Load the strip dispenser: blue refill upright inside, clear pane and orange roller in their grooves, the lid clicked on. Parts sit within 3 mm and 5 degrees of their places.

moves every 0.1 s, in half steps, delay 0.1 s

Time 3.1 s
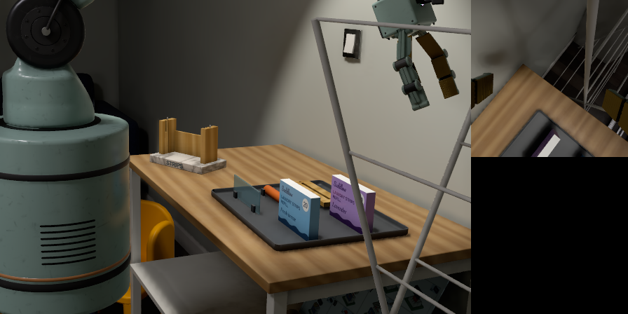C514 R608552589537590476441502419176e502387589

hold
B502500500
B509500500
B518500500
B528500499
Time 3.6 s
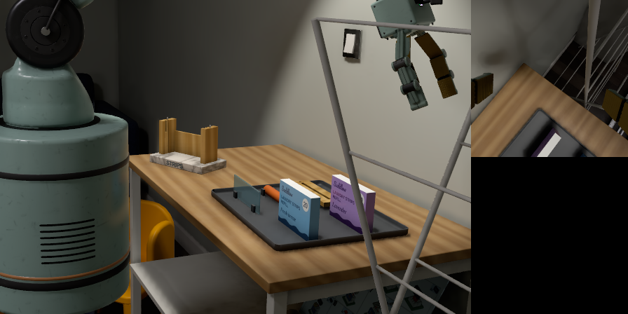C514 R607552591537590476441502419176e502387590

B536500499
B543500499
B549501499
B554501499
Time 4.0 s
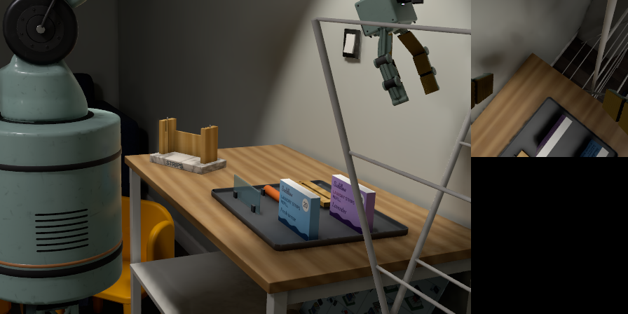C514 R600552605537590476441502419176e496387604

B558500499
B562500498
B564501498
B564501499
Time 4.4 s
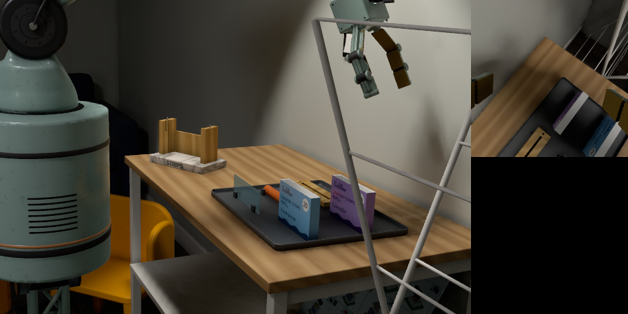C514 R589552629537590475440502420176e485387627

B563501499
B562501498
B559500498
B554501499
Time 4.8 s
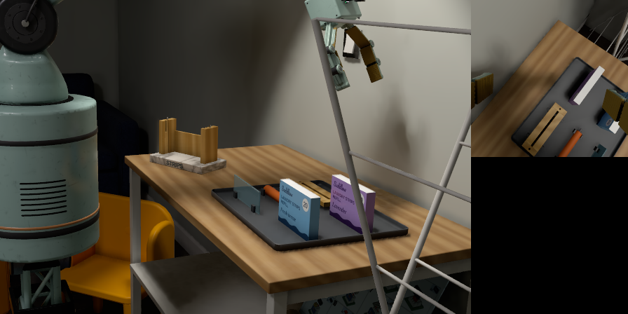C514 R577552656537590475440502420176e471387658

B548501499
B542501499
B534501499
B526500499
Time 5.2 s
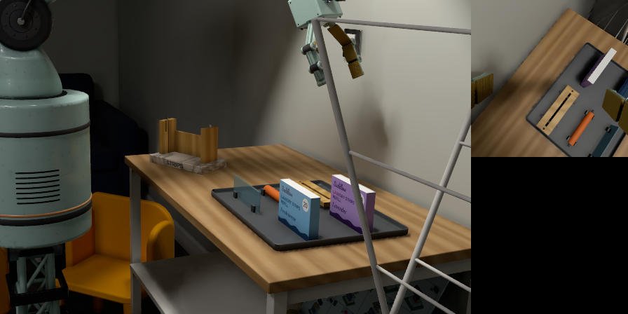C514 R570552671536590475440502420176e465387672

B518500500
B509500500
hold
hold
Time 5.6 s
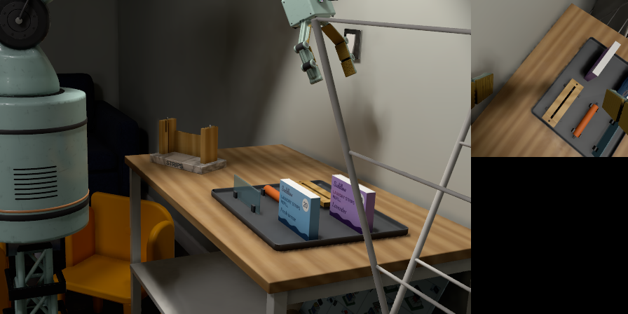C514 R567552677537590475440502420176e462387680

hold
hold
hold
R487508494499502502460
R471520485499502504460
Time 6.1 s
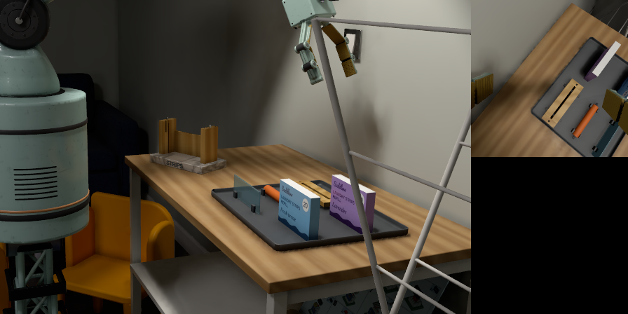C514 R567552677536590475440502420176e462387679

R453534475499506504460
R438546468500512503500
R425558462502518501460
R414568455502524501460
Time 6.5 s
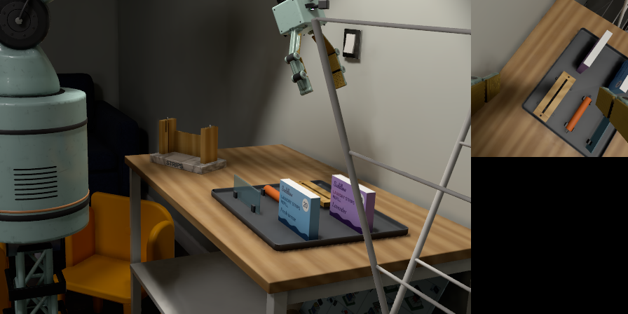C514 R558559672533590473436501423152e462387678

R410574451502526501460
R409574453503526503460
R409576453505528504460
R411578453506528505460
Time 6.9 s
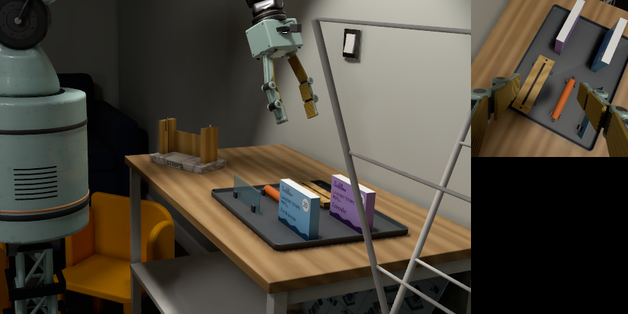C514 R536576661528591470421504438087e469391677

R413580454508530507460
R416578457508530507500
R429570463506524508500
R442562469505518510500
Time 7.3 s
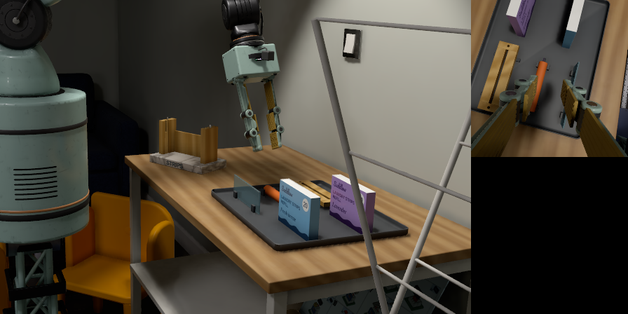C514 R518593651519593470410504456040e479400672

R459550478503512508500
R475538489502508507500
R488520495
R497506497
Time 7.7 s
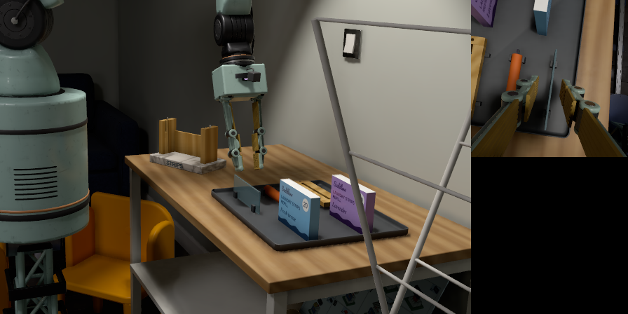C514 R510602647513595471407502463040e485405670

R497500500499500502500
hold
hold
R501512498
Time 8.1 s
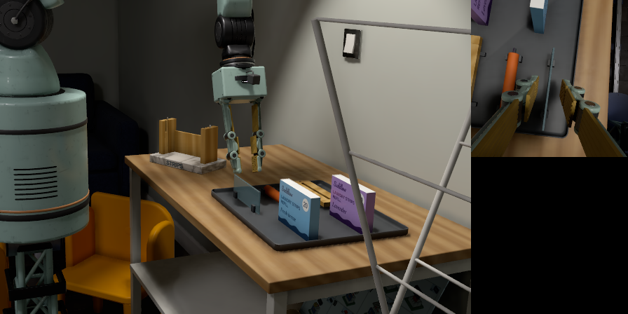C514 R510603647512595470407500464040e486406670

R501524498500500500481
R503540500
R502544501
R502540501
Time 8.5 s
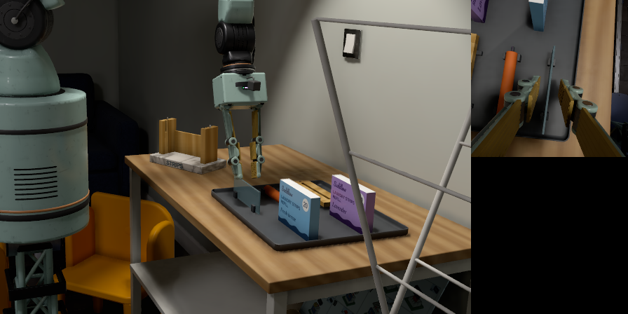C514 R510608647512595470407500464028e490410671

R500526500
R498512499
R500504500
hold
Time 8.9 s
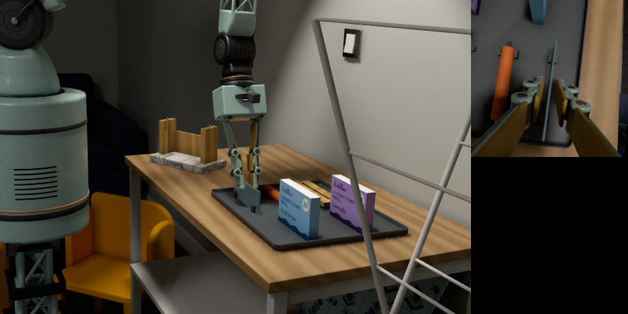C514 R510615647512595470407500464021e495417671

R500500500500500500479
hold
hold
hold
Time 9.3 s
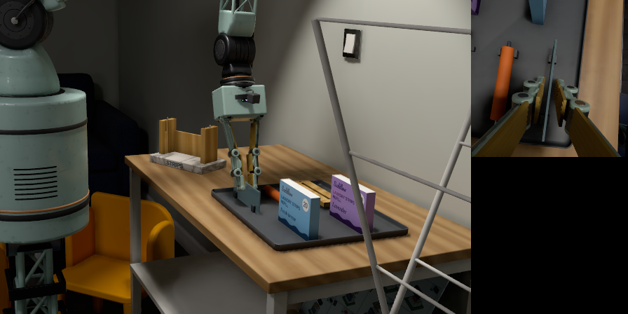C514 R510615647512595470407500464013e495417671

hold
hold
hold
hold
R500482500
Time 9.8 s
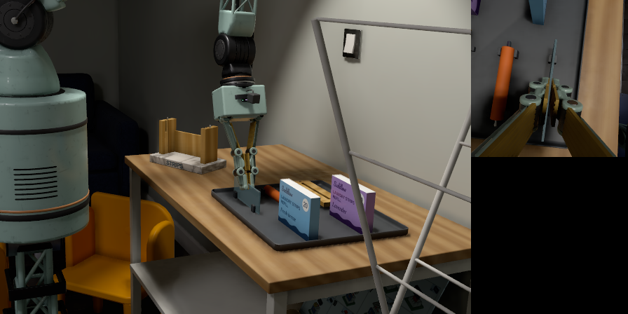C514 R510615647512595470407500464003e495417671

R499464502
R494444513500498500500
R488434529500494497500
R473434559498490499500
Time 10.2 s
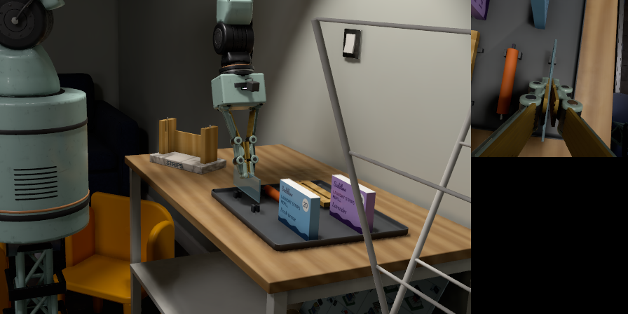C514 R510606649513595471407501462003e489410671

R460442587497486500500
R454452603496484502500
R448458606496484505500
R450464607499482504500
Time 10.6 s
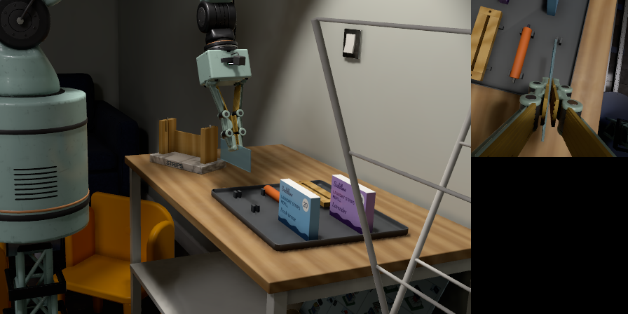C514 R501593668517594470412501452003e474397686

R449470609500482506500
R449472609502484504500
R449474612502484504500
R449476612503482503500
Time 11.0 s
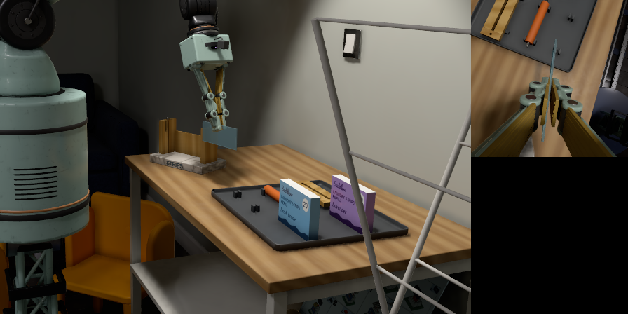C514 R488584695521593470420499440003e453389709

R449476612503482503500
R450478610505484504500
R450482613505484504500
R450486613506484505500
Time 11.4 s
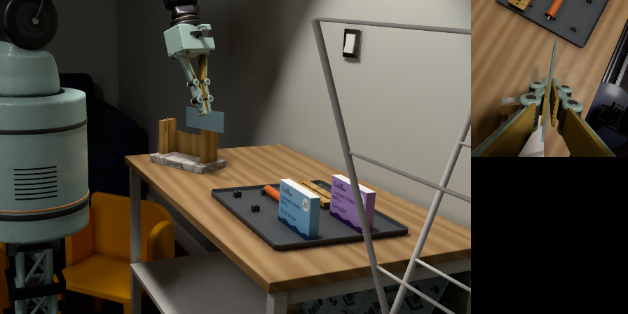C514 R477579719524593474428499430003e436385722

R450488610507486504500
R458492595507488504500
R465498578506488502500
R476506556505490504500
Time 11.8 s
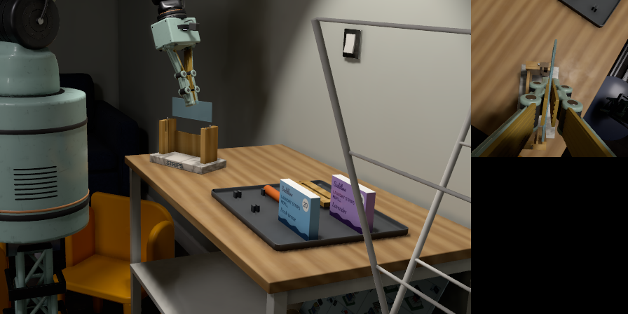C514 R467577740526594478436500423003e424385730

R484512537505494504500
R494510519503496503500
R498504506
hold
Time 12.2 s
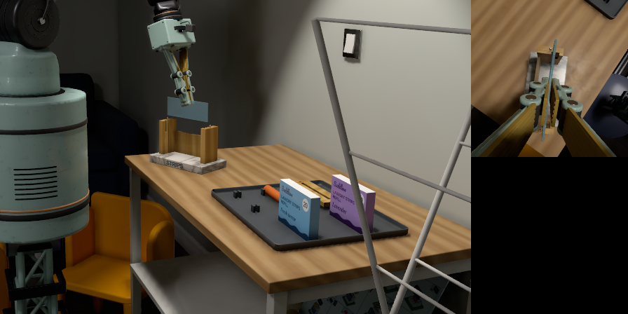C514 R465578745525595480438500421003e423386733

hold
R500510500
R500520503
R500522503
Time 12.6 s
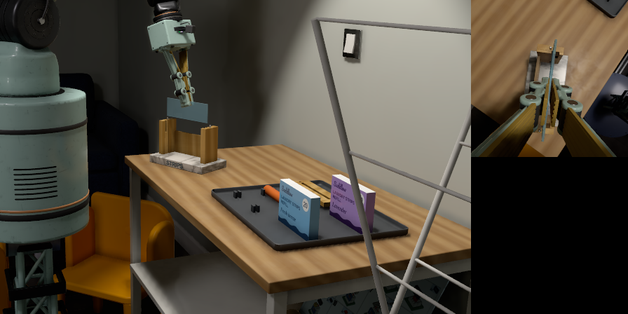C514 R465581745525595480438500421003e425387735

R500516500
R500512500
R500512500
R500508500
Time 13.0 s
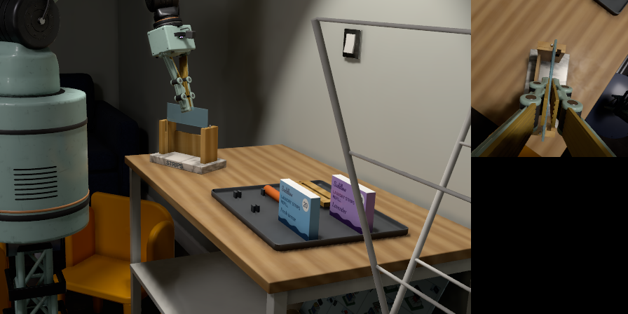C514 R465584745525595480438500421003e426389737

hold
R500500500
hold
R500502500
R500514500
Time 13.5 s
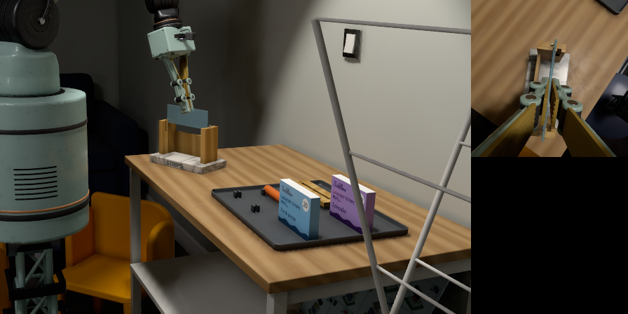C514 R465585745525595480438500421003e427390738

R500530500
R500544500
R500554500
R500558500
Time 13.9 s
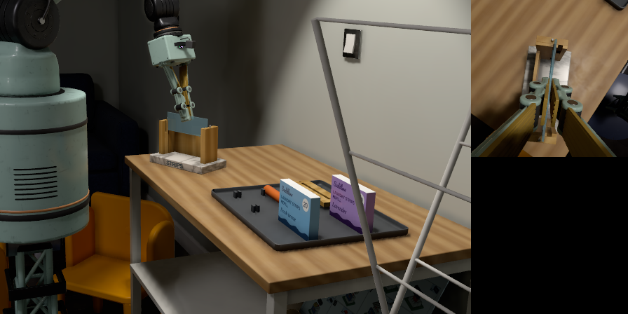C514 R465592745525595480438500422003e430395742

R500558500
R500554500
R499550502
R499540502
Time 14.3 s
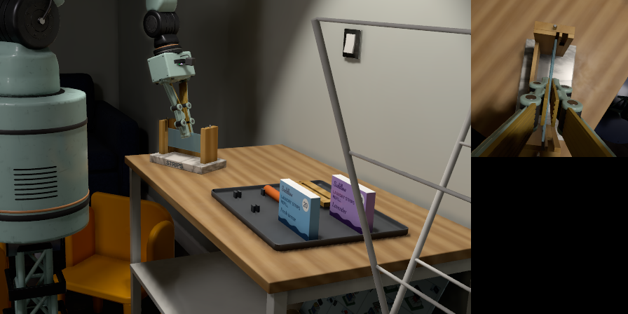C514 R465605745525595480438500421003e437406752

R500526500
R500512500
hold
hold
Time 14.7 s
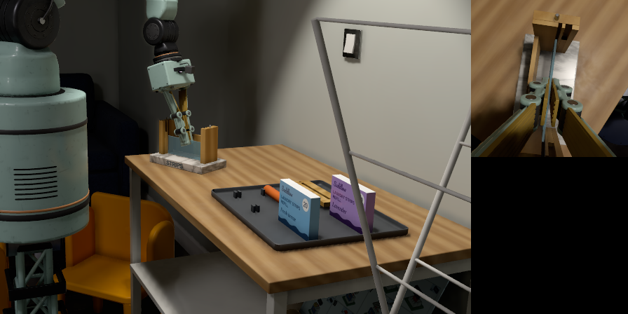C514 R465610745525595480438500421003e440412757

R500502500500500500511
hold
hold
hold
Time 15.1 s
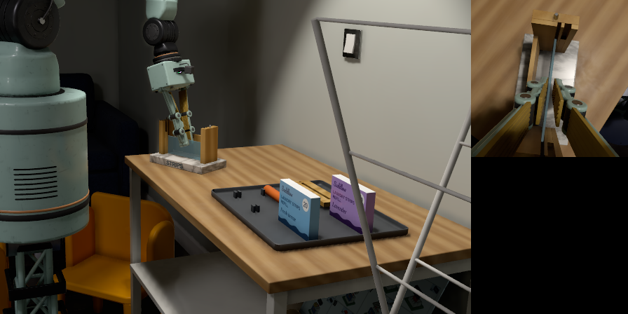C514 R465610745525595480438500421016e440412757

hold
hold
R502486501
R503466500
R503440500
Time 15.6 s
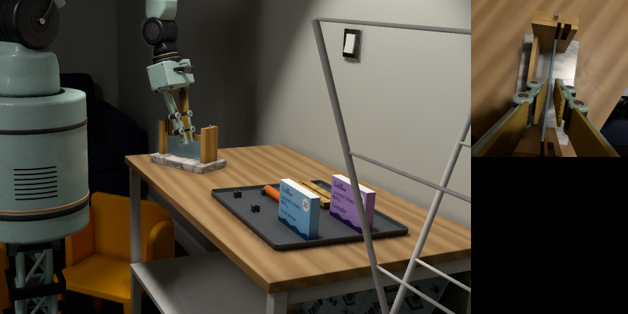C514 R465609745525595480438500421016e439411756

R503420497503500500539
R515408476505504497500
R535410453508510494500
R554436428504514495500
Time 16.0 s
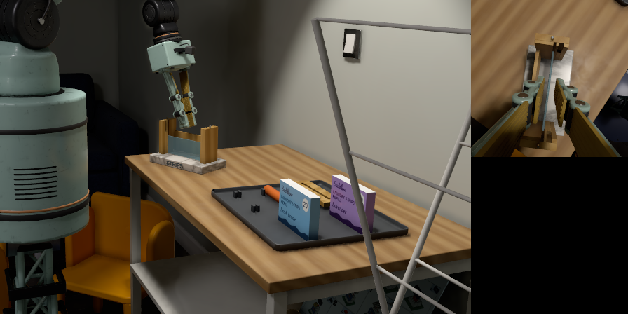C514 R466592743526595482438503422025e432396742

R565464409500518497500
R575488401497520497500
R576502396496520499500
R575512398493520499500
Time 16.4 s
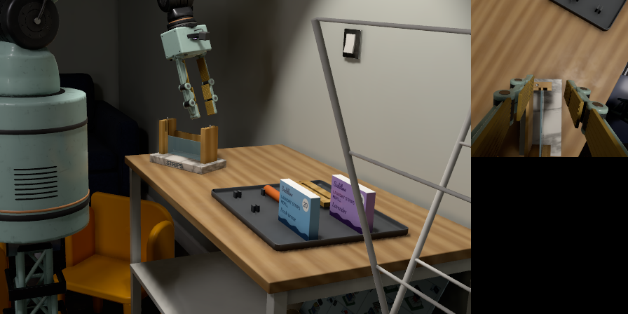C514 R480583725526595482429506430056e439387722

R575520398493520499500
R573526399493518499500
R573530399493518499500
R575532401494518498500
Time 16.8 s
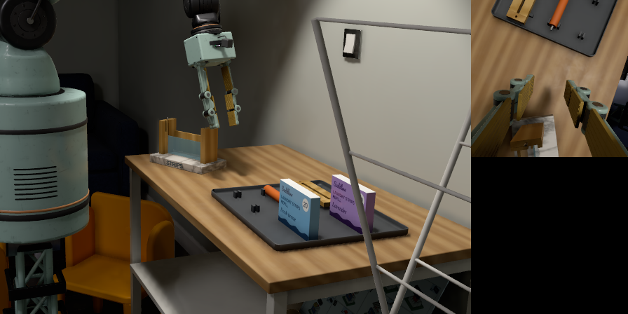C514 R496587703521595477419503441056e456391709

R572536401494516498500
R572538404494514498500
R571542405494514498500
R568544406494514498500
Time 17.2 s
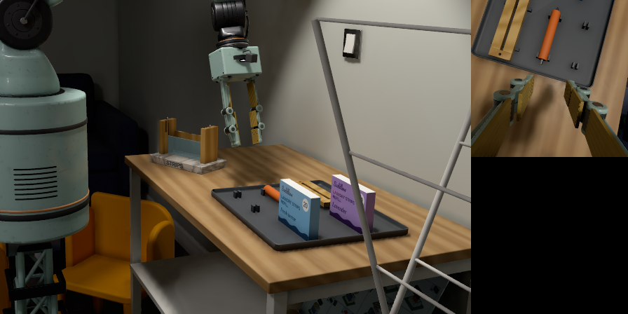C514 R514596679516595472412501452056e477402692

R567546410496512499500
R559544422497510497500
R548540435495510496500
R532534456495506496500
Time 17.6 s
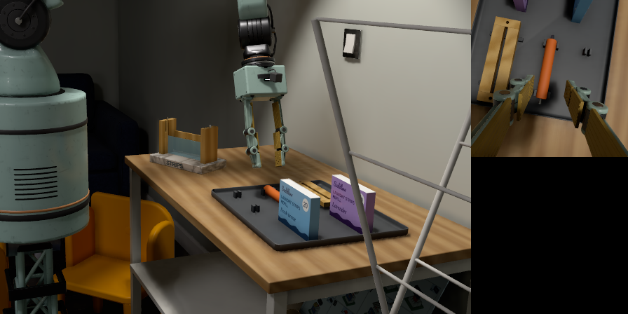C514 R526605663513595470408499460056e488410682

R522528474497504497500
R512516486
hold
hold
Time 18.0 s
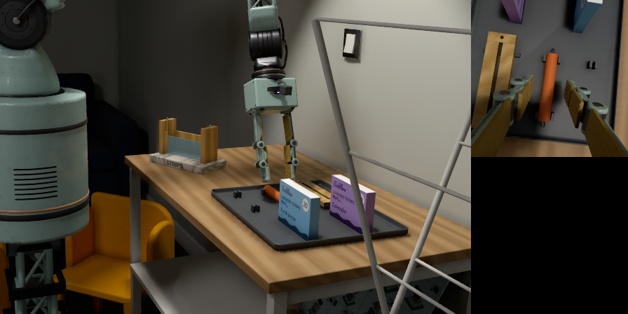C514 R531611656512594468407499464056e494417678

hold
R500512500
R498524499500500500486
R500540500
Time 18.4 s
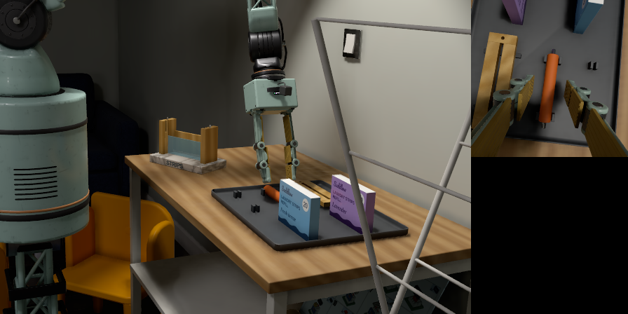C514 R531612656512594468407500464056e496419679

R500546500
R500540500
R500528500500500497500
R500512500
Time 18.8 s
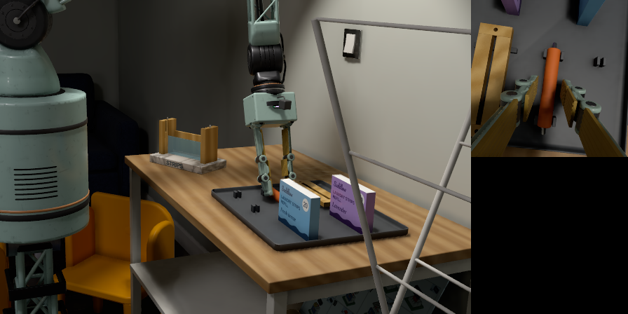C514 R531621656512594467407500464042e501426680

hold
hold
R500500500500500500477
hold
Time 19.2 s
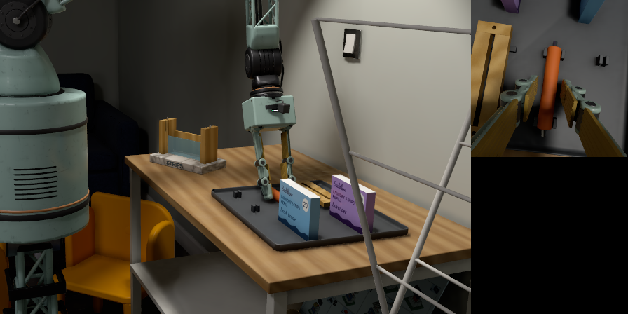C514 R531622656513594467407501464042e501427680

hold
hold
hold
hold
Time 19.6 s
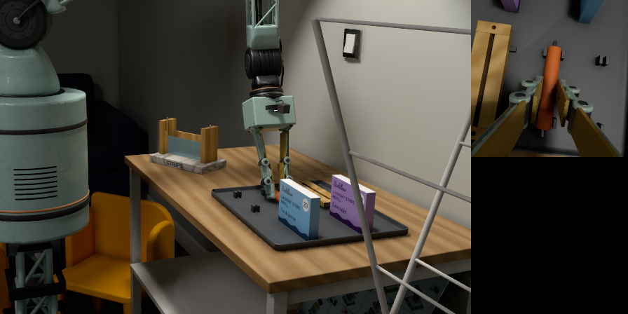C514 R531622656513594467407500464024e501427680

hold
R500500500500500500494
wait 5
R500482500
R499462502
R491438511501498498500
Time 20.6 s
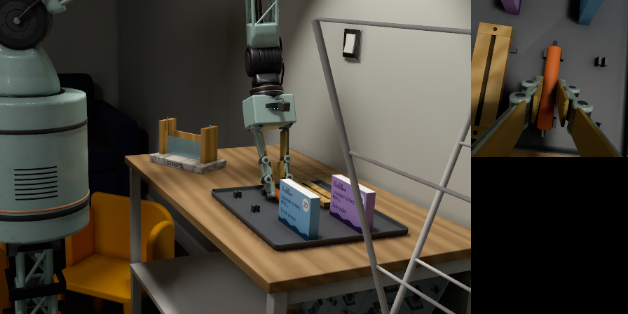C514 R531620656513594467407500464024e500425680

R481422526501496496500
R460418550500494497500
R445426574500492500500
R433440587499490502500
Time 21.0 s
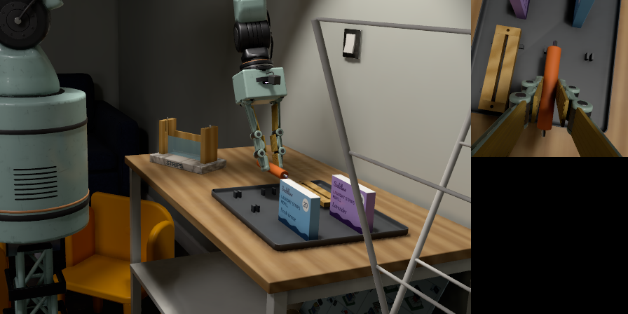C514 R523601667518593469409504459024e484407686

R426450592499488504500
R423458595499486504500
R421464598500486506500
R420470600502484504500
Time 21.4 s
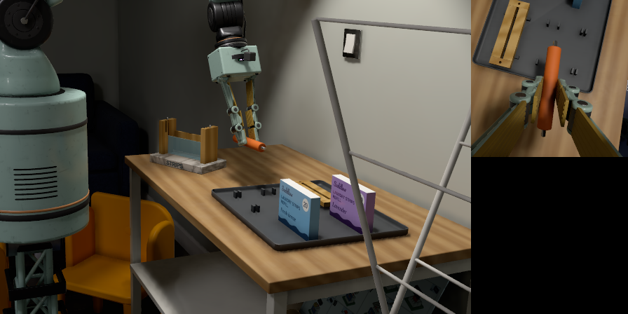C514 R507591687521593470414503450024e466396702

R420474600502484504500
R421478601502482504500
R421480601502482504500
R420486600502482504500
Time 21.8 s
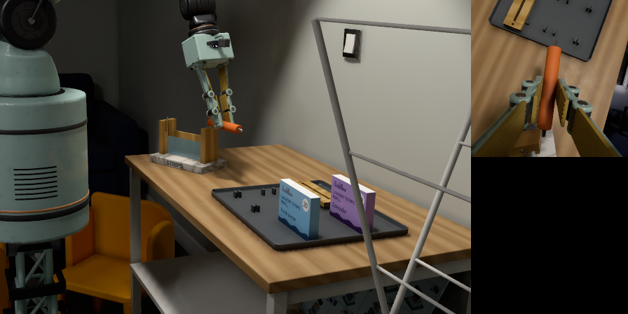C514 R489585709525593472421503439024e449391718

R422490599502482504500
R424494598503482503500
R425500596505480504500
R433508587503482505500
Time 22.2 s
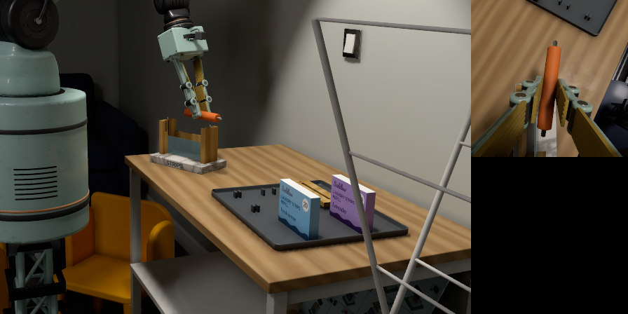C514 R472583731529593476431503428024e432389732

R443518575500484506500
R460526553500488506500
R477528530500492506500
R491520513500496506500
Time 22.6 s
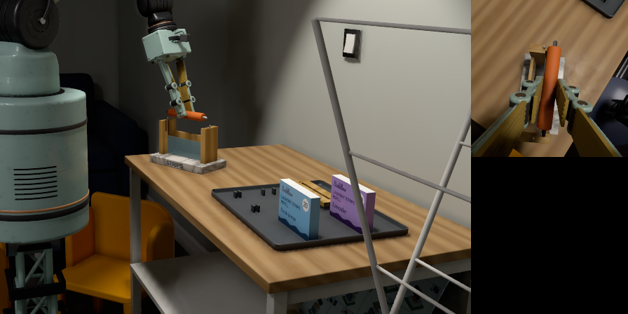C514 R463587743529593478438501422024e426393742

R496510505
R499502502
hold
hold
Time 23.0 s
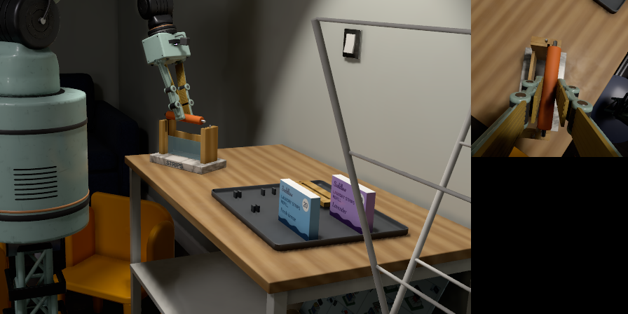C514 R462588743528594478438500422024e427393743

R499508502498498499500
R499516502
R499518502498500496500
R498516499
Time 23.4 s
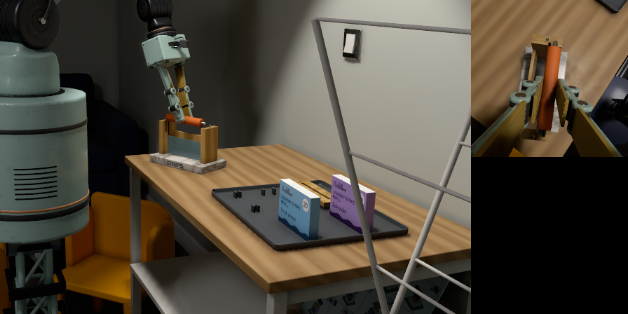C514 R462591744529593477438500421024e427396746

R500514500500500500500
R500512500
R500508500
hold
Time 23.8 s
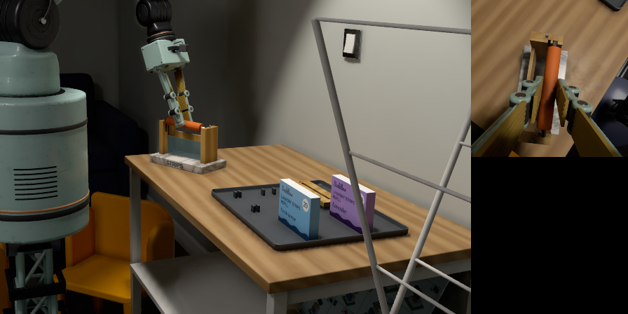C514 R462594743529593477438500421024e428398748

hold
hold
R500508500
R500518500
R500528500
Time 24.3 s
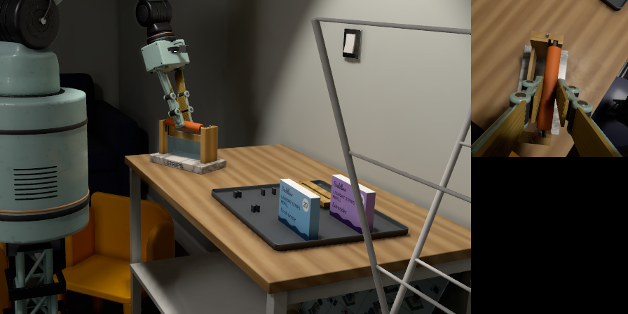C514 R462594743529593477438500421024e429399749

R500528500
R500524500
R500518500
hold
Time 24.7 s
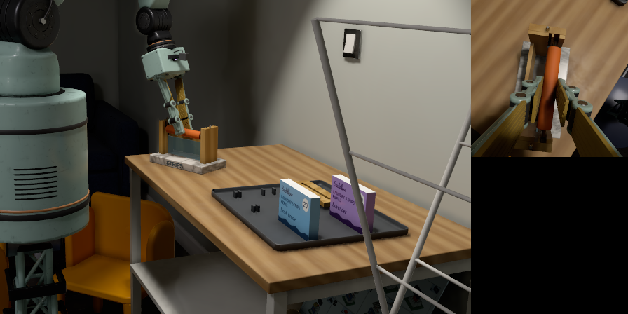C514 R462600743529593477438500421024e432404754

hold
R500500500
hold
R500500500500500500514
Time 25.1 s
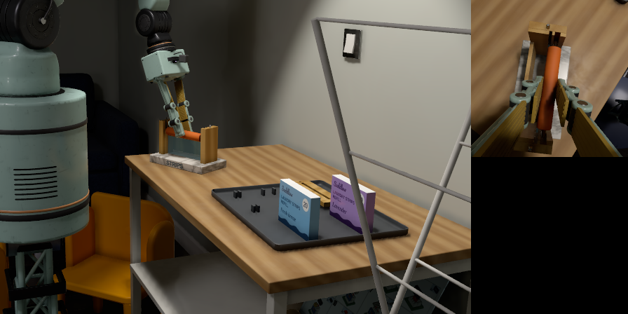C514 R462602743529593477438500421024e432405754

hold
hold
hold
hold
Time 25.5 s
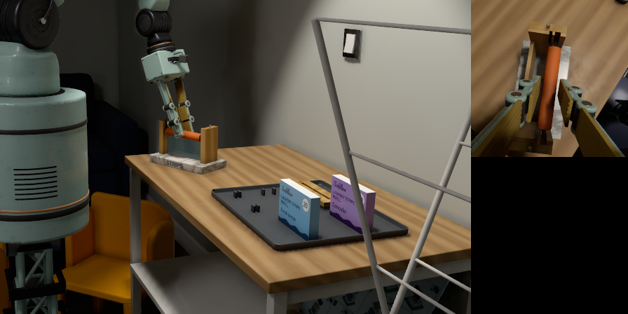C514 R462601744529593477439500421038e432405754

hold
R500482500
R500462497
R505440488501502498500
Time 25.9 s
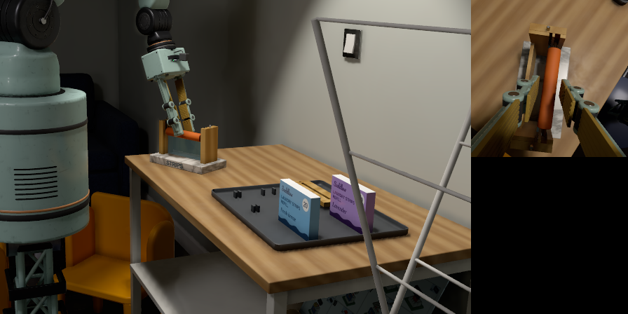C514 R462599744529593477438500421038e432404753

R516432472501506498518
R535444435502512501500
R551464404500518503500
R559480392499518504500
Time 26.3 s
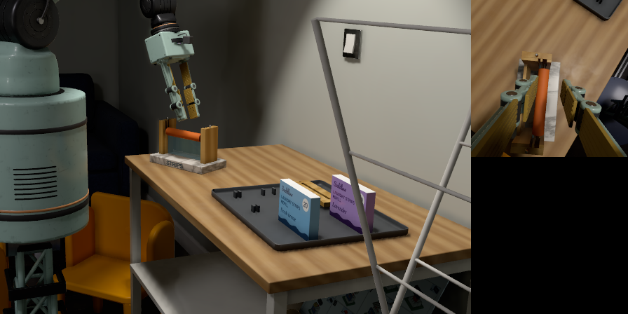C514 R468586734528593477434501425048e430392738

R553488395496516505500
R553492398495514503500
R555496399495514503500
R553496398496514505500
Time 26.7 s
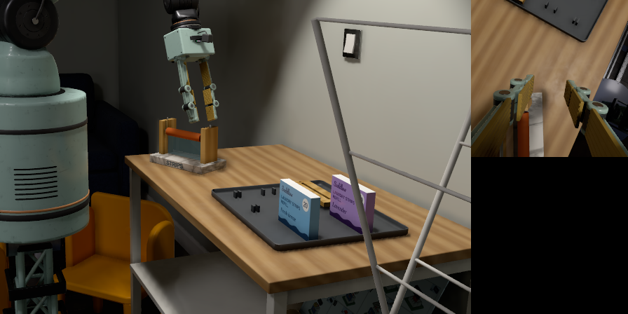C514 R480583711520594474426498433056e443388720

R555496399497514503500
R555498399496514502500
R553498398497514500500
R556500398497514500500
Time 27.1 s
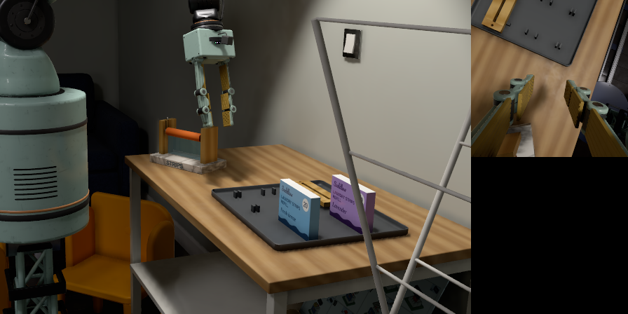C514 R493583686513595473418495442056e457388697

R556500395498512499500
R557502396498512499500
R559502392498512499500
R562502388498510499500
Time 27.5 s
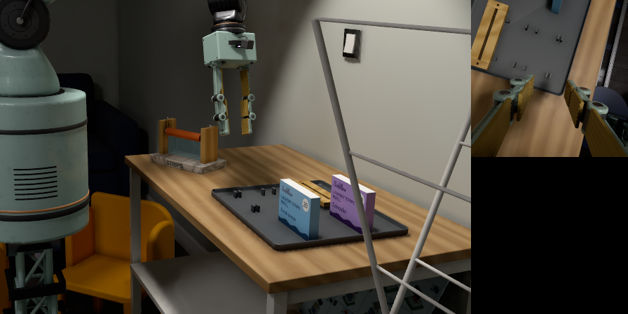C514 R504583666510596473414494450056e463389683

R565504385500510497500
R564506383498508496500
R564506383498506496500
R565506385498506496500
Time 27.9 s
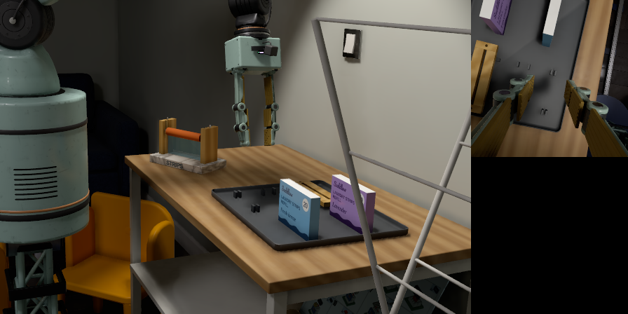C514 R517585641508596475411495455056e471391663

R564510383497506495500
R565512385497506492500
R560512393497506492500
R551512407495506493500
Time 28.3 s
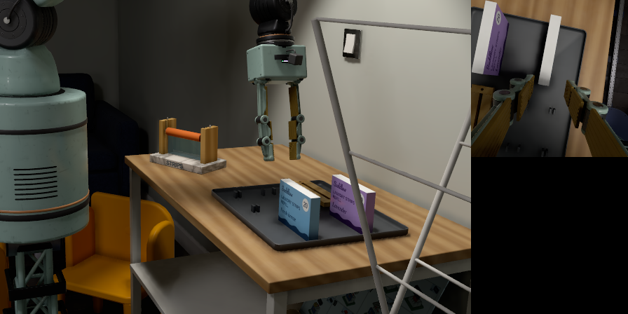C514 R531588616509597475408498460056e476397644

R540514432494504495500
R528516453495504496500
R519512472495504496500
hold
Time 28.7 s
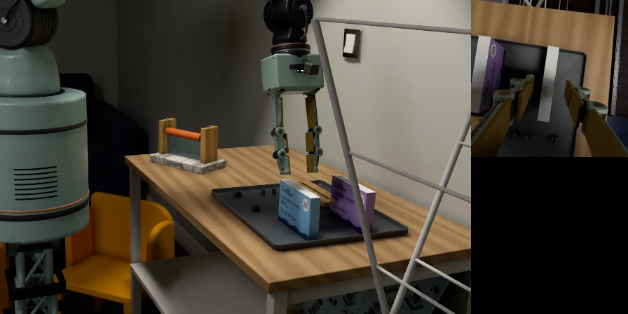C514 R538591602509596474407499464056e481402634

hold
hold
hold
hold
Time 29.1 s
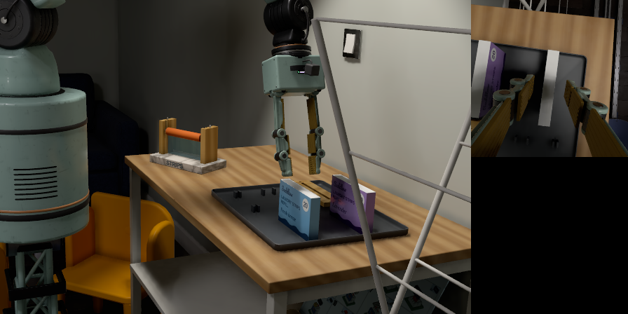C514 R539591602510596473407500464056e482403634

R500510500
R500520500500500500485
R500532500
R499536502
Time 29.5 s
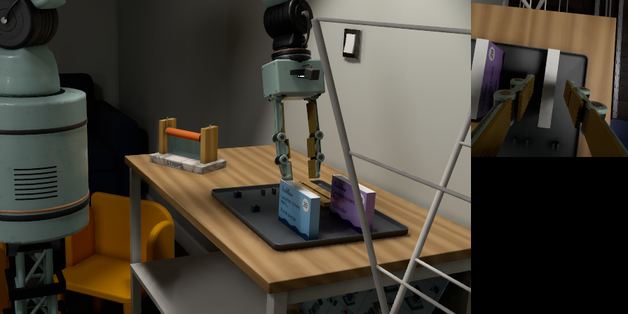C514 R539594602510596473407500464050e483404634

R500532500
R500522500
R500510500
hold
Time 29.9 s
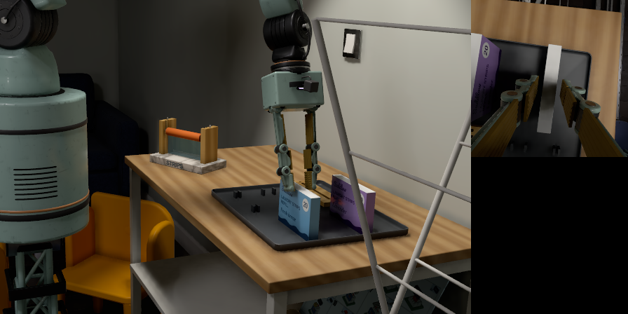C514 R538600602510596473407500464041e488409633

hold
R500500500501500498479
R500500500
hold
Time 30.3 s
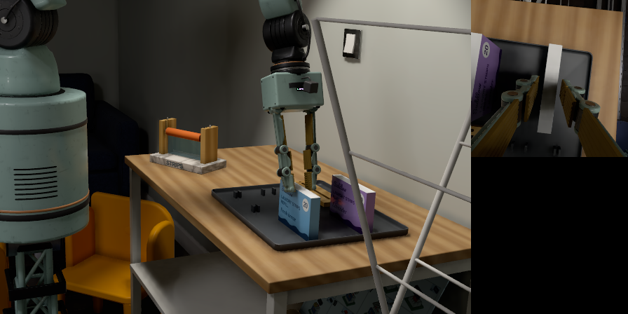C514 R539601602511596473407501464028e488409633

hold
hold
hold
R500482500
R496464505499498502500
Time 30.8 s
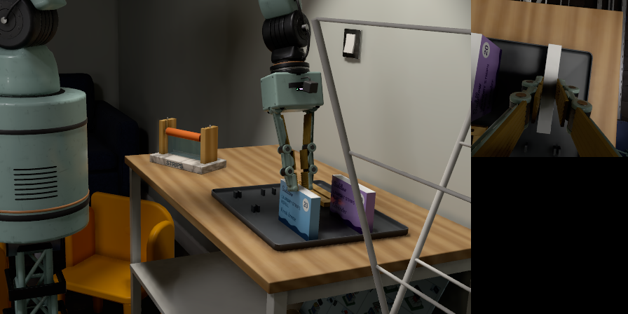C514 R539599602511596473407501464023e487408633

R484454531500496503500
R472454560500494503500
R456456588500492503500
R448460606500492503500
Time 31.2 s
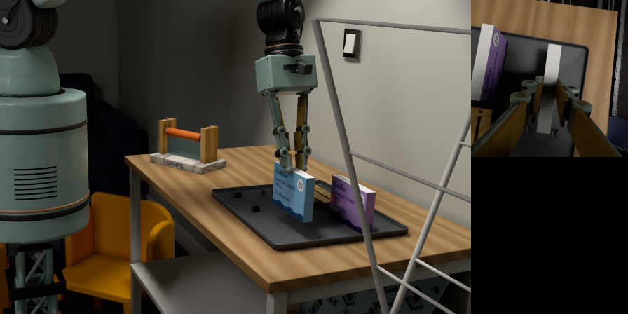C514 R534590611512596473408500460023e481401638

R445464613500494506500
R442468614502494507500
R442470614502494507500
R443470615502492507500
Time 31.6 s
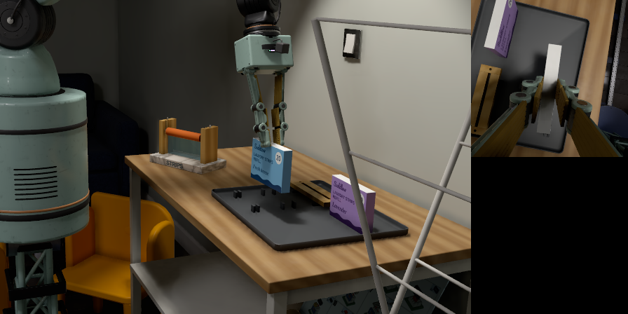C514 R522581635512595473411498455023e471392656

R443472615503492505500
R441474615503492505500
R442474616502490504500
R442476616502488504500
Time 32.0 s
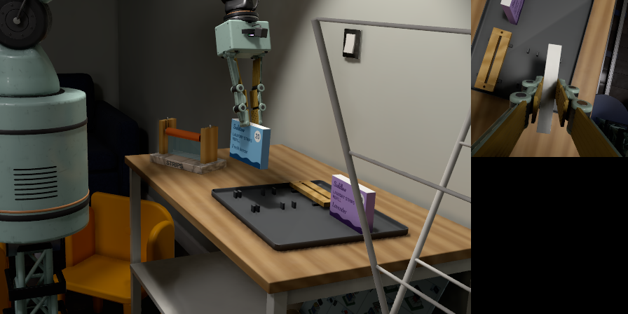C514 R510574661512595473414496449023e460384673

R443476615503488503500
R443476615505488504500
R445478613505488504500
R446480612504488501500
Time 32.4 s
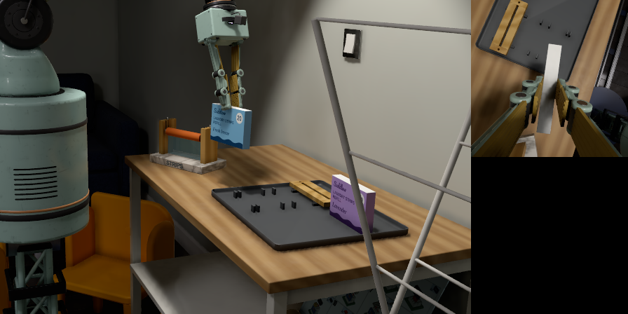C514 R496568689515595473420496441023e443378692

R444482611504488501500
R445482613504486501500
R446484615507486501500
R445484616507488501500
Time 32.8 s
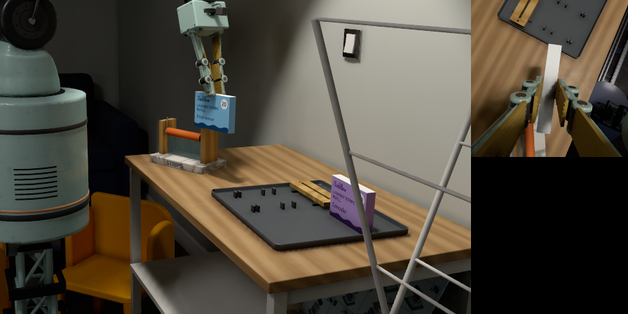C514 R486564710519595475425498434023e433376702

R445486616507486501500
R445492616507486501500
R450498604506486502500
R457506590506486502500
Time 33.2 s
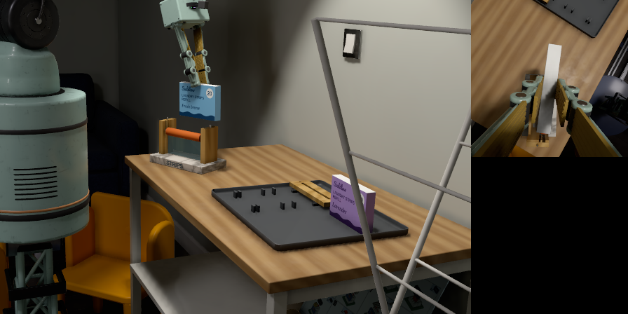C514 R473561735524595479432501426023e420375712

R471514565505488504500
R482520540503492505500
R493516520502496504500
R498508509
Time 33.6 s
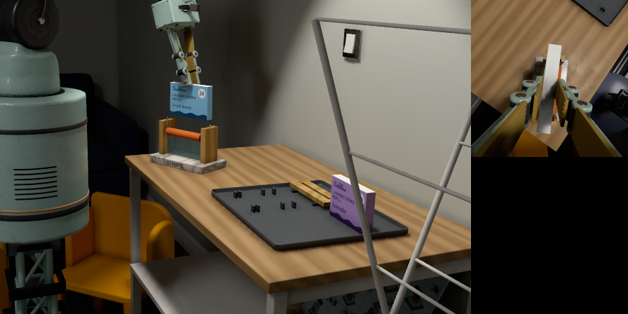C514 R467564747523595481438500422023e416377721

hold
hold
hold
hold
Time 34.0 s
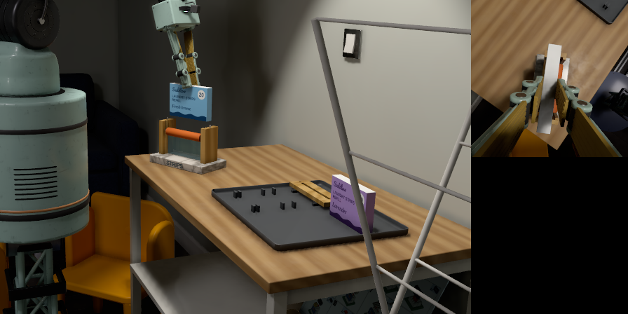C514 R467564748523596482438500421023e417377721

R500512500502500501500
R500524500
R501532498
R500534500
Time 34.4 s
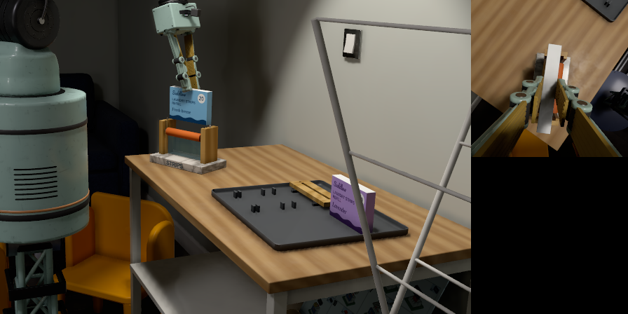C514 R467569748522596482438500421023e420380724

R500540500501498498500
R499548502
R499546502
R500542503
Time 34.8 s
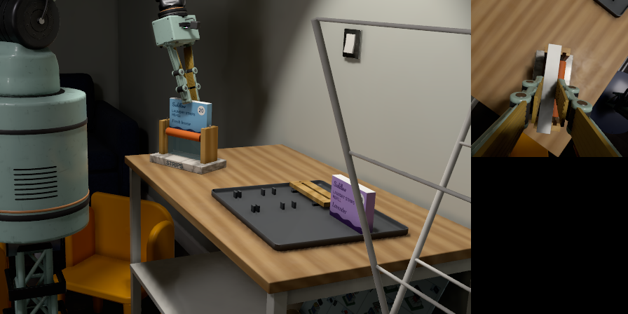C514 R467578748523596483439501421023e424384730

R500544500
R500548500
R500550500
R500546500
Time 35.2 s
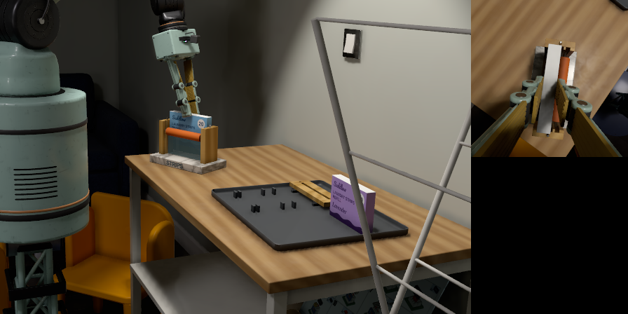C514 R467589748523596483439500421023e431394740

R500536500
R500524500
R500512500
hold
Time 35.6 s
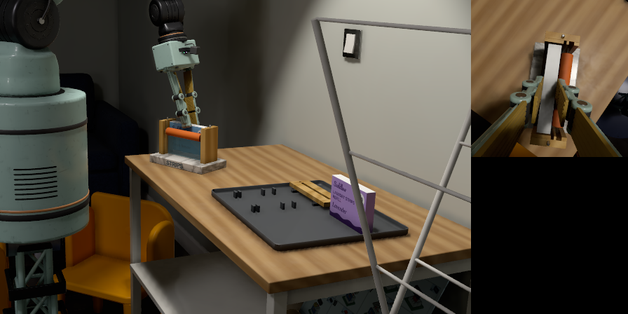C514 R467595748523596483439501421023e434398744

hold
hold
hold
R500502500500500500511
hold
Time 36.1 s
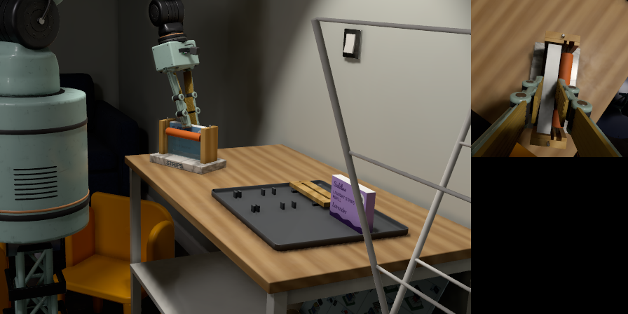C514 R467595748523596483439501421023e434398744

hold
hold
hold
hold
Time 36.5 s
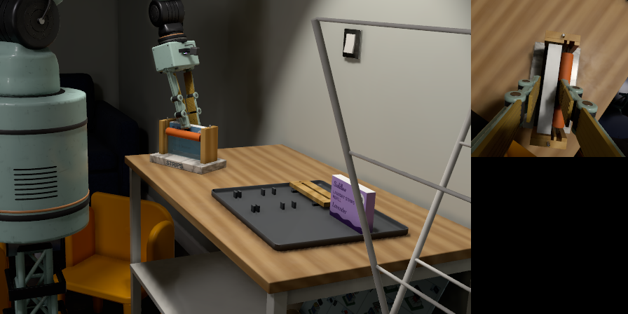C514 R467596748523596483439501421034e434399745

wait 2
R500482500
R501464498
R509444489501504498500
R525436480505506497540
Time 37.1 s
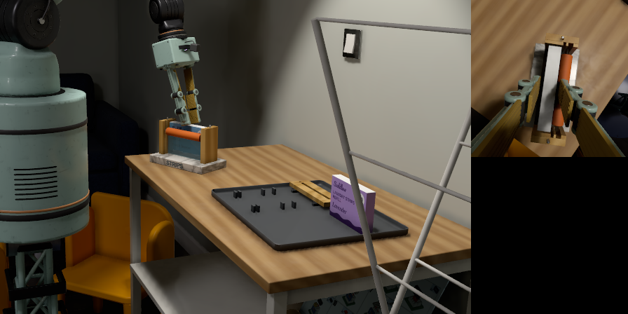C514 R467590748523596483439501421034e431393739

R550448454504512495540
R575470428500518497540
R592496418498520499540
R593506414496520499540
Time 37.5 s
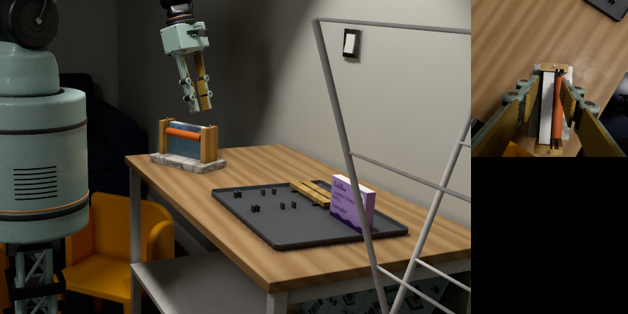C514 R478581739524596484432504427046e434387727

R591514415494520498500
R591522415494518498500
R591526415494516498500
R591526415494516498500
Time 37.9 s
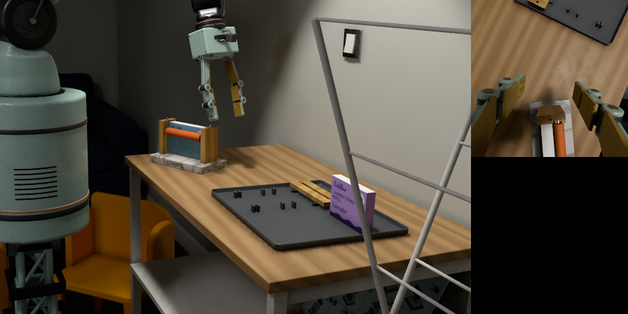C514 R500584717519596479421502438086e455393713

R590530417493516496500
R590532417493516496500
R590536417494514498500
R590536417495512496500
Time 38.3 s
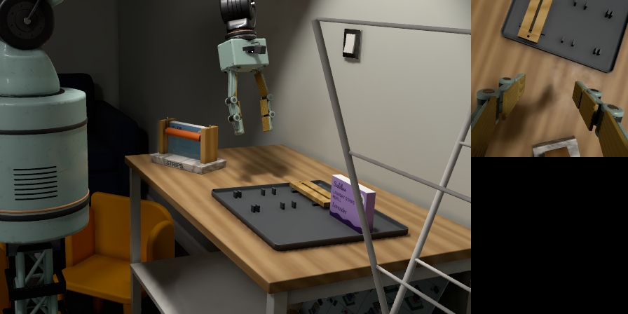C514 R518590702516595474415500447086e468399705

R590538419495512496500
R589542421494512495500
R588544420494510495500
R582544423497508495500
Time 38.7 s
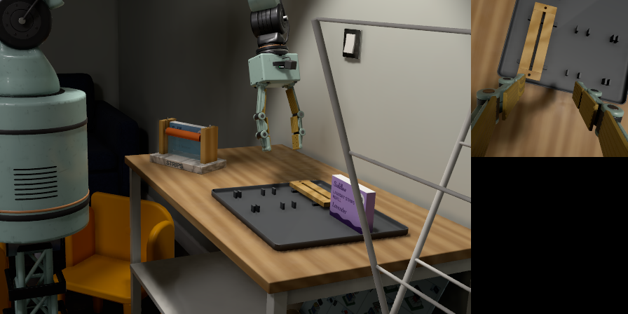C514 R537599684512595471410498456086e484410694

R573542434497508495500
R560540446497506495500
R543534463497504495500
R527526475497504495500
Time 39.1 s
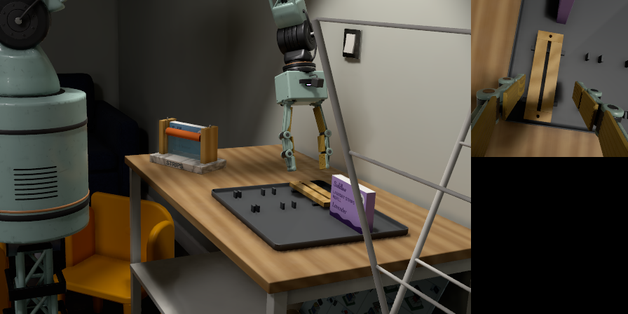C514 R554609668511594469407498462086e498422684

R512516489
R504506498
hold
hold
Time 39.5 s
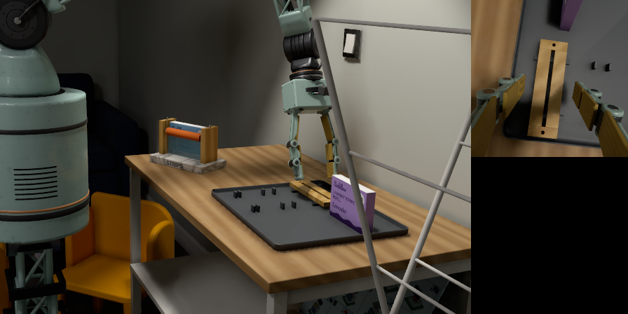C514 R556612666512594468407499464086e499424683

R500512500
R500522500501500498489
R503536500
R500540500
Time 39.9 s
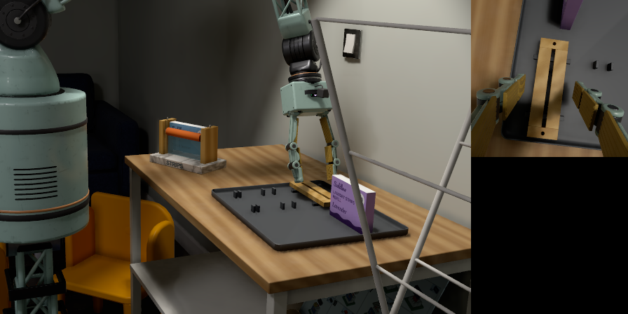C514 R556614666513594468407500464086e500426684

R502536501
R500524500
R500512500
hold
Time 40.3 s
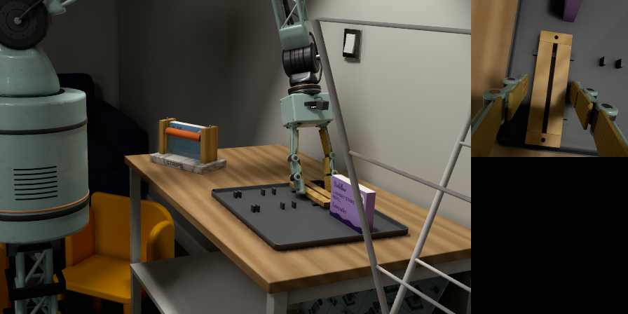C514 R556622666513594468407500464075e504432684

hold
R500500500500500500472
R500500500
hold
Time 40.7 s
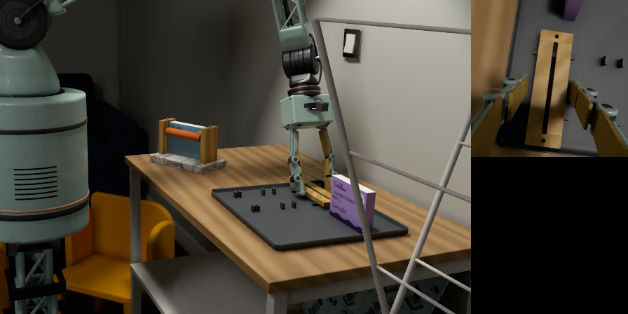C514 R556622666513594468407500464075e504432684

hold
hold
hold
hold
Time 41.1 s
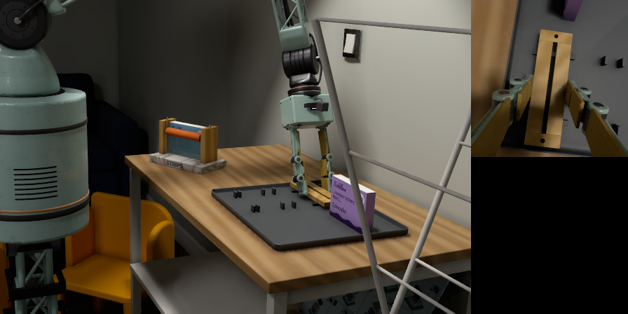C514 R556622666513594468407500464057e504432684

hold
R500482500
R497464503
R483446514500496500500
R465438531500494500500
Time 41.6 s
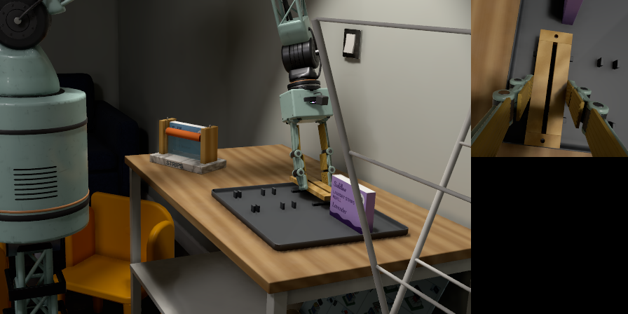C514 R555615667514594469407501462057e500426685

R443432551500494500500
R425436565499494502500
R415444574499492502500
R411450576499492504500
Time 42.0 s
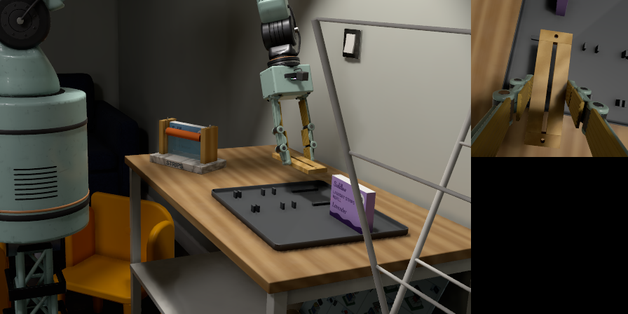C514 R540601681518593469410503457057e485411694

R411456576499490504500
R409460578502490504500
R408462579502490504500
R408464579502488504500
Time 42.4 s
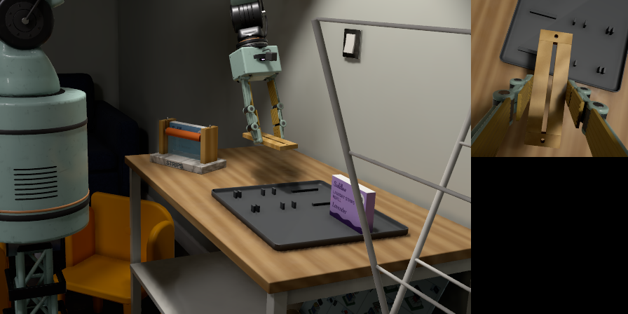C514 R523592696520593470413503450057e473403703

R407468581502486504500
R407470581502486504500
R407472581503484503500
R407476581503484503500
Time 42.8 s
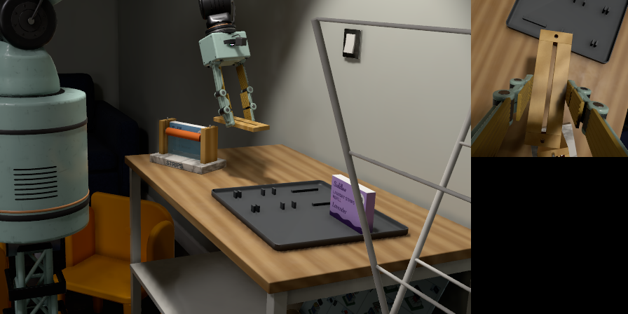C514 R503584714524593473419504441057e456394715

R405480582503484503500
R404486584502482504500
R405496582502482504500
R410504581502480504500
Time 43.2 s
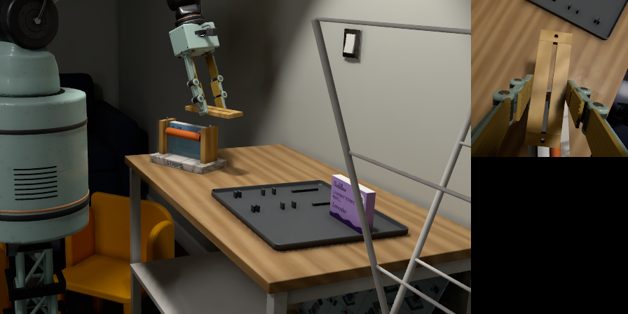C514 R479580734529593478430505429057e433388728

R422518570500482506500
R437530554499486507500
R461538533498490509500
R481536516
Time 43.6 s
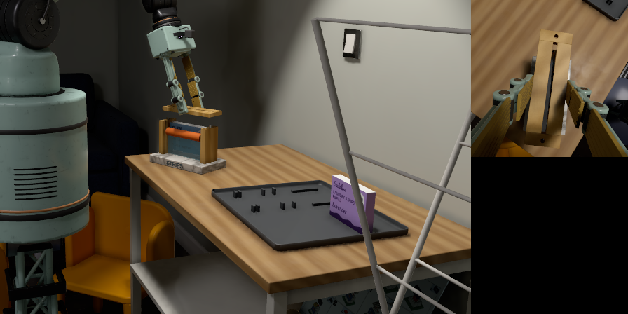C514 R465585746529593479438501422057e425391741

R496522505500498506500
R499510502500500503500
hold
hold
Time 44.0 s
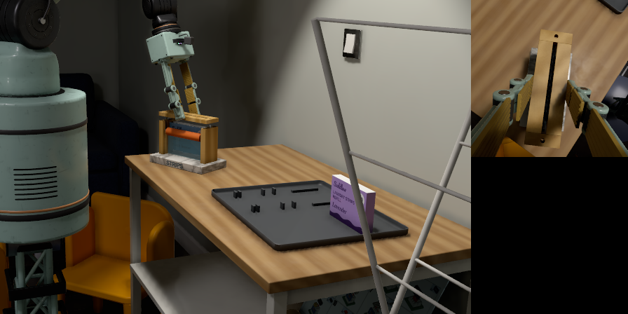C514 R465588747527594479438500421057e427394743

hold
R500506500
R500514500
R500516500
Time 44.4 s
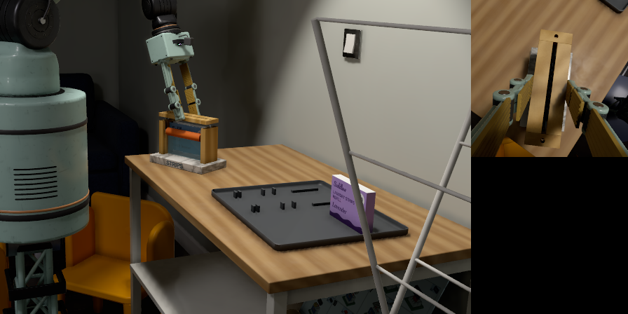C514 R465590747527594479438500421057e428395744

R500514500
R500508500
hold
hold
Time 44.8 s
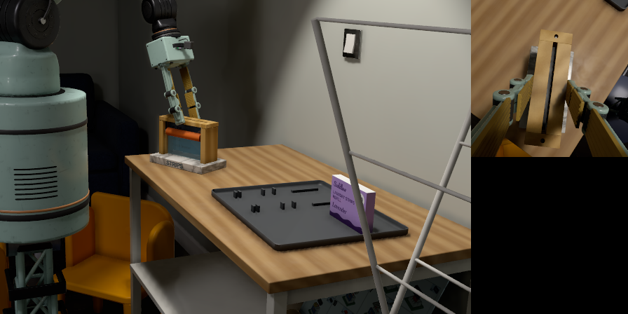C514 R465591747527594479438500421057e429396745

hold
R500506500
R501514498
R503520497
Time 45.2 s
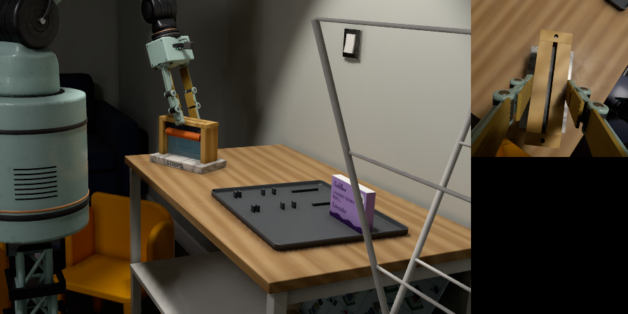C514 R465592747527594479438500421057e429396746

R503524497
hold
hold
hold
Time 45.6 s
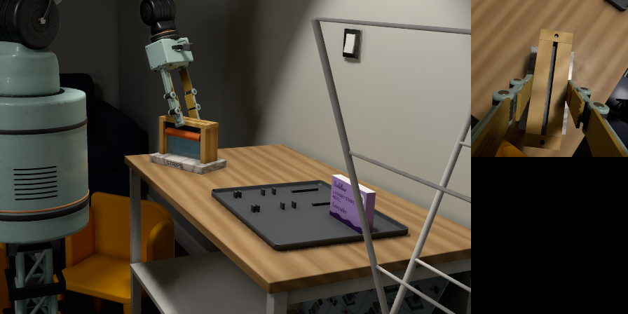C514 R465593747528593478438500421057e429398747

hold
R501508498
R500502500
R500498500
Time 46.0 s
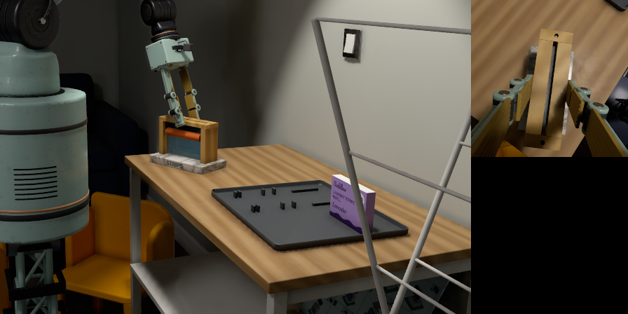C514 R465593747528593478438500421057e429398747

R500494500
hold
hold
hold
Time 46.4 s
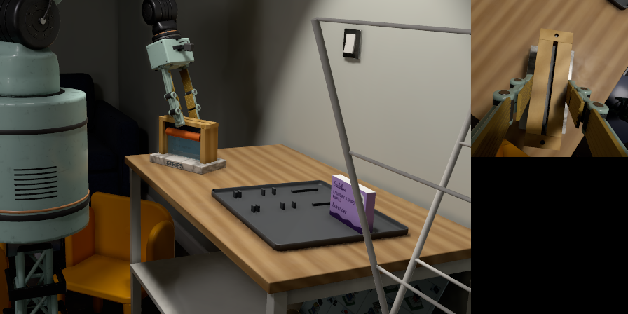C514 R465593747527594479438500421057e430398746

R499496502
R499500502500500500523
hold
hold
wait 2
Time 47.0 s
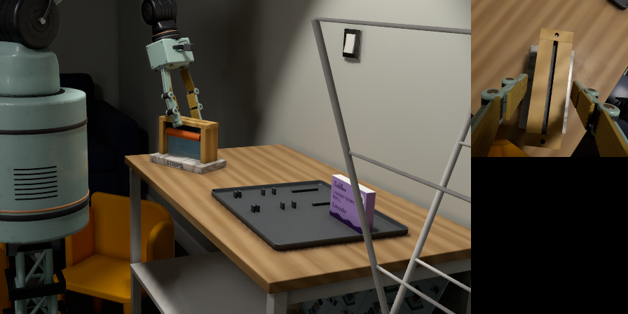C514 R465593747527594479438500421080e430397746

hold
R500498500
R496490502
R493478505
R488460508
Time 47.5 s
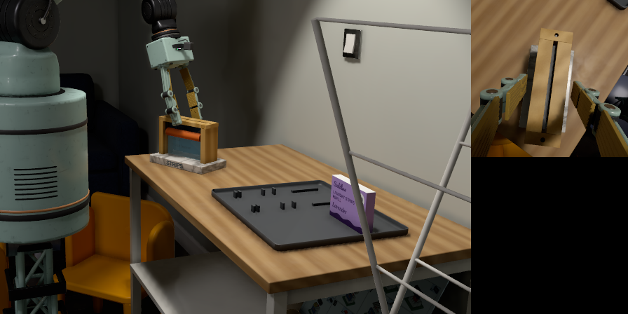C514 R464590747527594479438500421080e428395745

R485448511
R481438516
R481436516
R483438514
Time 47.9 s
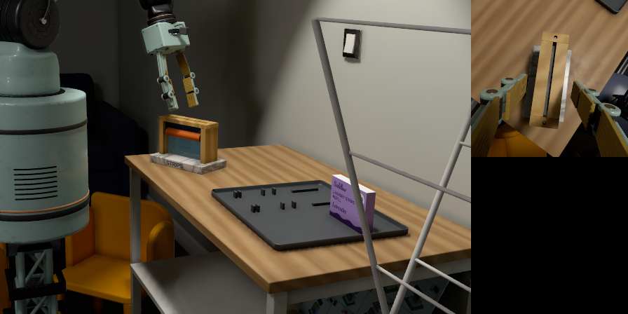C514 R461579750528594479438501421080e421388739

R484444513
R488458511
R492474506
R497490503
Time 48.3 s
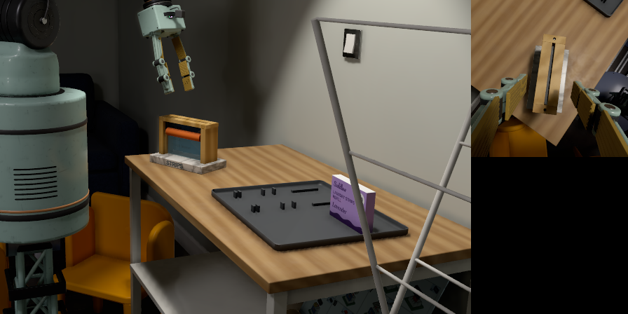C514 R457568752527594479438501421080e411380730

hold
R500500500
hold
hold
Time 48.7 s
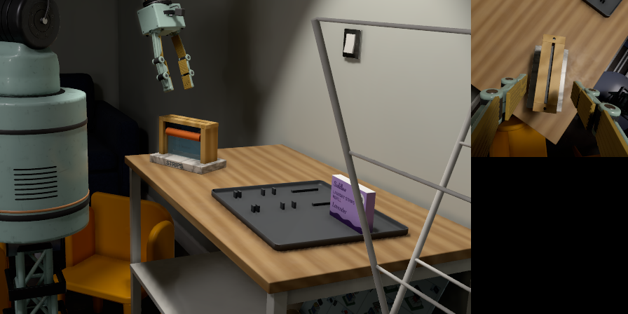C514 R457567752527594479438500421080e411379730

hold
hold
hold
hold
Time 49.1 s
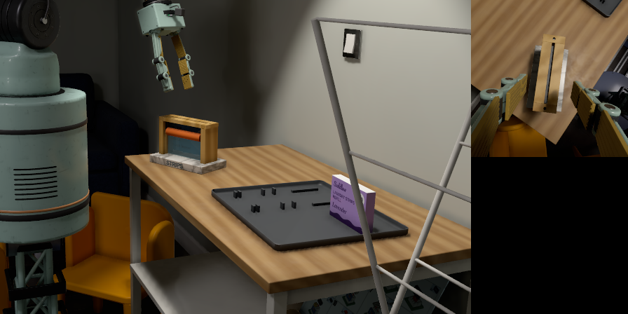C514 R457567752527594479438500421080e411379730

done
